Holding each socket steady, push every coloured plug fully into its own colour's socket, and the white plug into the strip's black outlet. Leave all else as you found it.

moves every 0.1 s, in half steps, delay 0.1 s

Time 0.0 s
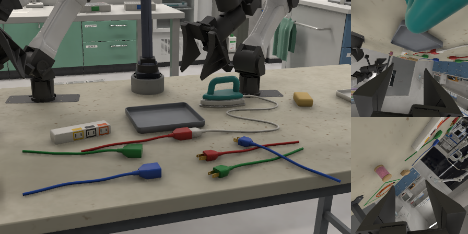C520 R408579498539547420584446509075 L512578529432554451563510423075

hold
R510498492498494502500 L504502494506496500500
R527496479496484506496 L510504486514488502497
R547496465494472508500 L515504476522480503500
R561496456492466510496 L517504470528476503500
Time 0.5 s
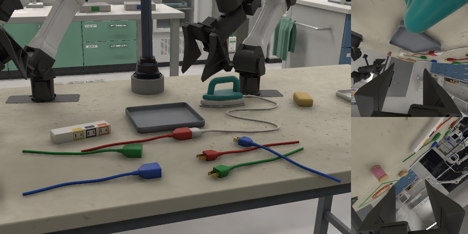C520 R411579496543547423584448515071 L514578528434557451567514427072

R567500452488462512500 L519506467532474503500
R571504450486460514500 L521510465534472505496
R569508452488462514500 L523510463534472505500
R567508452490464512497 L523510465532472505500
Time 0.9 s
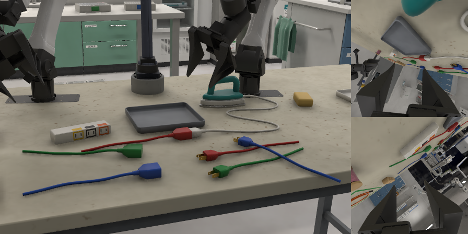C520 R424580487558546433581456540069 L517580521441566453578529444068

R563508452490466512500 L523508465532472503500
R561510454490466512500 L523508467532472503497
R561510456490466512500 L523508465534472503500
R563508460490464510496 L521508467534472505500
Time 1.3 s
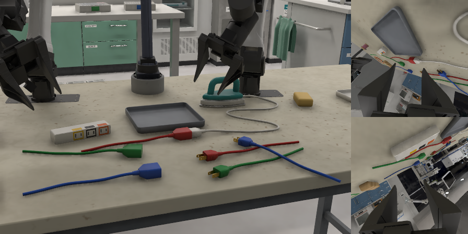C520 R435581480569547445572465560066 L522582515448574457585540466065

R565506460490464510500 L521508465534472505500
R565506462490464510500 L521508465532472505496
R563508460490466510500 L521508465532472503500
R557510458490466510497 L521508465532472503500
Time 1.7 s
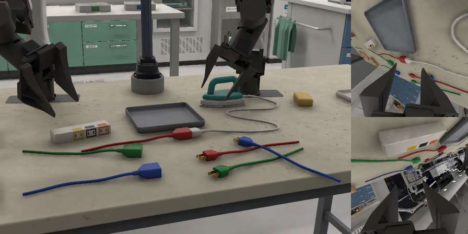C520 R447583473577549459558473577062 L526584509454581465588546491061

R555510456492466512500 L523510465534472503500
R557510458492466512500 L523510465534472505496
R559510462492466510500 L523510465534472505500
R559512466492466510496 L521508463532472505500
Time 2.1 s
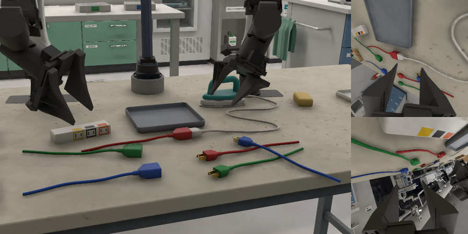C520 R457584465581553473542481589059 L530586503457587475587547517057

R557512466492466510500 L521508465532472503500
R557512464492466510500 L521508465534472503497
R553512467492468510500 L521510467534472503500
R549514467492470510500 L521510465534472503500
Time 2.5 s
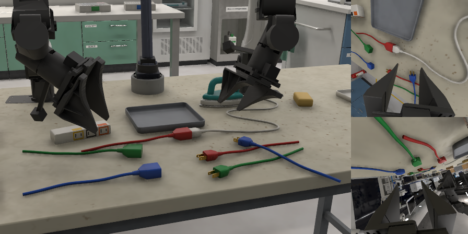C520 R468586458581557488523488597055 L534587496459590486581543541054

R545514469492472510500 L521510467532472503500
R541514469492474510496 L521510467532472503496
R541512471494474510500 L521510469532470505500
R541510473494474508500 L519508469532472505500
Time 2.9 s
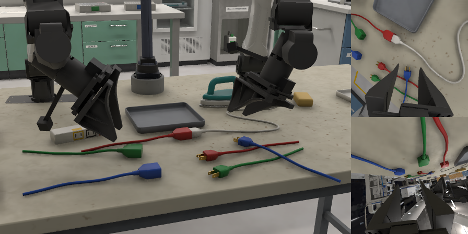C520 R476588452579562499506494600051 L538589490459591498571533563050

R539510475494476508500 L519506471530474503500
R533510477494480508500 L517506472528476503500
R529510479496482506500 L517508474524478503500
R526508483496484506500 L515508474522480503497
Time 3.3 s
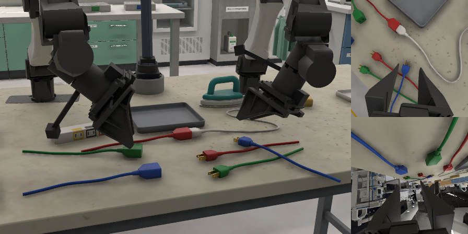C520 R483589447575565508491498600051 L541590485457590508558521578050

R520508487496488504500 L513506476520484501500
R516506492496490504500 L513506478518486501500
R514506492498492504500 L510506484514488502500
R512506492498492504500 L508506488512488502500
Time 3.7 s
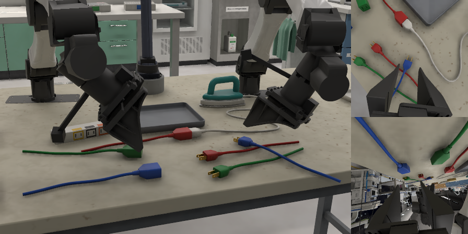C520 R486589445573568513484499599051 L543591481455588515550511586047

R510504492 L506504490510490502500
R506500494496496500497 L504502492508492502500
L504502494
R506500494
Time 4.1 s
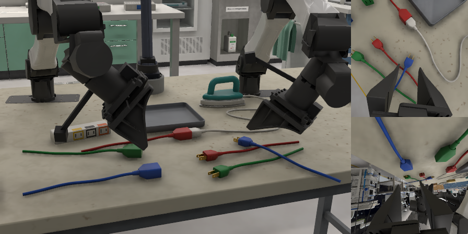C520 R487590444571568515481499598048 L544592479454587517546507589047

R504506498
hold
R500510500500498502500
hold
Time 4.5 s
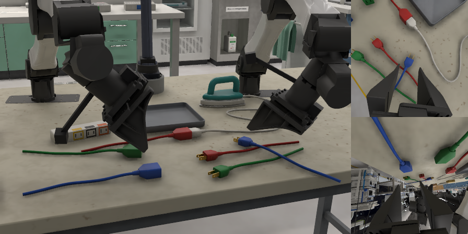C520 R488589444572568514481501598048 L544592479454587517546507589047

R502506502
hold
hold
hold
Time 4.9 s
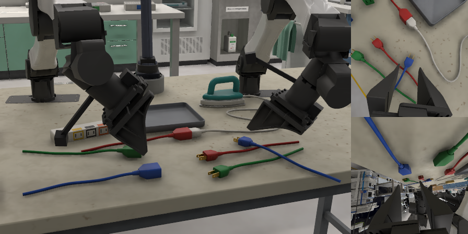C520 R488590444571569515480500598048 L544592479454587517546507589047

R506518498502500502500 L490520500502500500500
R510534498504500502500 L480538501504502498500
R510540498504500502500 L478548501504502498500
R508534498 L480544501
R508540498 L488536500502502498500
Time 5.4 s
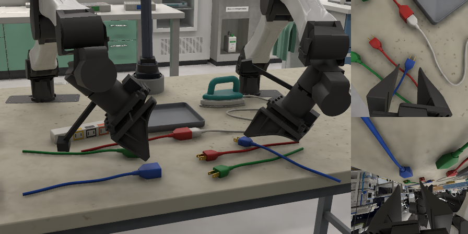C520 R489593444571569516480498598048 L542597479454587519546505588047

R506540498 L494528502
R504530496 L498520502
hold
R506504498
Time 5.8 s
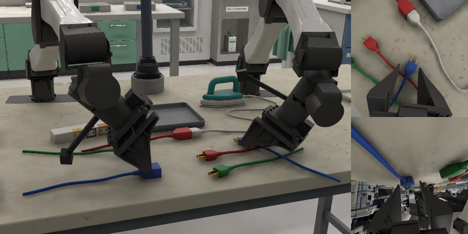C520 R490600443571569517480497598048 L541601479455587519547505588047

R504504498
hold
R502504500
R502504500498500502460 L498506502502500500460
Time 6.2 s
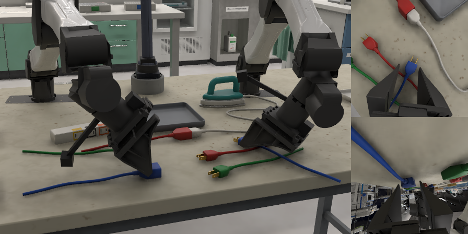C520 R490600443571569516480497598048 L541601479455587519547505588047

R500506500500500502460 L498506502502500500460
R500504502500500502460 L498508502502500500460
R502500502500500500500 L498508502502500500474
hold
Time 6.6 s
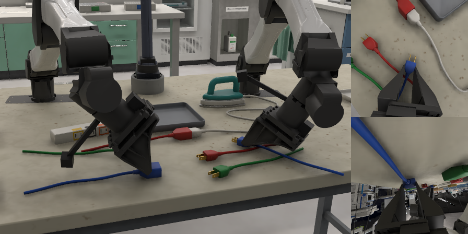C520 R490600442571569516480498598029 L541601479455587519547505588024

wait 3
R500478504 L500478504502494500500
R504458508498500500500 L500452508500488502500
R524448513496502502500 L496446516500480502500
R545454519494504504500 L497458522500472500500
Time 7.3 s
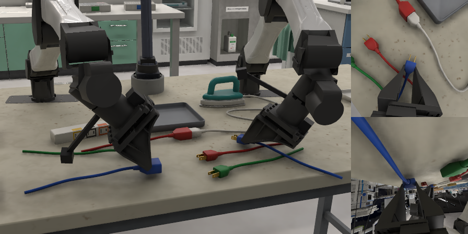C520 R490598443570569516480497598029 L541598480454587518544504590024

R559468530496506506500 L497470526500468500500
R559474540496508506500 L495476528500466500500
R553480549498508506500 L493478530502466500500
R547480553498508504500 L493480534504466500500
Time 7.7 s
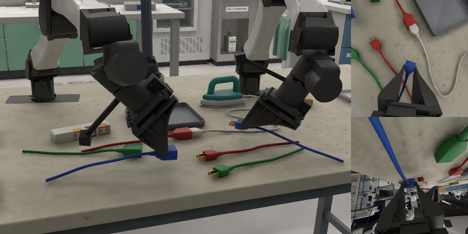C520 R499592448568572512483499599029 L540593484452587510527504596024

R544480557498508504500 L493482532502468502500
R540480563500510504500 L493484530502472502500
R538482567500510502500 L493486526502474502500
R536484571500510500500 L495486522502476500500
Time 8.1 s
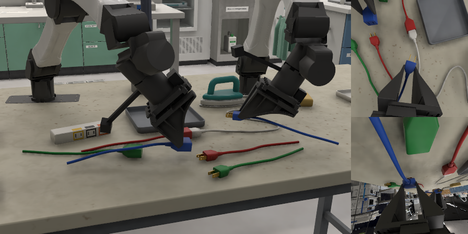C520 R508589458567574507489500599029 L539590490451587501507502600024

R528486573500510500500 L491488520502480500500
R522490575500510500500 L488488516500484500500
R514494576500510498500 L488490512500488502500
R508498574500510498500 L484492510500490502500
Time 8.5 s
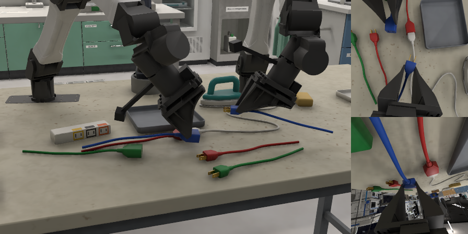C520 R514587471568573503495501600029 L537588494451587496494501600024

R504498572500510496500 L480494507
R504492568500508496500 L478496505
R502492562500508494500 L482498502
R500492556
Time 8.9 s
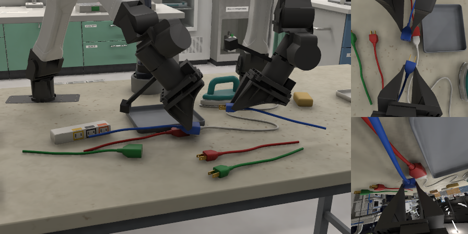C520 R515588484569572499501501600029 L534587495451587495490500599024

R497494548500506496500
R499492538498506496500
R505492530498506494500
R511492524
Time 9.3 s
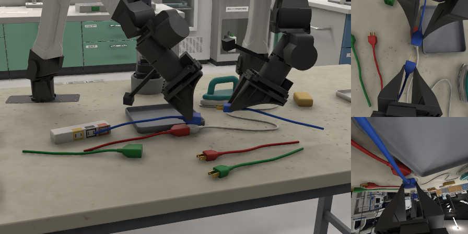C520 R515588494570571497505500600029 L533588495451587495490500599024

R514496514500502496500
R514498504
R514494498500500498500
R514492494498500498500
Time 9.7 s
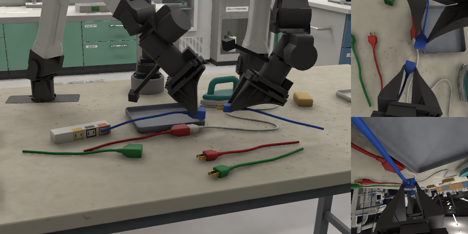C520 R515590497571571496506499600029 L533588495451587495490500599024

hold
hold
hold
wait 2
L492500504500496498500
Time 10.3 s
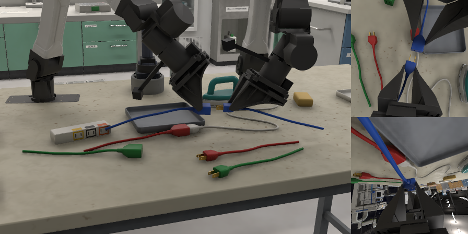C520 R517588497571570496506500600029 L533588495451587495490500599024

L488504508502494496500
L486508510502494496500
L490506506502494496500
L494504504500496498500
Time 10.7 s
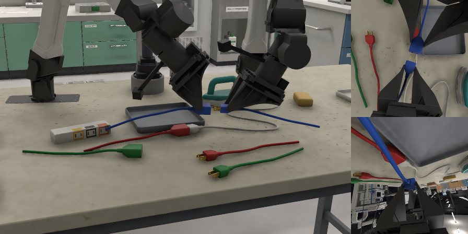C520 R517588497571570496506500600029 L532589497453588494487499599023

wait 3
L498498500
hold
hold
L494498500502502500500
L490500498502502498500
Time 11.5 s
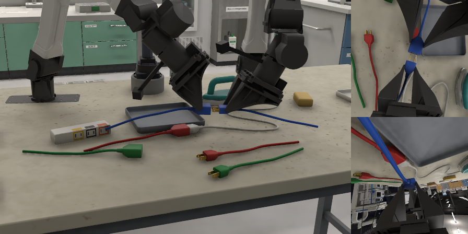C520 R517588497571570496506500600029 L531589497454588494486499599023

L488498496
R504500502500500500500 L486494496500500500500
R518484501498498492500 L478488501498502506500
R534466501496494482500 L468482505498504512500
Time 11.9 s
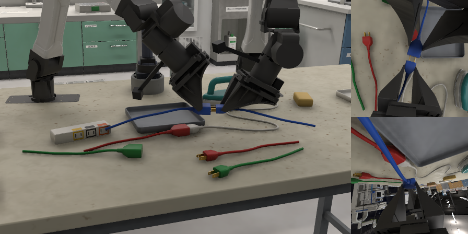C520 R517588497571570496506500600029 L529589497454589496486498599023

R554448502491490474500 L450472509499508520500
R568432502487486466500 L434464512499510526500
R572428502487486464500 L434464514497512528500
hold
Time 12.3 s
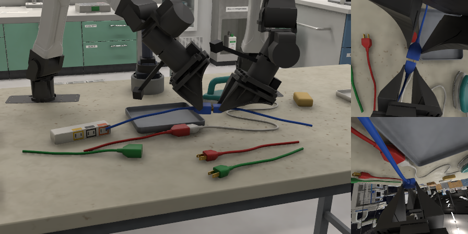C520 R518587497572569496506500600029 L527589498453588496486497599023

R570430502
hold
R574426502485486464500 L438462512499512528500
R592406505483482454500 L418450518499516538500
R614384509478478443500 L397436525497520550500
R632356510474472431500 L377422529498524562500
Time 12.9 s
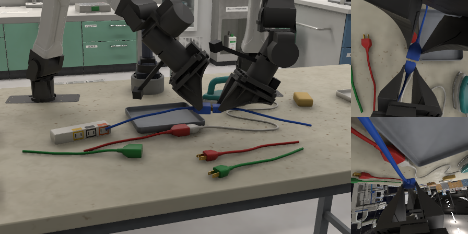C520 R518587497572569496506500600029 L527589498453588496486497599023

R648334514468468421500 L361410536500528570500
R650330514468466419500 L361406536500528572500
hold
R652330514
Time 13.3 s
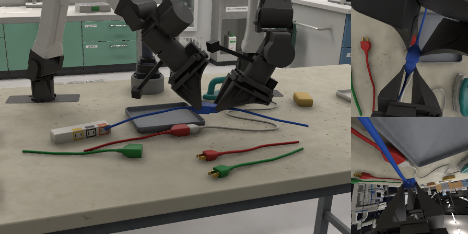C520 R517587497573569496506499600029 L524588498451587496487497599023

hold
R652336516468468421500 L377410537500526568500
R632364506472474433500 L395422531502522558500
R608398495477480447500 L415436524501516546500
R586426492481484459500 L432450518501512536500
R562452490487490470500 L452462511501508526500
R538476489492496482500 L470476507500506516500
R514498488496500494500 L492488502500502506500
R486518488500504506500 L514502498500498496500
R464534491504508516500 L532510495500494486500
R462536497506508518500 L532512495500494486500
R466530497506506516500 L526510497
R490508502504502506500 L510504500500500494500
R512488504500500496500 L494500502500504500500
R516484504500498494500 L494500502500504500500
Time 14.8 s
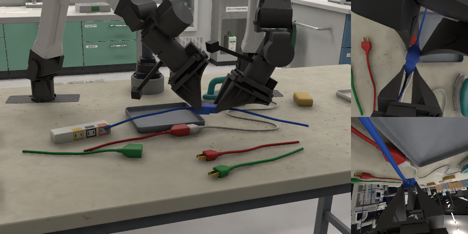C520 R516588497571570496506500600029 L526589497453588495486498599023

L498500500500502500500
L498500500
hold
R514484500
hold
R514484498498500494514
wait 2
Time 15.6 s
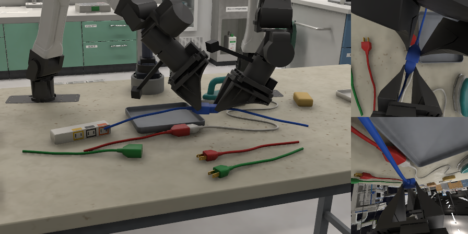C520 R516588497571570496506499600036 L526589497453588495486498599023

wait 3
R506486500
R486480496500500498500
R464474497 L504498500500500500500
R448470501500500500500 L532490499500492500500
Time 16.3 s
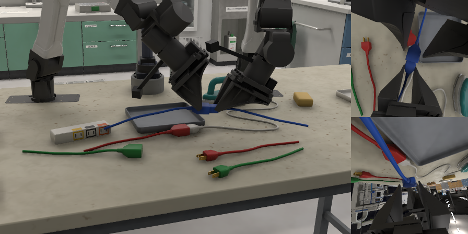C520 R516587496572570496506500600043 L526589497453588495486498599023

R446470503 L564480496498480500500
R454474505 L598472495496468500500
R460478507 L614476497496462500500
R464480507 L610506497498462500500
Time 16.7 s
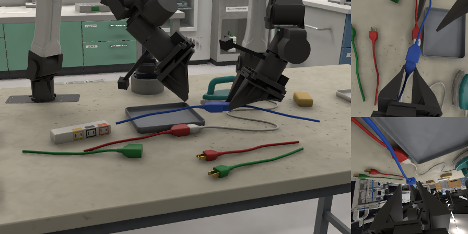C520 R507581496572569495506500600043 L536587496454588489475499597023

R468482505 L596538495498466500500
R476484503 L566558498498478502500
R482488502 L540564499498488502500
L516558500
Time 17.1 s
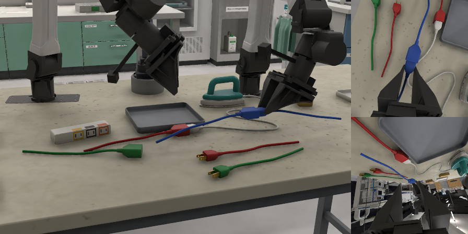C520 R502578497572570496506500600043 L554592496459589479455500589023

L504548502500498502500
L500534500
L502524500
hold
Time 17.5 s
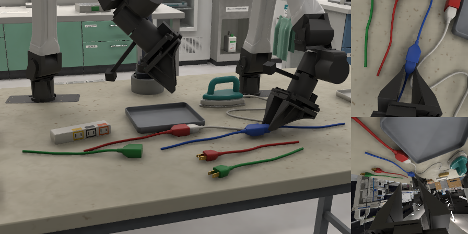C520 R501578497572570496506500600043 L556601496459589478453500588023

hold
R496504496508508502500 L502510500500500500515
R494508492518518501500
R492510488526526501500
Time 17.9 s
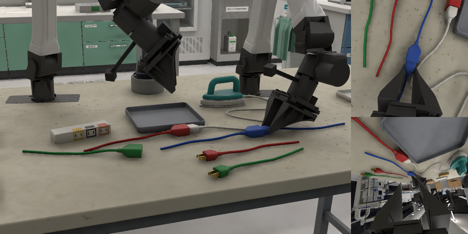C520 R501578497571570495508499600043 L556602495458588477453500588030

R490508486528530501500 L500506508
R488506484528534501500 L506480510502502498500
R488506484530534501500 L512452508500504496500
R488506484530534499500 L510442500494512492500
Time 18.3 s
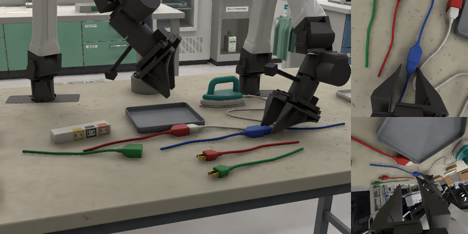C520 R499579494570571494526482595043 L557601495458588477453501588038

R488508484530534499500 L502450488488520488500
R488506484530534501500 L494470482484528486500
R490506482530534501500 L487484476480534487500
R490504482530534499500 L485488474478536487500
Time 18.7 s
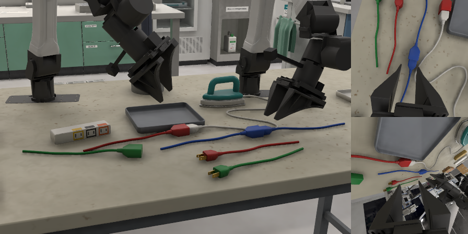C520 R496580491568573492546466582043 L557592494460589476463508593038

R488506482530534499500 L487492472478536485500
R486506484530534501500 L487492472478536485500
R488506484530534501503 L485494470478536485500
R488506484530534499500 L483494472478536487500
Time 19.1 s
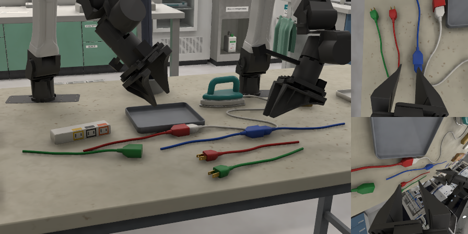C520 R494582488566575491562452562043 L555590490462588472486524596038

R490506482530534499500 L483496472478536487500
R488506482530534501500 L483498472478534487500
R488506482530536501500 L481500473476536485500
R488506484530536499500 L481500473476536485500
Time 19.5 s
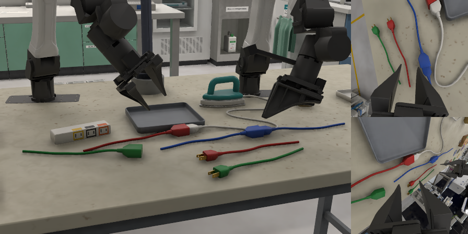C520 R492583485564576491573443537046 L552590485463587469510538592038

R488504484530534499500 L483500472476536487500
R488506484530534499500 L485500470478536487500
R488508484532534501500 L483500470478536487500
R488508484530534501500 L481500471476536487500
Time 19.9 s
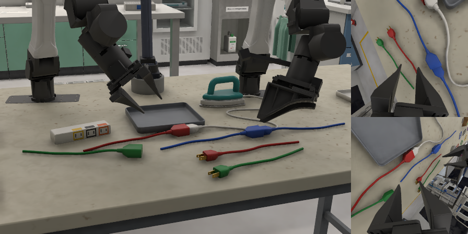C520 R489584482562578491578439509046 L548590480463585464534549580038

R488506484530534499500 L479500473476536489500
R488506484530534499500 L479500471476536489500
R488506484530534499500 L481500471478536487500
R488508484530534501500 L481500471476536487500
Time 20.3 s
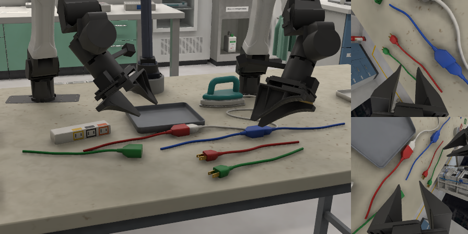C520 R487585479560580493577440480046 L545590475461583460555556562038

R490508484530534501500 L481498471476536487500
R490508484530534499500 L481500473476536487500
R490508484532534499500 L479502473478536487500
R488506484530534499500 L479502473478536487500
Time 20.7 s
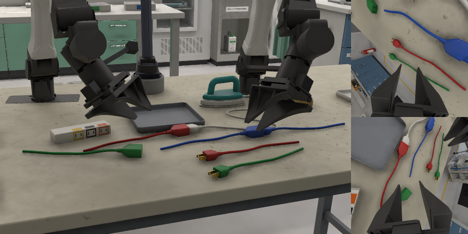C520 R485586477558581495570447453046 L542589470459580457572558539038

R488506484530534499500 L479502473476536487500
R488506484530534499500 L479502473476536487500
R488508486532534501503 L479502473476536487500
R486508486532534501500 L479502471478536487500
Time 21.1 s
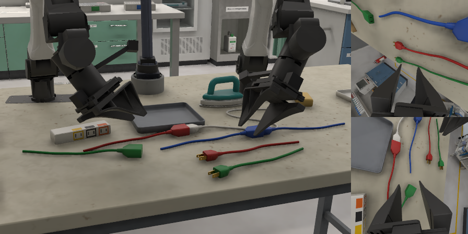C520 R482587474558581497557457430046 L538590466456578455583555513038

R488504486530536501500 L479502471476536487500
R488502484530536499500 L479502471476536487500
R488506486530534499500 L481502475478536487500
R486508486532534499500 L481502473478536487500
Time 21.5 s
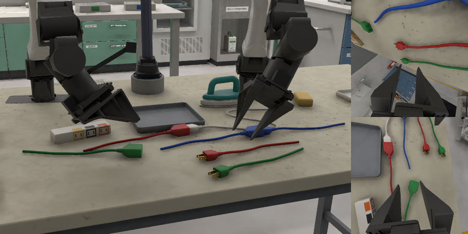C520 R480588471557582500539473412049 L535590461452575454587547486038

R486508486530534499500 L481502473478536487500
R488508488530532499500 L479504475478536489500
R490508490528528501500 L479504477478536489500
R492510494522524501500 L479504477478536487500
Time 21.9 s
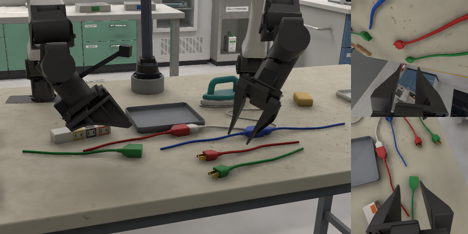C520 R478588468558582502519490402049 L532591456448573455584536460038

R494508494516518500500 L479504475478536487500
R496506496510510500500 L479502475478536487500
L479502477478536487500
L481502479480534489500
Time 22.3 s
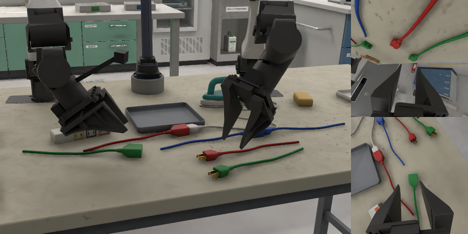C520 R476590467558582504507500400049 L528591452444571457575521438038

L481504481482532489500
L486504484484526490500
L488504490488518494500
L492502494494510498500
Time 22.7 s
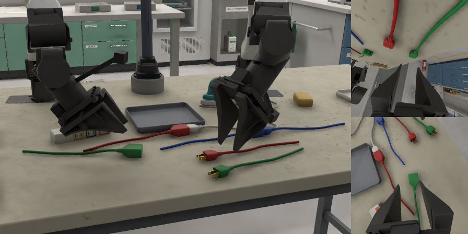C520 R476590467558582505507501400049 L526591448441570459562507422038

hold
hold
L496502500500502500500
hold
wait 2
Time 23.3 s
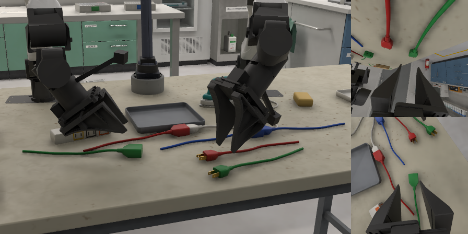C520 R476590467558582505507501400049 L525591448441570460559504420038

R512514494502498500500 L492524492
R524528491502496502500 L486544486502502502500
R526536487502496504500 L486550484
R520536491 L490544488
R512536494 L496534494500500502500
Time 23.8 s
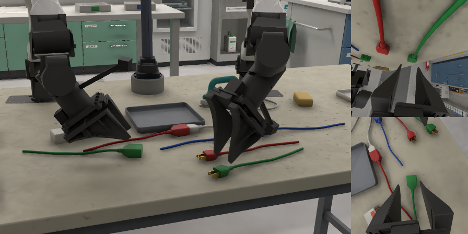C520 R479594466557582507509502400049 L524597446440570461559505419038

R506538498 L496532498
R502538500 L494526502502502502500
R500534502502500502500
R500524502
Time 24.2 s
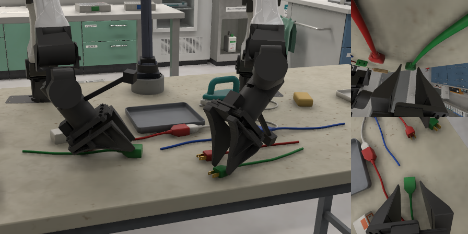C520 R481599465556582507510501400049 L524602445440569460559505419038

hold
hold
R500506502502500500460 L498506502500500500462
R500506502502500500460
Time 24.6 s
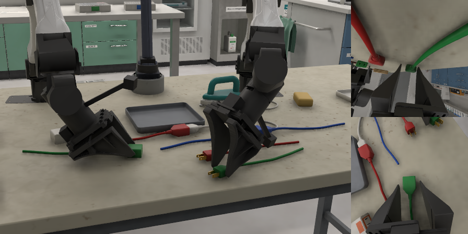C520 R481602465556582507510502400049 L523602445439569461559506419038

R502506504500498500466 L500506502
hold
hold
R500506502502500502500
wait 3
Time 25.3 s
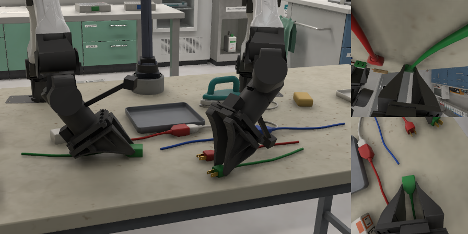C520 R481602465556582507510502401029 L523603445440569460559505419023

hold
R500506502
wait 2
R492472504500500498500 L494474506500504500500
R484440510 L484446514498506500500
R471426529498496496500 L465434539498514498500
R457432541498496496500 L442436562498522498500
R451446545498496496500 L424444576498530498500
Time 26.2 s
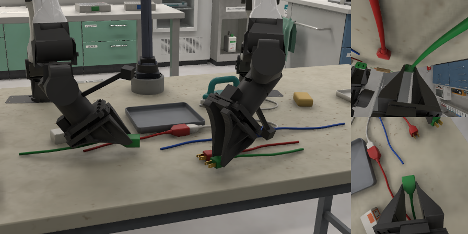C520 R478595468556582508511503401029 L521597448439570463556505417023

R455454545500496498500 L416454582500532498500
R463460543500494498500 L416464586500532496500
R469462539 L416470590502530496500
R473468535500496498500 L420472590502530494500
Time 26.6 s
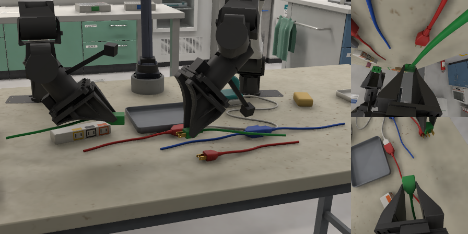C520 R469587476557582509513502401029 L506588462434571475539504408023

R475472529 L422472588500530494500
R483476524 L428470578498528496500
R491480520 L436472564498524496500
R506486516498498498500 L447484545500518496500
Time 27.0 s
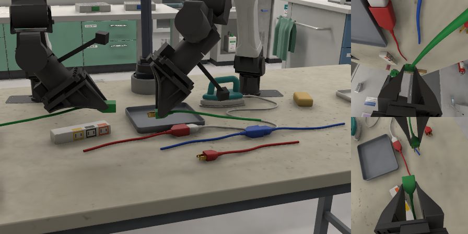C520 R465582481556582510515502401029 L491584478433573488521504402023

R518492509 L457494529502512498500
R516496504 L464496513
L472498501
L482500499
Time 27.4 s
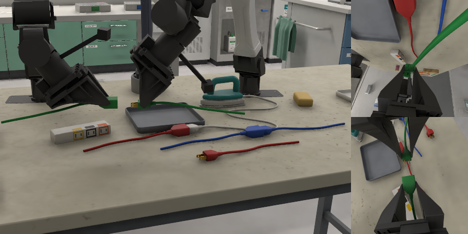C520 R466581483556582510516502401029 L483582485433574495512504401023

hold
hold
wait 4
L492496500498496506500
L486492502496494510500
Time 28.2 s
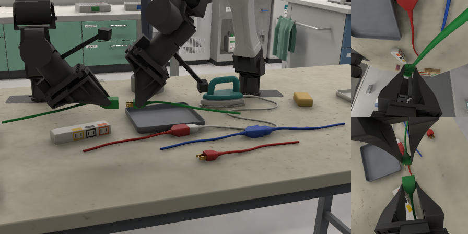C520 R467581483556582510516502401029 L481582485433574495512504401023

L484490506494494512500
L484490504494496510500
L486488504496496508500
L488488502496498508500
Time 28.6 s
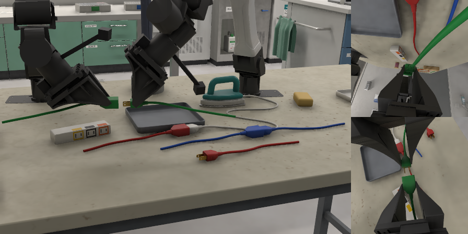C520 R467581483556582510516502401029 L479582485429570491516503401023

hold
hold
hold
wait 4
L502500496500496500500
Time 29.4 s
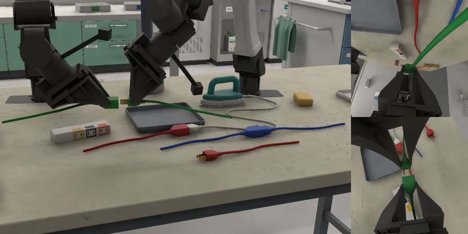C520 R467581483556582510516502401029 L478581485427568489517502401023

L506504490502494498500
L504504492
L502502494
hold
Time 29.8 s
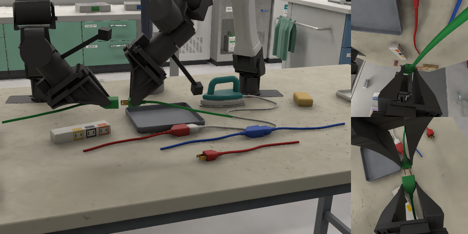C520 R467581483556582510516502401029 L479582484428569488519503402023

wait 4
L492502498
L484502502500502500500
L486500498500502500500
R504494502 L482496499
R512486502500498494500 L468486497496506508500
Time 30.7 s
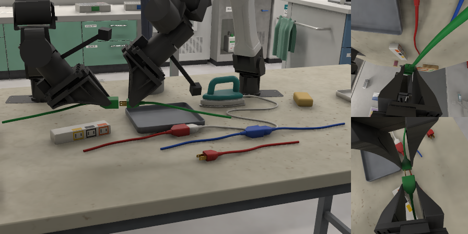C520 R467581483556582510516502401029 L477582485428569489518503402023

R520478503500496488500 L448474497492510516500
R530470505500494482500 L426458496487516524500
R540462509499492478500 L406446495481522531500
R544462511 L404444497481522533500
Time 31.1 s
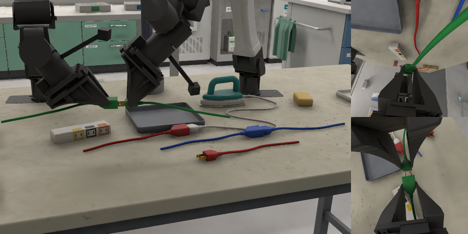C520 R466581483556582510516502401029 L476582485428569489518504402023

R546464515499490478500
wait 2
R534474513501492482500 L440456498483516522500
R520482509502496488500 L468468495486510514500
R512488508502498494500 L494482498492506508500
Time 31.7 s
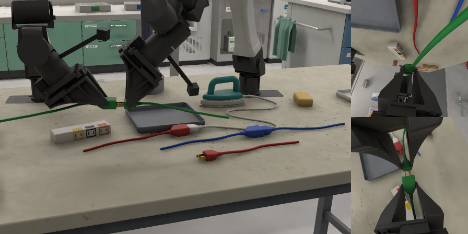C520 R466581482556582509515501401029 L476582484428568489518504402023

R504494506502498498500 L514494504496502502500
R502494506 L518494505498500502500
R504494504 L512492504
hold
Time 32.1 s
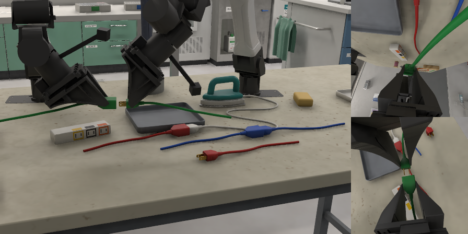C520 R465581483555583510515502401029 L478582485429569489518503402023

L504494496498500504500
L500494496498502504500
hold
hold
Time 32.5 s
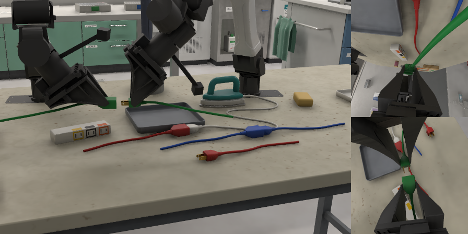C520 R465581483555583510515502401029 L479582485428569489518503402023

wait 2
L490496496
L480498495500502504500
L482498491
L484498492500502504500
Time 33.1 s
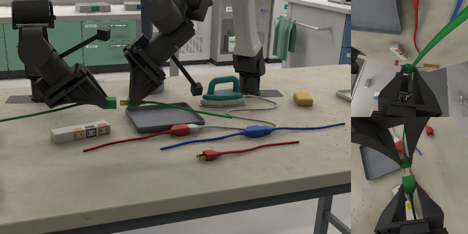C520 R465581483555583511515502401029 L477582485427568490517504401023

hold
hold
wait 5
L494496500496500500500
L496492502494500500500
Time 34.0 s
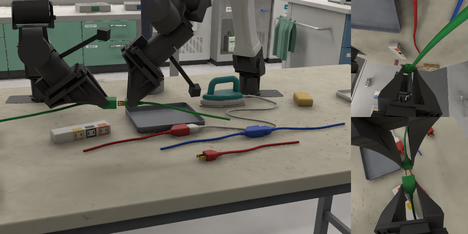C520 R465581483555583510515502401029 L477582484427567490516504401023

hold
hold
L500492500
hold
hold
L498494502
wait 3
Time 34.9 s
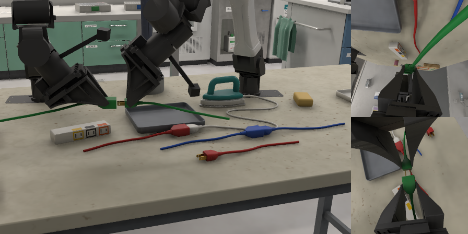C520 R465581483555583510515502401029 L477582484427568489517502401023

L496496502500502502500
L492498504504502502500
L488498502
R506492500 L486496494500500502500
R518486503500498492500 L474488497496504506500
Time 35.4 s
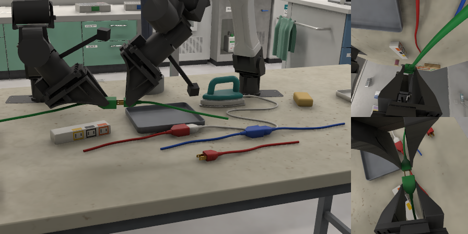C520 R465581483555583511515502401029 L476581485427567490516504401023

R528480505498496486500 L458474499492508514500
R538476509498492482500 L438458500489514522500
R544470513499490478500 L418446500483520528500
R546470515499490478500 L414444500483520530500
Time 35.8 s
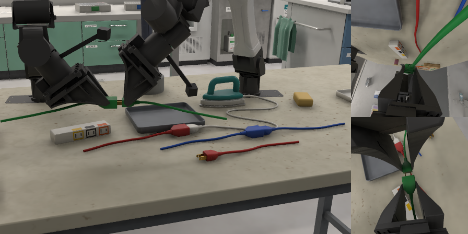C520 R466581483556582510516502401029 L474581484426566491516504401023

R544470513 L422444502
hold
hold
R556458516499488472500 L394422501475528539500
R569448522499486464500 L364398504467536551500
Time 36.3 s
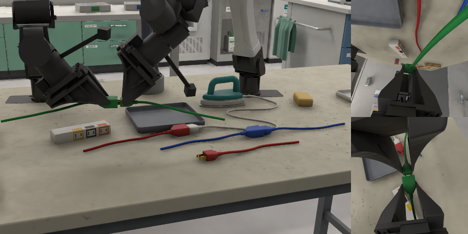C520 R466581483557582511516502401029 L473581484425566491516504401023

R579438528499482458500 L340376512462544561500
R589428534499478452500 L323356521456552569500
R589428536501478452500 L323352523454552571500
hold
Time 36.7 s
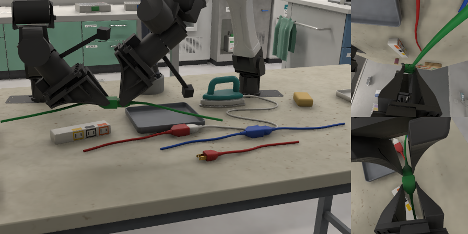C520 R467580483557581510515501401029 L471580484424565491515504401023

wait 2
R575440530501482460500 L358380514462542557500
R559454526501486468500 L386406503469532547500
R545466521501490476500 L412430498475524535500
R530476517500492482500 L436452496483516524500
R518486511500494490500 L462474495488508514500
R506496508500496496500 L488494494494502502500
R492504502500500504500 L516512496502494492500
R478512501500502508500 L538526497508490484500
R478514501500502510500 L542528499509490482500
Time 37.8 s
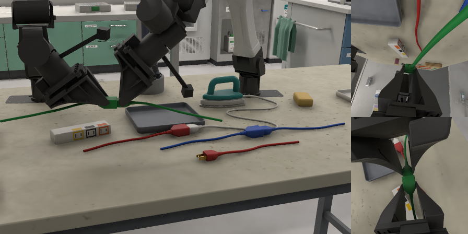C520 R466581482556582510515502401029 L473581483426566491516504401023

R482512502500500508500 L534524503508492484500
R496500504498498502500 L512510504504496492500
R508492506498496496500 L492498502500500500500
R510490506 L490496500498500502500
R508490504498496496500
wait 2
L494498496498500500514
hold
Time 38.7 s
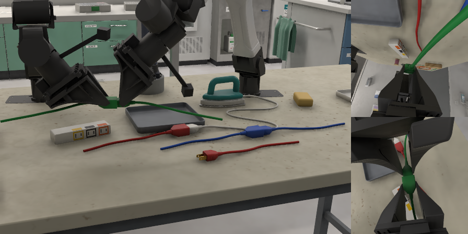C520 R466581483556582510515501401029 L472581484426567491516504401023

L494496498
hold
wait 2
L508492500
L532478503
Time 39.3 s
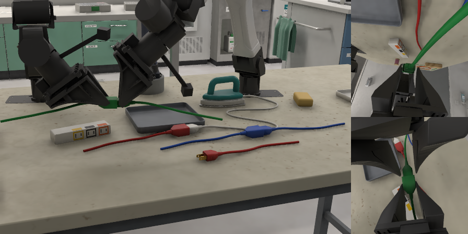C520 R466581483556582510515501401029 L472581484426567491516504401037

R512498494 L548466509
R521512475502498496500 L556460506500498500500
R527524457 L552462505
R527530449502500496500 L546468507
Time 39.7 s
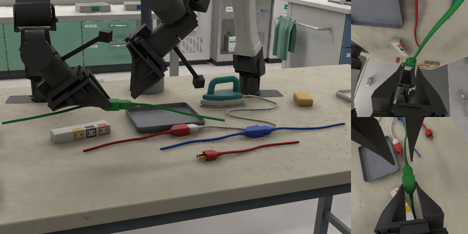C520 R468583480556582511516502401029 L480575484426567490516504401037

R523526451 L540476509
R523520453500500494500 L532478507500502502500
R521522459 L522482503
R519526465
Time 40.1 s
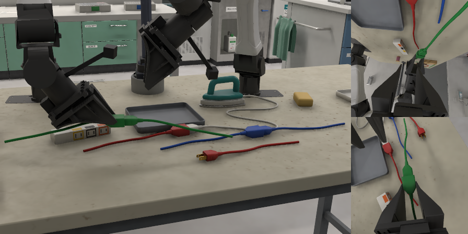C520 R471588472557581511516503401029 L487571485426567491516504401037

R513536478 L504494502
R510546486502502496500
R508550492
R506546498
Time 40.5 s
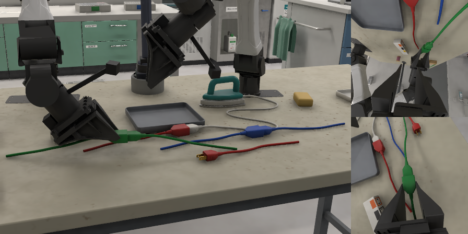C520 R473596468558581511515503401029 L488571485426567491516504401037

R502536500
R504526504
R504518504502498498500
hold
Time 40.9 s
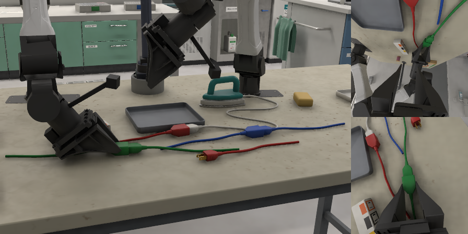C520 R473602467559580511515502401029 L488571485426567491516504401037

hold
R500516502502500500515 L530484485498492500500
L561474468498484500500
L589464450498476500500
R498508504 L600460441498472502500
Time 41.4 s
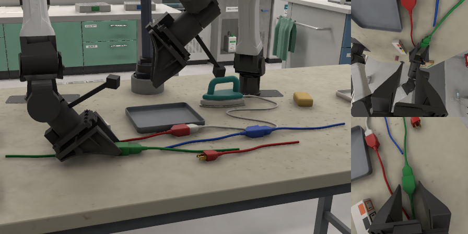C520 R473602467559580510515501401044 L493570483427567488520504402037

R488482500502498500500 L600466443500472502500
R480454497498496500500 L595476451502474500500
R486442496490486498500 L575482462502478500500
R500446502482476495500 L555488468502484500500
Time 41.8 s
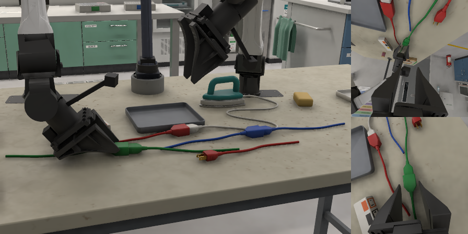C520 R471599467558580512516503401044 L511564473430567475538504407037

R510464508478470495500 L531496481502490500500
R512480512478466495500
R518484513476464493500 L504502498
R520486513474462493500
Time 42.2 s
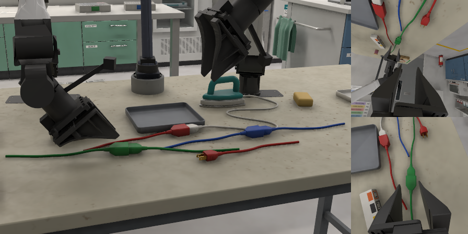C520 R472593469558580513533491406044 L518562469432567470544504411037

R518490513474462493500
R516492514476462493500
R516496512476464493500
R518498511478464493500
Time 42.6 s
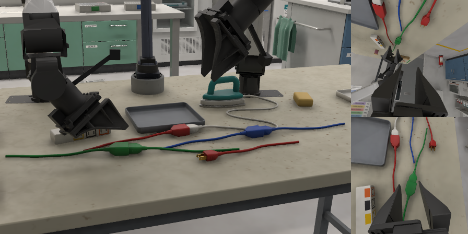C520 R475590471559580513554474420044 L518562469432567470544505410037

R518498513476462493500
R518496513476462493500
R518496513476464493500
R518500511476464493497
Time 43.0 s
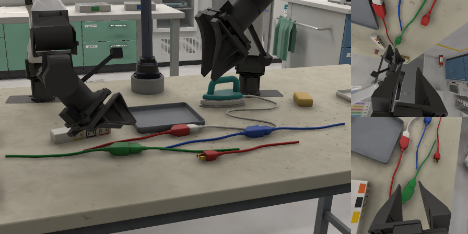C520 R478590473559579515569460440044 L518562469432567470544505410037

R516502512476462493497
R516502512476462491500
R516502512476462491500
R516502514476464491500
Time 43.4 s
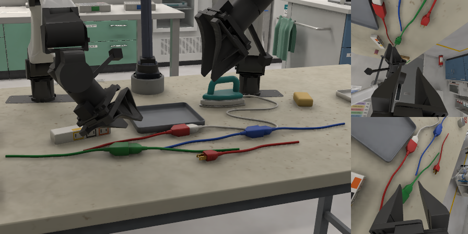C520 R481590475559579516578449465041 L518562469432567470544505410037

R516500514476464491500
R518500511474464491500
R518498509474464491500
R518498509474462491500
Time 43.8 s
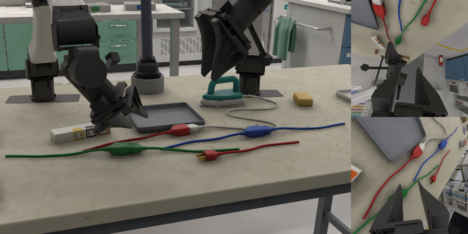C520 R484590478560578517580441492041 L518562469432567470544505410037

R518496509474464491500
R518494509472464489500
R518496511472464489500
R516494512472462489500
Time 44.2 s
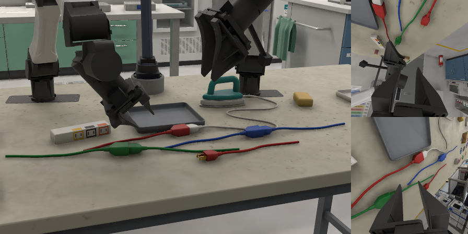C520 R487590480560578518575437521041 L518562469432567470544505410037

R516496514474462489500
R516498514474464491500
R516494512474464489500
R516494512472464489500
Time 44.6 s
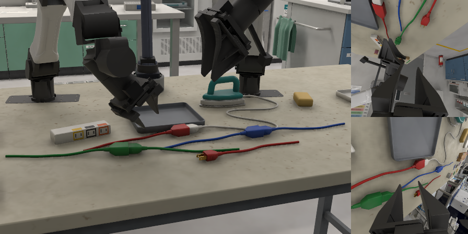C520 R489590482560577520563439547041 L518562469432567470544505410037

R516498512474464489500
R518500513474464489500
R516500514474464489500
R516498512474464489500
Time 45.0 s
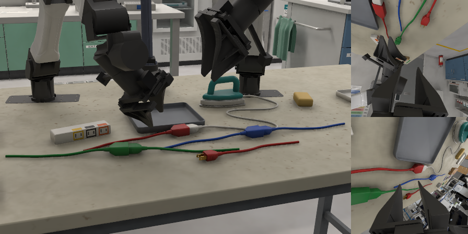C520 R492591484561577521546445570041 L518562469432567470544505410037

R516498512474464489500
R516498512474464489500
R516498514474464487500
R516498514474464487497
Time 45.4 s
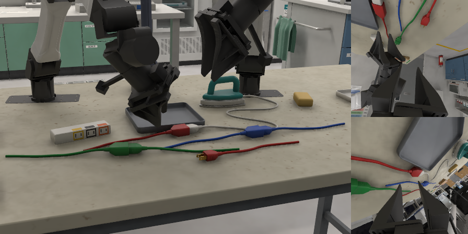C520 R495591486561576522524455586041 L518562469432567470544505410037

R516498514474464487500
R516498514474464489500
R516500514474464487500
R514500514474464487500
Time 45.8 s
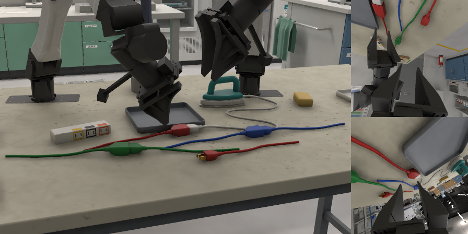C520 R498591489561575524500470595038 L518562469432567470544505410037

R514500514474464487500
R514498512474464487500
R516498512476468487500
R514498512478470489500
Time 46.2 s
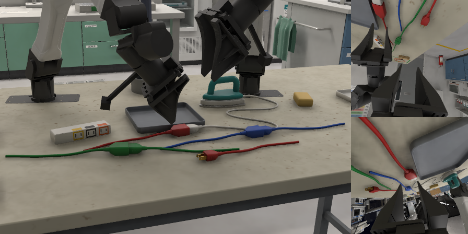C520 R500592491561575526476486596038 L518562469432567470544505410037

R512496512482476491500
R508496508486482492500
R506496504492490494500
R502496502
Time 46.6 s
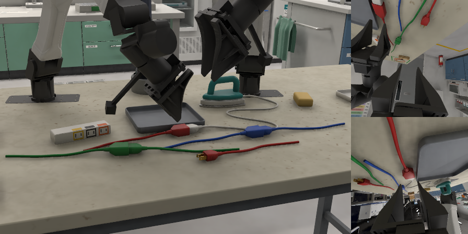C520 R502592493562574527461499592038 L518562469432567470544505410037

hold
hold
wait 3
R506514504502496500500
R510530506504496500500
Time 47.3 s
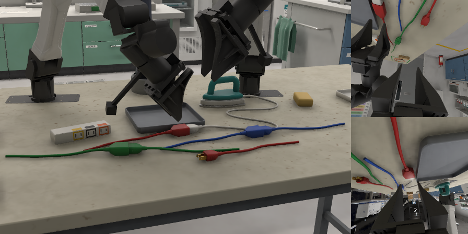C520 R503592493562574527459501591038 L518562469432567470544505410037

R510540504
R510538502504498500500
R506534504
R504530506
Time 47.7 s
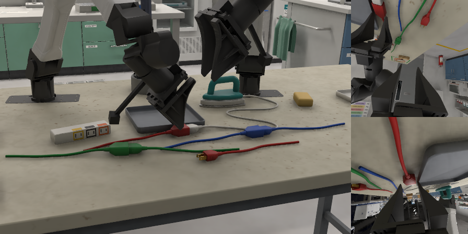C520 R504598493561574529458499591038 L518562469432567470544505410037

R502520504
hold
R502506504
R502506506502498500462
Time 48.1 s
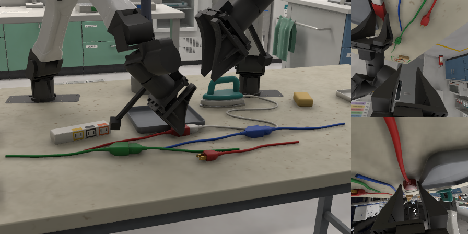C520 R504601493561574529458499591038 L518562469432567470544505410037

hold
hold
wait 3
L504504504508492502500
L506506508516482504500
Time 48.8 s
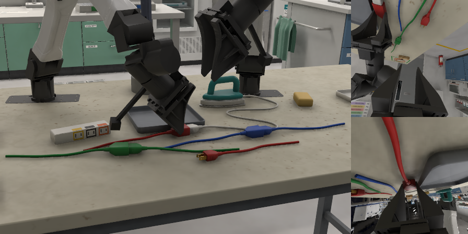C520 R504601493561573530458499591029 L518562469432567470544505410037

L508506512522474505500
L508506516526470507500
L510504518528470507500
L510502518528468507500
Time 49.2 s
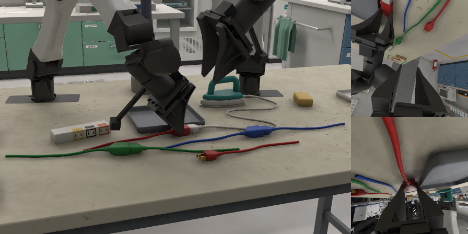C520 R504601493561573530458499591029 L519563470434569469556517419037

L510502518528468507500
L508502518528468509500
L508504516528468509500
L506504516528468507500
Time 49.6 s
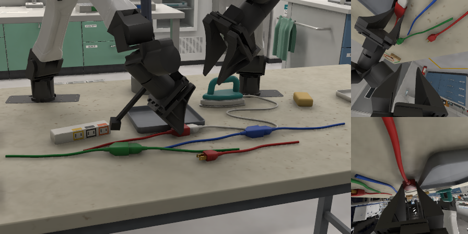C520 R504601493561573530458499591029 L520564473437571469569534436037

L506504518528468507500
L506502518528468507500
L508502518530468509500
L510504518530468509500
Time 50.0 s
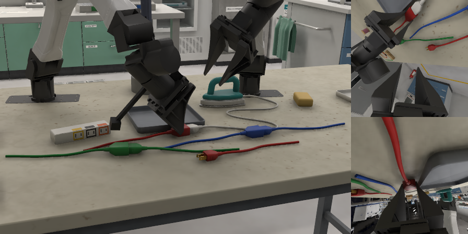C520 R504601493561573530458499591029 L521565476439573470578547458037

L510504518528468509500
L510506518528468507500
L508506518530468507500
R502500504 L508506516530468509500
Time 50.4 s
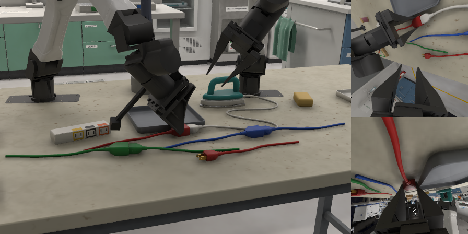C520 R504601493561573530458499591029 L522566479441575472580557484037

R506474502500504500500 L508504516530468509500
R512444502498508500500 L508502516528468509500
R530426503496518498500 L506500516528470509500
R546418505494528496500 L504500518528470511500
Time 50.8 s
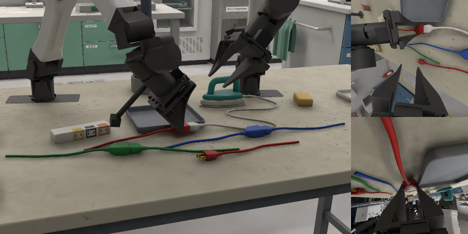C520 R505598494561574528460497592029 L524568481442577474578562512037

R556422508494534494500 L505500520530470511500
R554428508496534496500 L505502520530468509500
R544440507498528496500 L504504518530468509500
R534454505498522496500 L506504518528468509500
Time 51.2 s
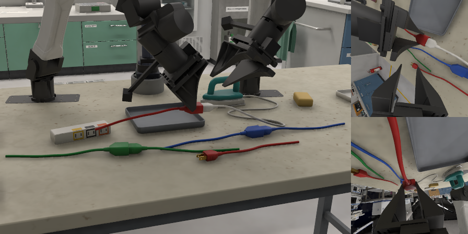C520 R513586495565574515479500598029 L525568484442578478569562538037

R522468503 L506504518528468509500
L506504516530470509500
L506504516530470509500
L506502516530468509500
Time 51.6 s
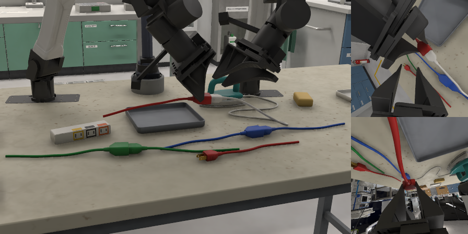C520 R517582496566575508488499599029 L526570487442579481556556561037

L506504518530468509500
L504504518530468509500
L504502518528468509500
L504502518528468509500
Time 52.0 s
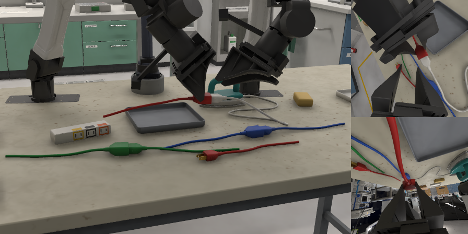C520 R517582496566575508488499599029 L527571490441579484539545581037

L506502518528470509500
L508504516530470509500
L508502516530468509500
L506502516530468509500
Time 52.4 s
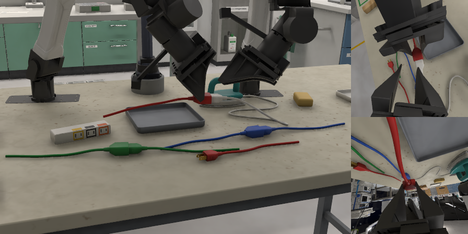C520 R517582496566575508488499599029 L528571492440579487519530593037

L504502516528468509500
L504502514528470509500
L504502516526470509500
L504502514524474507500
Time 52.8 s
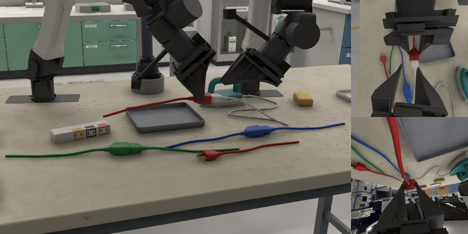C520 R517582496566575508488499599029 L529572495438578490499512599037

L502502514520478505500
L502500508514484506500
L502500506508490504500
hold
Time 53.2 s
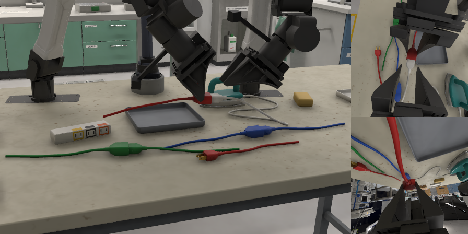C520 R517582496566575508488499599029 L530573497437577491484499599037

hold
hold
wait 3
L486520500506500504500
L472542501510502506500
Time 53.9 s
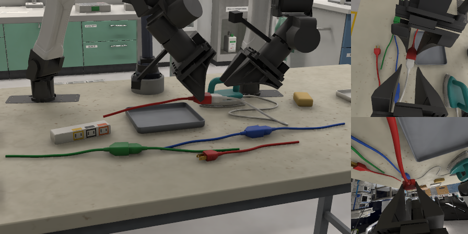C520 R517582496566575508488499599029 L529573497436576491483497598037

L470554503512502508500
L474550503510502506500
L484538502506500504500
L492528500
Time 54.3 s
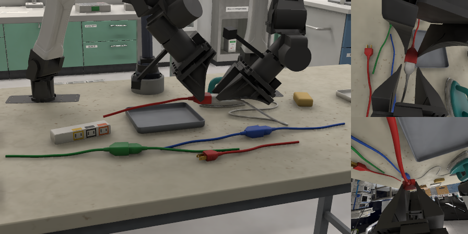C520 R517582496566574508488499599029 L525582498434575497484490598037

L496518500
hold
L498504502502500502500
hold
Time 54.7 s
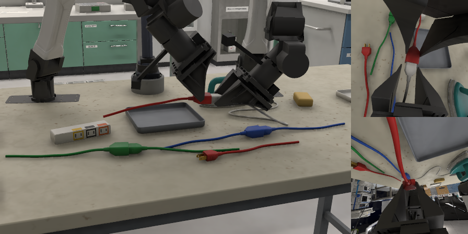C520 R517582496566574508488499599029 L525585497433574496484490598037

R506484498 L496504504502500502463
hold
hold
L498502500
hold
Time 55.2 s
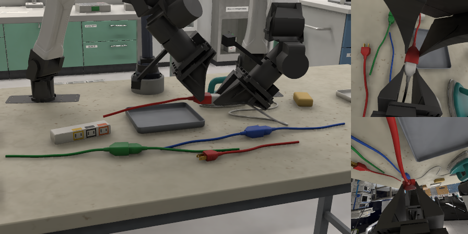C520 R516582495566575508489500599029 L525585498434575497483489598023

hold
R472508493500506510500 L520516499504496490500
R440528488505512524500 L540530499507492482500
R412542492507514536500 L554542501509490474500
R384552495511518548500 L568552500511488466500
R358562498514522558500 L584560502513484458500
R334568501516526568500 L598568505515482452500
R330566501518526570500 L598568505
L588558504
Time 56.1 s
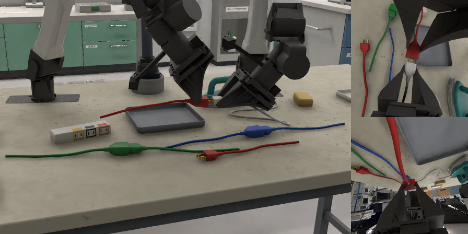C520 R509586495558582506493497600029 L530589498441581497479488597023

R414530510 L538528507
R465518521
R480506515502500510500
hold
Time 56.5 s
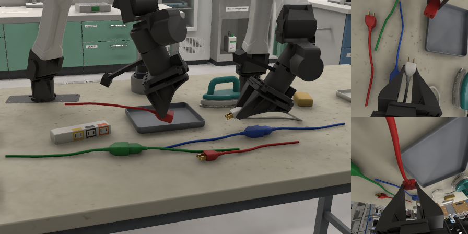C520 R495592495541591508502490600029 L538594498450587496473488595023

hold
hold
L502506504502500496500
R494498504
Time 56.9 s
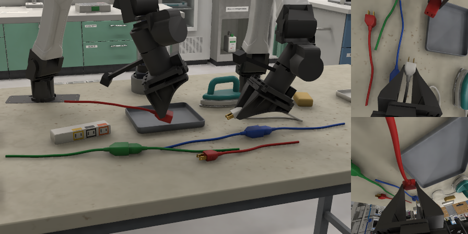C520 R494592495541591508502491600029 L538594498451587496473489596023

hold
R494496502 L496502502
R486484484500506498500 L470498495500506504500
R479468461498512494500 L438494484496514512500
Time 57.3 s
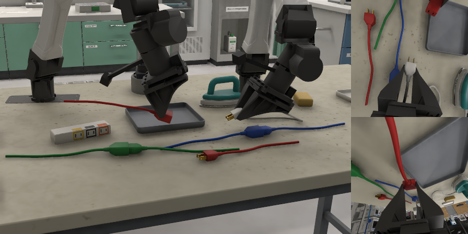C520 R494592495540591508503490599029 L538594498452587497473488595023

R466460437496520492500 L405492475495522518500
R458458423496522492500 L389494469493524522500
R460470433496518494500 L385494467493526522500
R469480451498514496500 L391494469495524520500
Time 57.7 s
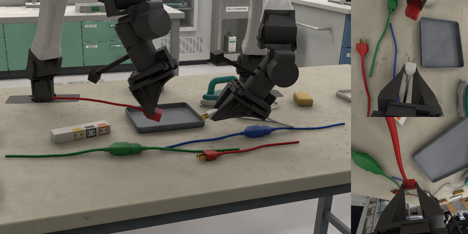C520 R487587484544590502514491599029 L521593494442581501487489599023

R483490474 L407502475497520518500
R494494488 L425514482496516514500
L454534491498510510500
L476548497
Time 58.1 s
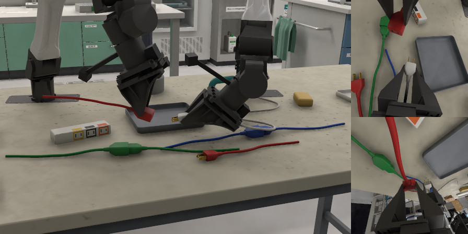C520 R484585479544590499519492598029 L505595490435575507501491600023

L488552498
L490546502502500502500
L490536504
L492544506
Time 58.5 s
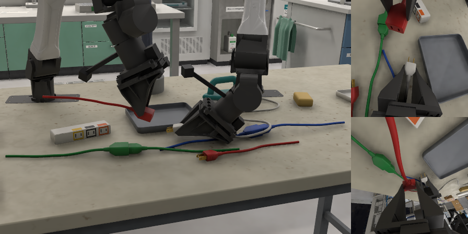C520 R484585479544590499519492598029 L503600488433574506501492600023

hold
hold
L494544508504502498515
hold
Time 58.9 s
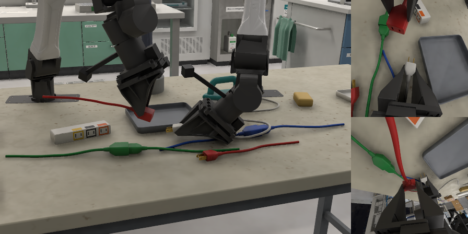C520 R484585479544590499519492598029 L503600488432573506501493600023

hold
hold
hold
hold
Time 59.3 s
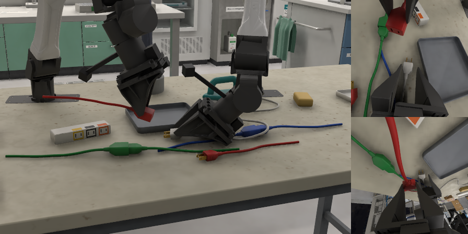C520 R484585479544590499519492598029 L502600489431572507501492600038

hold
L506530502500502492500
L520502495498502492500
L535478479498498490500
L547458461498492488504
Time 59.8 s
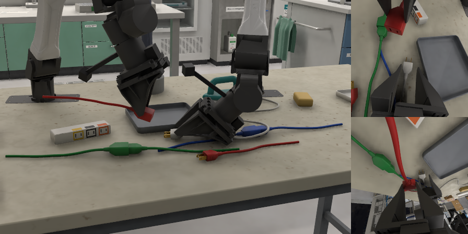C520 R484585479544590499519492598029 L504599489432573507502492600038

L556456434496482488500
L560468414496476488505
L560480410496476488500
L556492416498478490500
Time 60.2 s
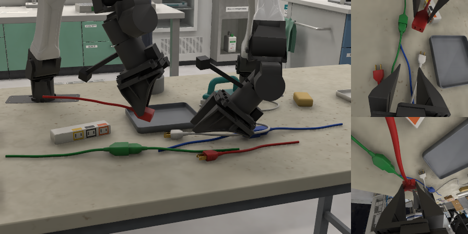C520 R484585479544590499519492598029 L514593477437578499490493599043

L548504435500482492500
L539512449502486494500
L529514461502490494503
L521510469502492496500
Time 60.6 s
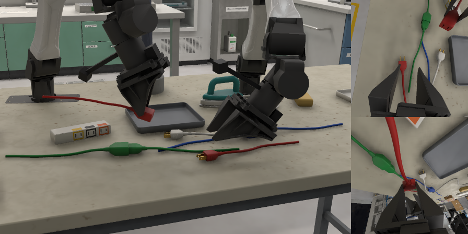C520 R484585479544590499519492598029 L522593465441581492479495598046

L513506480
L508504490
hold
hold
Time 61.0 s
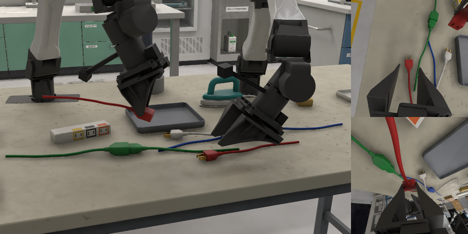C520 R484585479544590499519492598029 L524593462442581491477495597046

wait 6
L492522498500500498500
L482540499500502498500
L482548499
L484544502
L490534504
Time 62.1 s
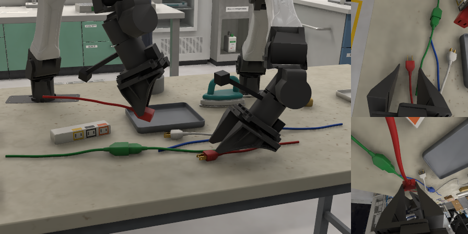C520 R484585479544590499519492598029 L521598461443581491478496597046

L494528504
L498520502
hold
L498516504502500498460
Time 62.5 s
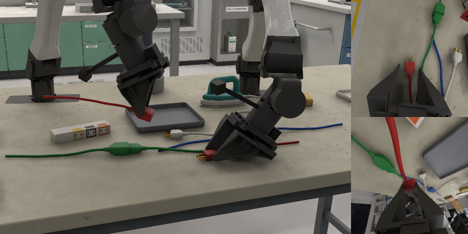C520 R484585479544590499519492598029 L520602461442581491478496597046

L498516504502500498460
L500516502502500498462
hold
hold
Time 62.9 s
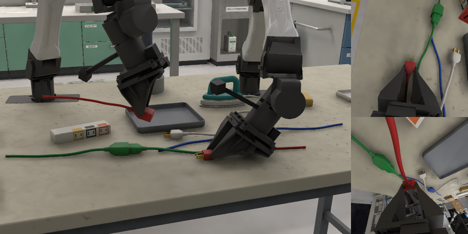C520 R484585479544590499519492598029 L520602462442581491478495597023

L502516500500500496500
hold
L500516500
hold
R518496509500494494500 L504498500500500498500
R549488527496486486500 L508466502498500500500
R579484542491478478500 L510448518
R600480555489472472500 L519444539496502502500
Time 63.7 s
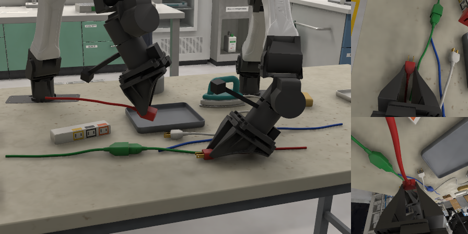C520 R487585481547588500516492598029 L520601462442581492478494597023

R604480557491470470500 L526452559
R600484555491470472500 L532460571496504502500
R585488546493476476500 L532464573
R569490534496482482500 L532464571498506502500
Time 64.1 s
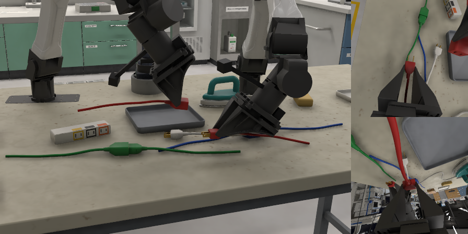C520 R506583491561579505496497600029 L525592472441580491479496598023

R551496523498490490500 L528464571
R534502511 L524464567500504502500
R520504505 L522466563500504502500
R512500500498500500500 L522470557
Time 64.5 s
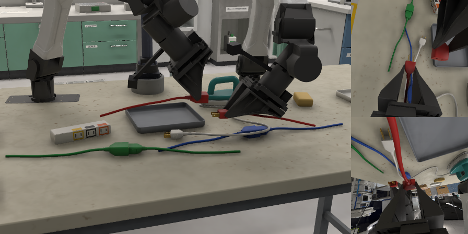C520 R515581495566574508489499599029 L530587483441580492482496598023

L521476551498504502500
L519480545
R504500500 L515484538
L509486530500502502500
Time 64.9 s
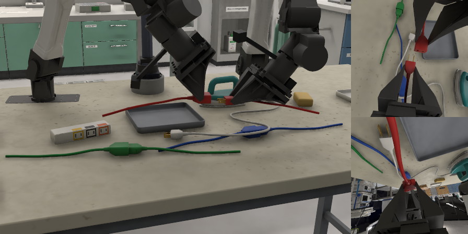C520 R516582496566575508488500599029 L534582494440580493485497599023

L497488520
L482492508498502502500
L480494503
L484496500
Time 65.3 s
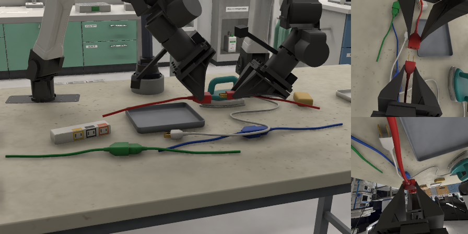C520 R516582496566575508488500599029 L534581498440580494486496599023

hold
hold
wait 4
L492504502502500500500
L488512502504502498500
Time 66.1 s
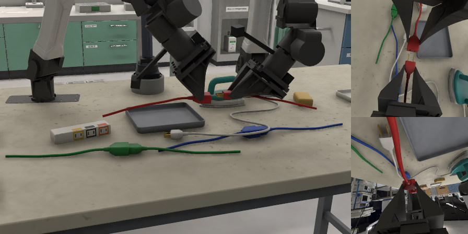C520 R516582496566575508488500599029 L533581498440580494486497599023

L486514500
L488512500
L490508500502500500500
hold
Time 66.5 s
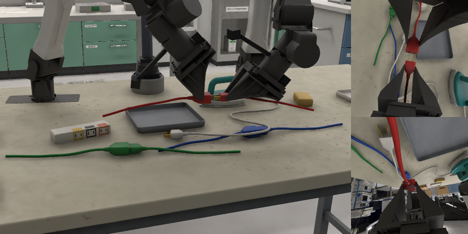C520 R516582496566575508488500599029 L531582498441580496487496599023

L498504500
hold
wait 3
L496496494498500498500
L494492492496500498500
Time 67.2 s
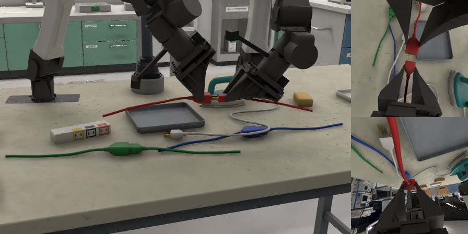C520 R516582496566575508488500599029 L530583498441580496487495599023

L490492492
R506498500500500498500 L486494496498500500500
R520488503498498492500 L478488499496502506500
R536476507498494484500 L468480499496504512500
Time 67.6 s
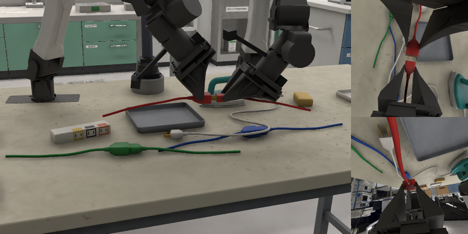C520 R516581496566574508488500599029 L529582498441581496487495599023

R554462508495488474500 L456470499495506518500
R570448512491484468500 L444462502495508524500
R572446512491484466500 L444462502493508524500
hold
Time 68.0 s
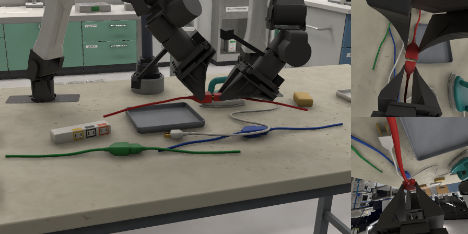C520 R517581496567573508488500599029 L527582497440580496487495599023

hold
R572446512
R576442514491484464500 L448460501493510526500
R593422519487478454500 L432448504491512534500
R615400527484472442500 L414432506489516544500
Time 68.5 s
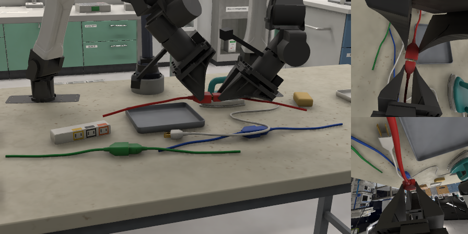C520 R517581496567574508488499599029 L526582498440580496487495599023

R635380532482466432500 L398416509490520554500
R651366538478462425500 L386404513488524562500
R653362540478460423500 L386402513488524564500
hold
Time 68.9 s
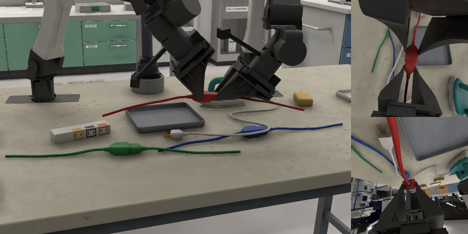C520 R517580497568573509488499599029 L524581498439579496488495599023

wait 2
R629394524480470435500 L414420508489516552500
R604424513483476448500 L432436504491512540500
R582448506487482460500 L448450501493508532500
R560466500489488472500 L462464499495506522500
R538482497494494484500 L480476497496502514500
R516498494496500496500 L496490496498500504500
R490512490498504506500 L514502494500496496500
R468524489502508516500 L526512493502494488500
R464526491502508518500 L526512495
R470522497502506516500 L522510495
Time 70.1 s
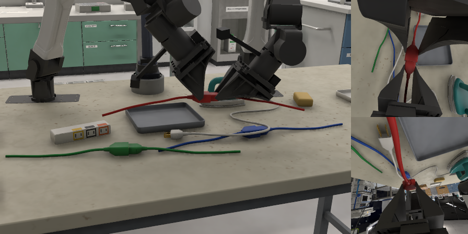C520 R516581495566575507489500599029 L526582497441581495486495599023

R490506502502502506500 L506502498500498496500
R510492506500498496500 L494494498498500502500
R514490504500498496500 L494492498498502502500
L496494496
R512490500498498496500
hold
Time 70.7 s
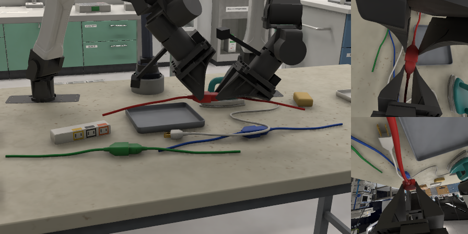C520 R516581496566575509488499599029 L525582497441581496487495599023

R512492500
hold
L496494496498500502514
hold
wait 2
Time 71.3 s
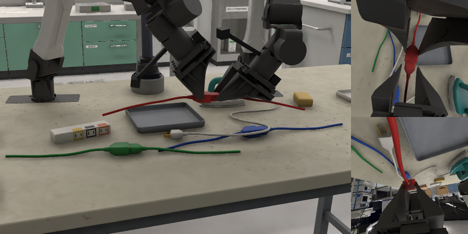C520 R516581496566575508488499599029 L525582497441580496487495599037

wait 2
L502492496
L526478499496500500500
R510494496 L552464505498500498500
R497502468498500496500 L570458506
R482512438500500498500 L568460508502498500500
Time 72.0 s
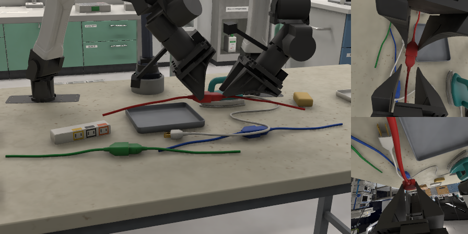C520 R516581495566575508488499599029 L532578498441581495486496599037

R469518409 L552468509
R463520393 L536478505
R465518399 L520490501
R470516413 L510496500
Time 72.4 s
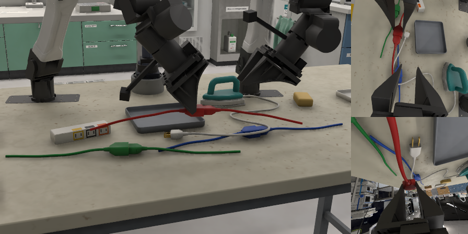C520 R510585479566575508489499599029 L540573499441581495486495599037

R476516431
R482520442
R487536456
R491550470
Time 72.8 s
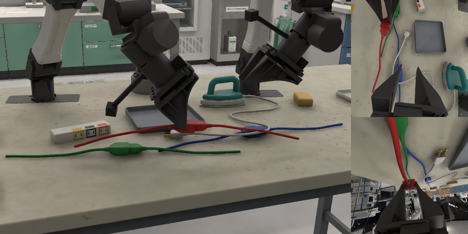C520 R506589467566575508489499599029 L541572499441581495486495599037

R496556484
R500552494
R502544496
R502536496
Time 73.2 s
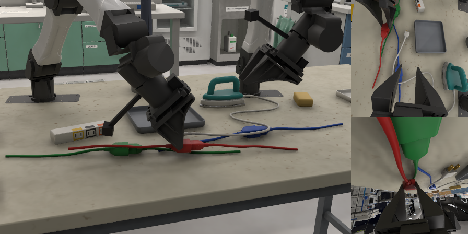C520 R505599464566575508489499599029 L541572499441581495486495599037

R502522498
hold
hold
hold
R496520506506500502515
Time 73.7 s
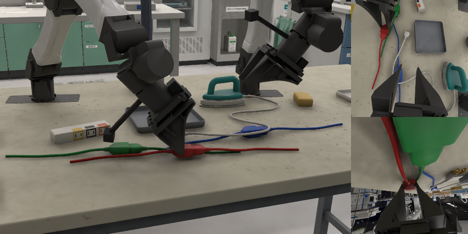C520 R505600463567574507489501599029 L541572499441581495486495599037

hold
hold
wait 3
R494508504502500502500
R486480502500500502500
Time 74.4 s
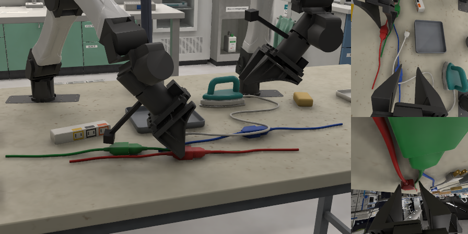C520 R505601463567574507489500599044 L541572499441581495486495599037

R476450503498500506500
R468438513494496514500
R465442525491490524500
R455460531487488532500
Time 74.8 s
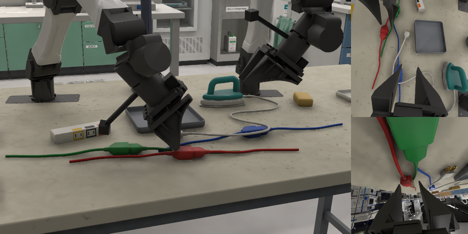C520 R502596465564577508488500599044 L541572499441581495486495599037

R453476539485486536503
R455486539485486538500
R455490541485486540500
R455492541487486540500
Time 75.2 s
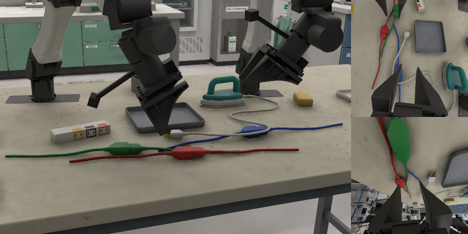C520 R493591471544589506479504598047 L541572499441581495486495599037

R453492541487486540500
R453492539487488540500
R451490539485488540500
R453490537485488540500
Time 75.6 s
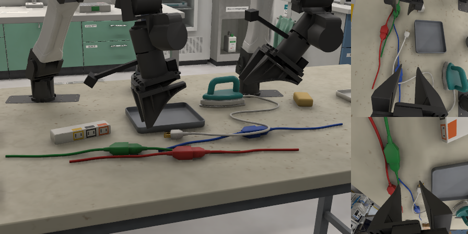C520 R485591479519598501470505595047 L541572499441581495486495599037

R453490539487488540500 L498504498500502498500
R453492537487488538500 L478520491500506496500
R449492537487488538503 L452536483502510494500
R449492537485488540500 L425554478502514492500
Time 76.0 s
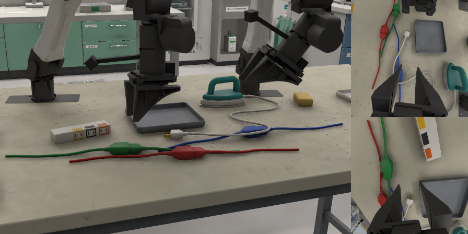C520 R477590485494599492461505592047 L540573498442581496487496599037

R453492537485488540500 L413562476502514490503
R457494535487488536500 L409564473502514488500
R461498533489490532500 L411560472500514488500
R469502527491492526500 L421552476500514490500
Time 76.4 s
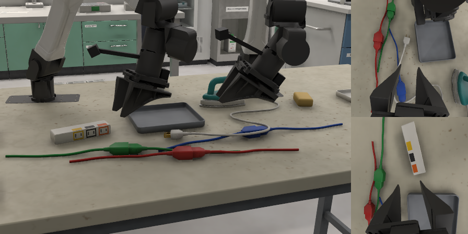C520 R469589491472595483453502589050 L527582494446584500495496600040

R477504521495494520500 L433544482500512492500
R486502510496496512500 L446536484500510494500
L454530485500508494500
L462526487500506496500
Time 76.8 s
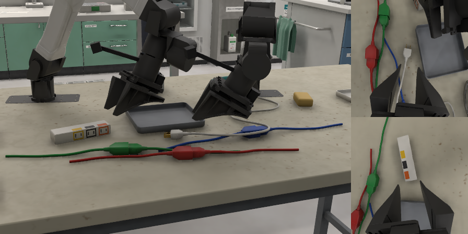C520 R464590496459588477449499586050 L512592490451587505504496600040

R496502502 L470522489500504496500
L478516491500504496500
L482512491
hold
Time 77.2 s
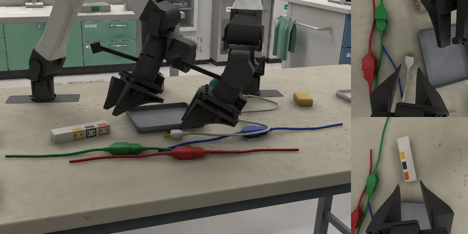C520 R463590496458588477448498586050 L506596488453588507507496600040

hold
L498502498
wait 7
R484514492 L494510500500498492500
R474526483 L490518502500494486500
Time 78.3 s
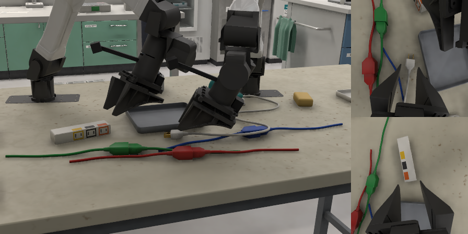C520 R463590496458588477449498586050 L505596488454589507507496600040

R476538485500498502500 L488528506500492484500
R486538490500498502500 L490534506502492486500
R494534496 L494532506502494490500
R496530498 L496526502
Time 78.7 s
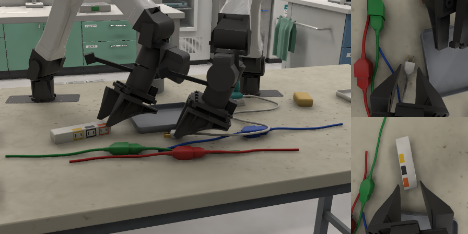C520 R459596494458587477448498585050 L503601489461592505503495600040

R496520500 L498518502
L500512502
hold
R496504496500500502460 L498510504502500498460
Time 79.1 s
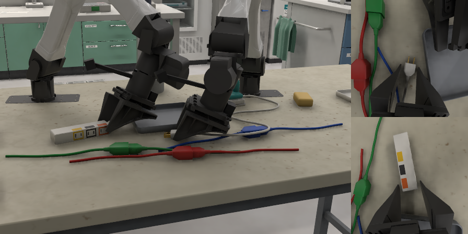C520 R459599494458588477448498585050 L503603488463593504502496600040

R496504498500500502460 L498510504
R498504498500500502460
R498504498500500502490
R498504498500500502490
R498504498500500502490
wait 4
R506476502498496500500 L494476504500502500500
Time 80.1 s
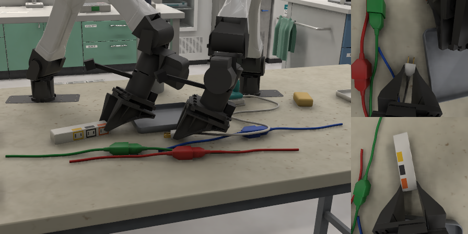C520 R459599494457587477448497585033 L503603488463593504501496600023

R514450510498492498500 L490444504498502502500
R529438527498482498500 L492422512498508504500
R543442549498470500500 L499420522498516506500
R556452566498462500500 L503442548498526508500
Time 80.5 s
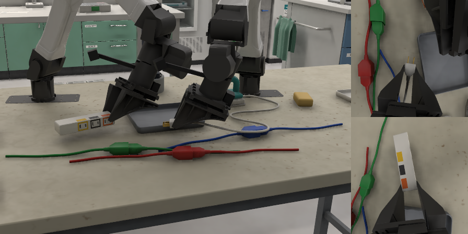C520 R463593497460588474442498582033 L502594490462592506504495600023

R560460570498458500500 L504468570500534510500
R562470568496458498500 L502486580502536512500
R562478564496460498500 L500494576502536512500
R562486562496460500500 L498496562502530510500
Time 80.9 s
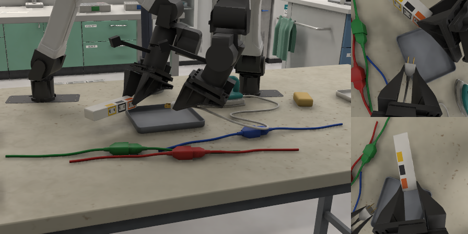C520 R474588511469588465423499564033 L503589502459590515525495597023

R562492558496460502500 L491496548500522508500
R551496553496464504500 L481496535500512504500
R543498543496468504500 L475496525500506502500
R533496529496478504500 L478496513
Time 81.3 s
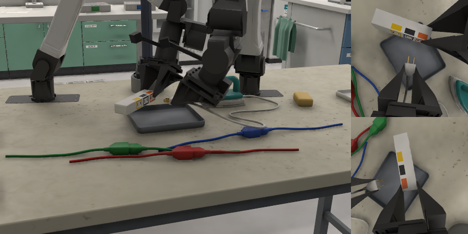C520 R485588522479588458410499544033 L501589511459589521537495593023

R526494513496486504500
R518494498
R510492488496498502500
hold
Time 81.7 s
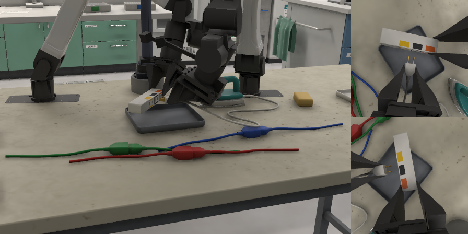C520 R489588525481588457407498537033 L500589511459589521538495592023

R502492490
hold
R500494492
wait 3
L494498506500500504500
L490502510
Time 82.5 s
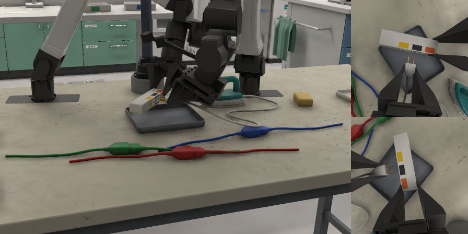C520 R490588524481588457407498538033 L500589511459588521538495592023

L488506514502502506500
L488504514
L492502510
hold
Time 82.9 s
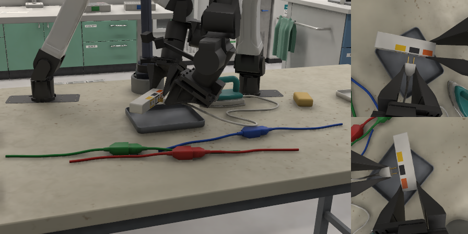C520 R490588524481588457407498538033 L498591514457587523539495592023

hold
hold
L496496502
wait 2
L492498504502502502500
L490500508
L486500508
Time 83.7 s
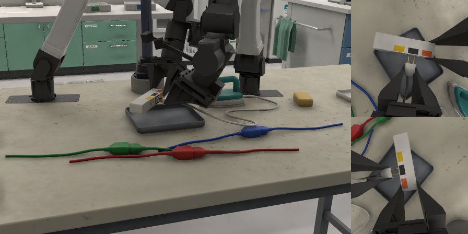C520 R490588524481588457407498538033 L498591514457587523539495592023

R502492492496498500500 L486496506500502502500
R516488490494496494500 L478492511502502506500
R536482489492494486500 L470486517504504512500
R556476484487490476500 L457476525506506518500
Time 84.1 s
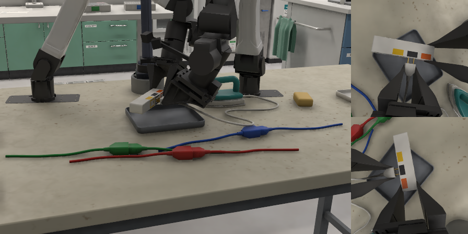C520 R490588525481588457407499537033 L496591515457587523540495592023

R575470480483488468500 L447466531509508524500
R579470480483486468500 L447466531509508524500
L453468529
hold
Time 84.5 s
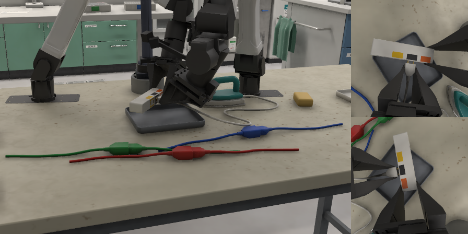C520 R490588525482588457407499537033 L494590516456586524540495591023

R579470478483488466500
hold
hold
R597466475481484461500 L443458536511510530500
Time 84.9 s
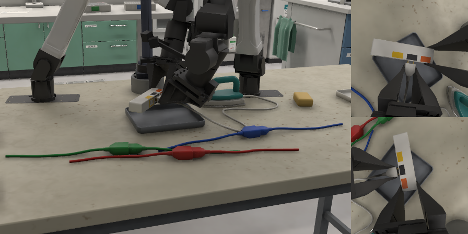C520 R490588525481588457407498537033 L494591516456586524540495591023

R621456469475480449500 L423442548515512540500
R645444464470478439500 L406426561519516551500
R669432457464476427500 L392410571524520561500
R681426453462474423500 L390404575526522563500
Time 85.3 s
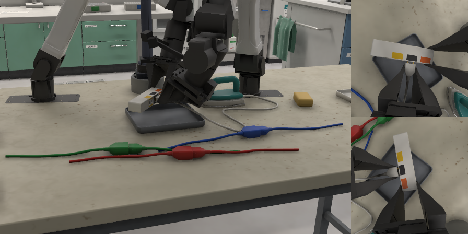C520 R490588525481588457407498537033 L493590517455586525541495591023

R683428453462474421500 L394406575526520561500
hold
hold
R681432455464474423500 L406412571
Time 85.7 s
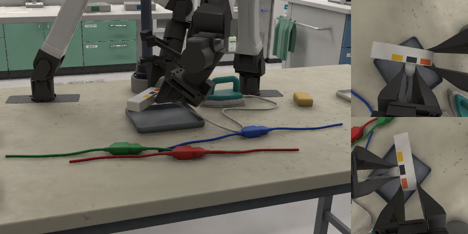C520 R489587525480588457407497537033 L492590517454585525541496591023

R655448458470478433500 L422426560523516549500
R625466461477482447500 L439442548519510537500
R599478467481486459500 L453458537515508528500
R573486474487490470500 L469474527511504520500
R545492479491494480500 L487488518508502510500
R516498486496500492500 L506502508504500500500
R488498492500504504500 L522514497502496490500
R464500499502508514500 L536522487500494482500
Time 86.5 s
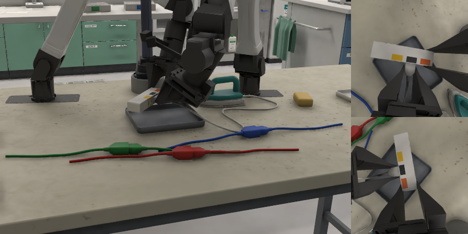C520 R489588525479588458407497538033 L493591516455586524540495592023

R460500501502508516500 L536524489500496482500
R464498503 L530520491500496486500
R484490496498502506500 L514510498500500494500
R506484494496498498500 L500500504500502500500
R510484492494496496500 L500500504
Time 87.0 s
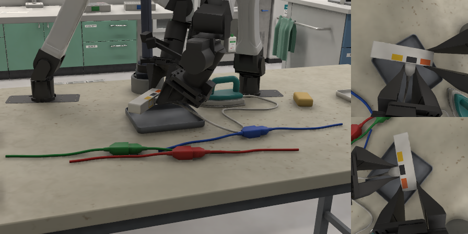C520 R489588525480589458407497538033 L493591516456587524540495592023

R508484490494498496500
hold
hold
L502500502500502500514
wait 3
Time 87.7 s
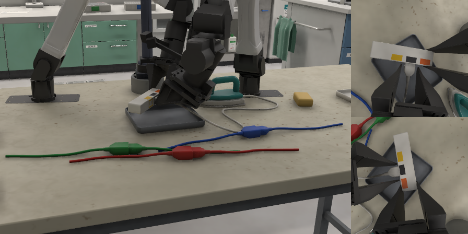C520 R489588525480589458407497538033 L493591516456587524540495591037

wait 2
L512492494
L530474483500498500500
R498484482494504496500 L549458473498498500500
R477484469496516498500 L563452466
R453486451496528498500 L571450462496494500500
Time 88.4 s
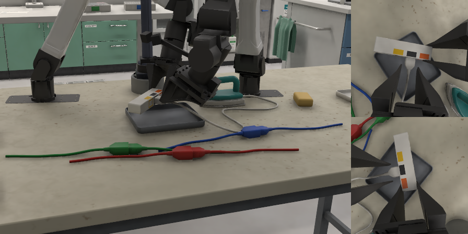C520 R489588524480589458408497538033 L498588514456587524540495592037

R430488438496536500500 L575450460498488500500
R420490430496540500500 L577454458498480500500
R424490428496542500500 L573460458498476500500
R426498430496542500500 L563468464498476500500
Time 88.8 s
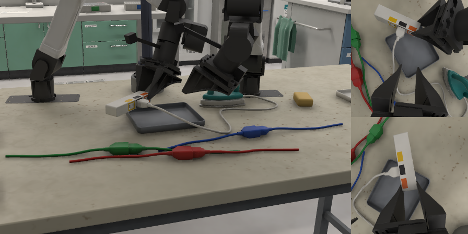C520 R479587515472589463418498557033 L511580507455587520533495594037

R426508432496542502500 L545478471500482500500
R424518434498540502500 L527488481500488500500
R426526434498538502500 L514492490
R439534448496530502500
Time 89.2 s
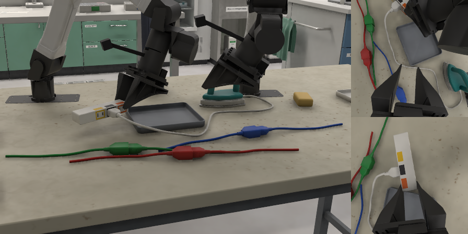C520 R468589504464589470433498574033 L520576501453587515521495598037

R457538465496520504500
R471536481
R484530488498504504500
R490518494
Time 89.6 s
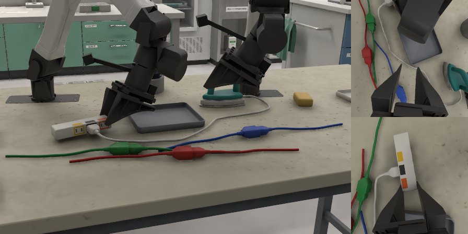C520 R459598495461589477447499585033 L521575501453587514520495598037

R494510494
hold
hold
hold
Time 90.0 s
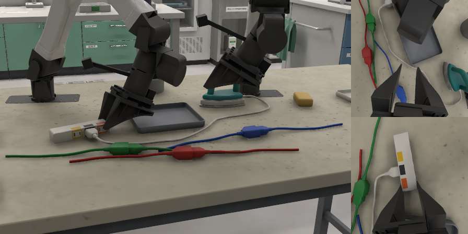C520 R458599495459588476447499585033 L521575501453587514520495598037

R496508496500502502515
hold
hold
hold
hold
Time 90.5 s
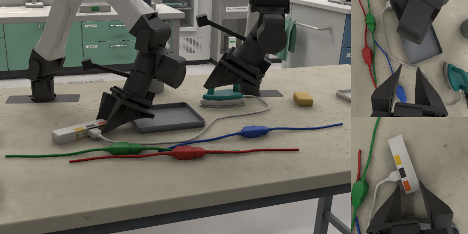C520 R458600495458588477448498585048 L521575501453587514520495598037

hold
R506488500498500498500
R518462505
R518438503498502498500
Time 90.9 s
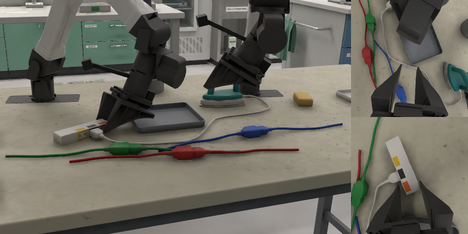C520 R458599495459588477447498585048 L521575501453587514520495598037

R510424498498506496500
R486426484498512496500
R467434473498518498500
R457448467500522498500
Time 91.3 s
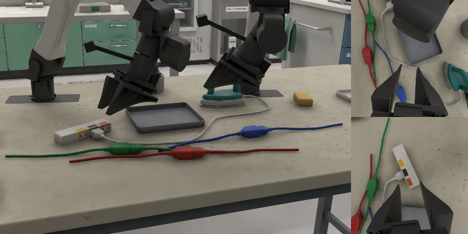C520 R459588494458588477450499587048 L521575501453587514520495598037

R459462471500518500500
R473474481500512498500
R488486490
R496492496
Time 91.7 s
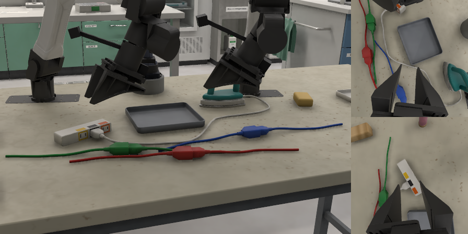C520 R452581489456588482460499592048 L521575501453587514520495598037

hold
hold
hold
hold
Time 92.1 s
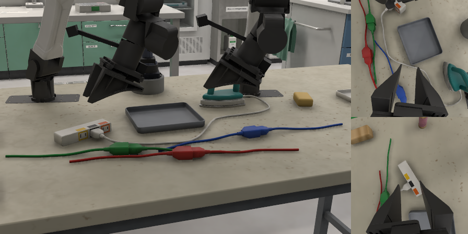C520 R452580489456588482461499592048 L521575501453587514520495598037

hold
hold
hold
hold
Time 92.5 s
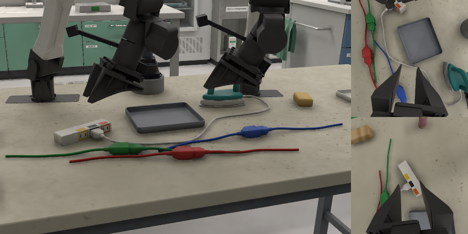C520 R452580489456588482461499592048 L521575501453587514520495598037

hold
hold
hold
hold
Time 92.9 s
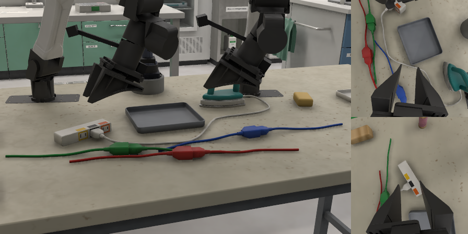C520 R452580489456588482461499592048 L521575501453587514520495598037

done
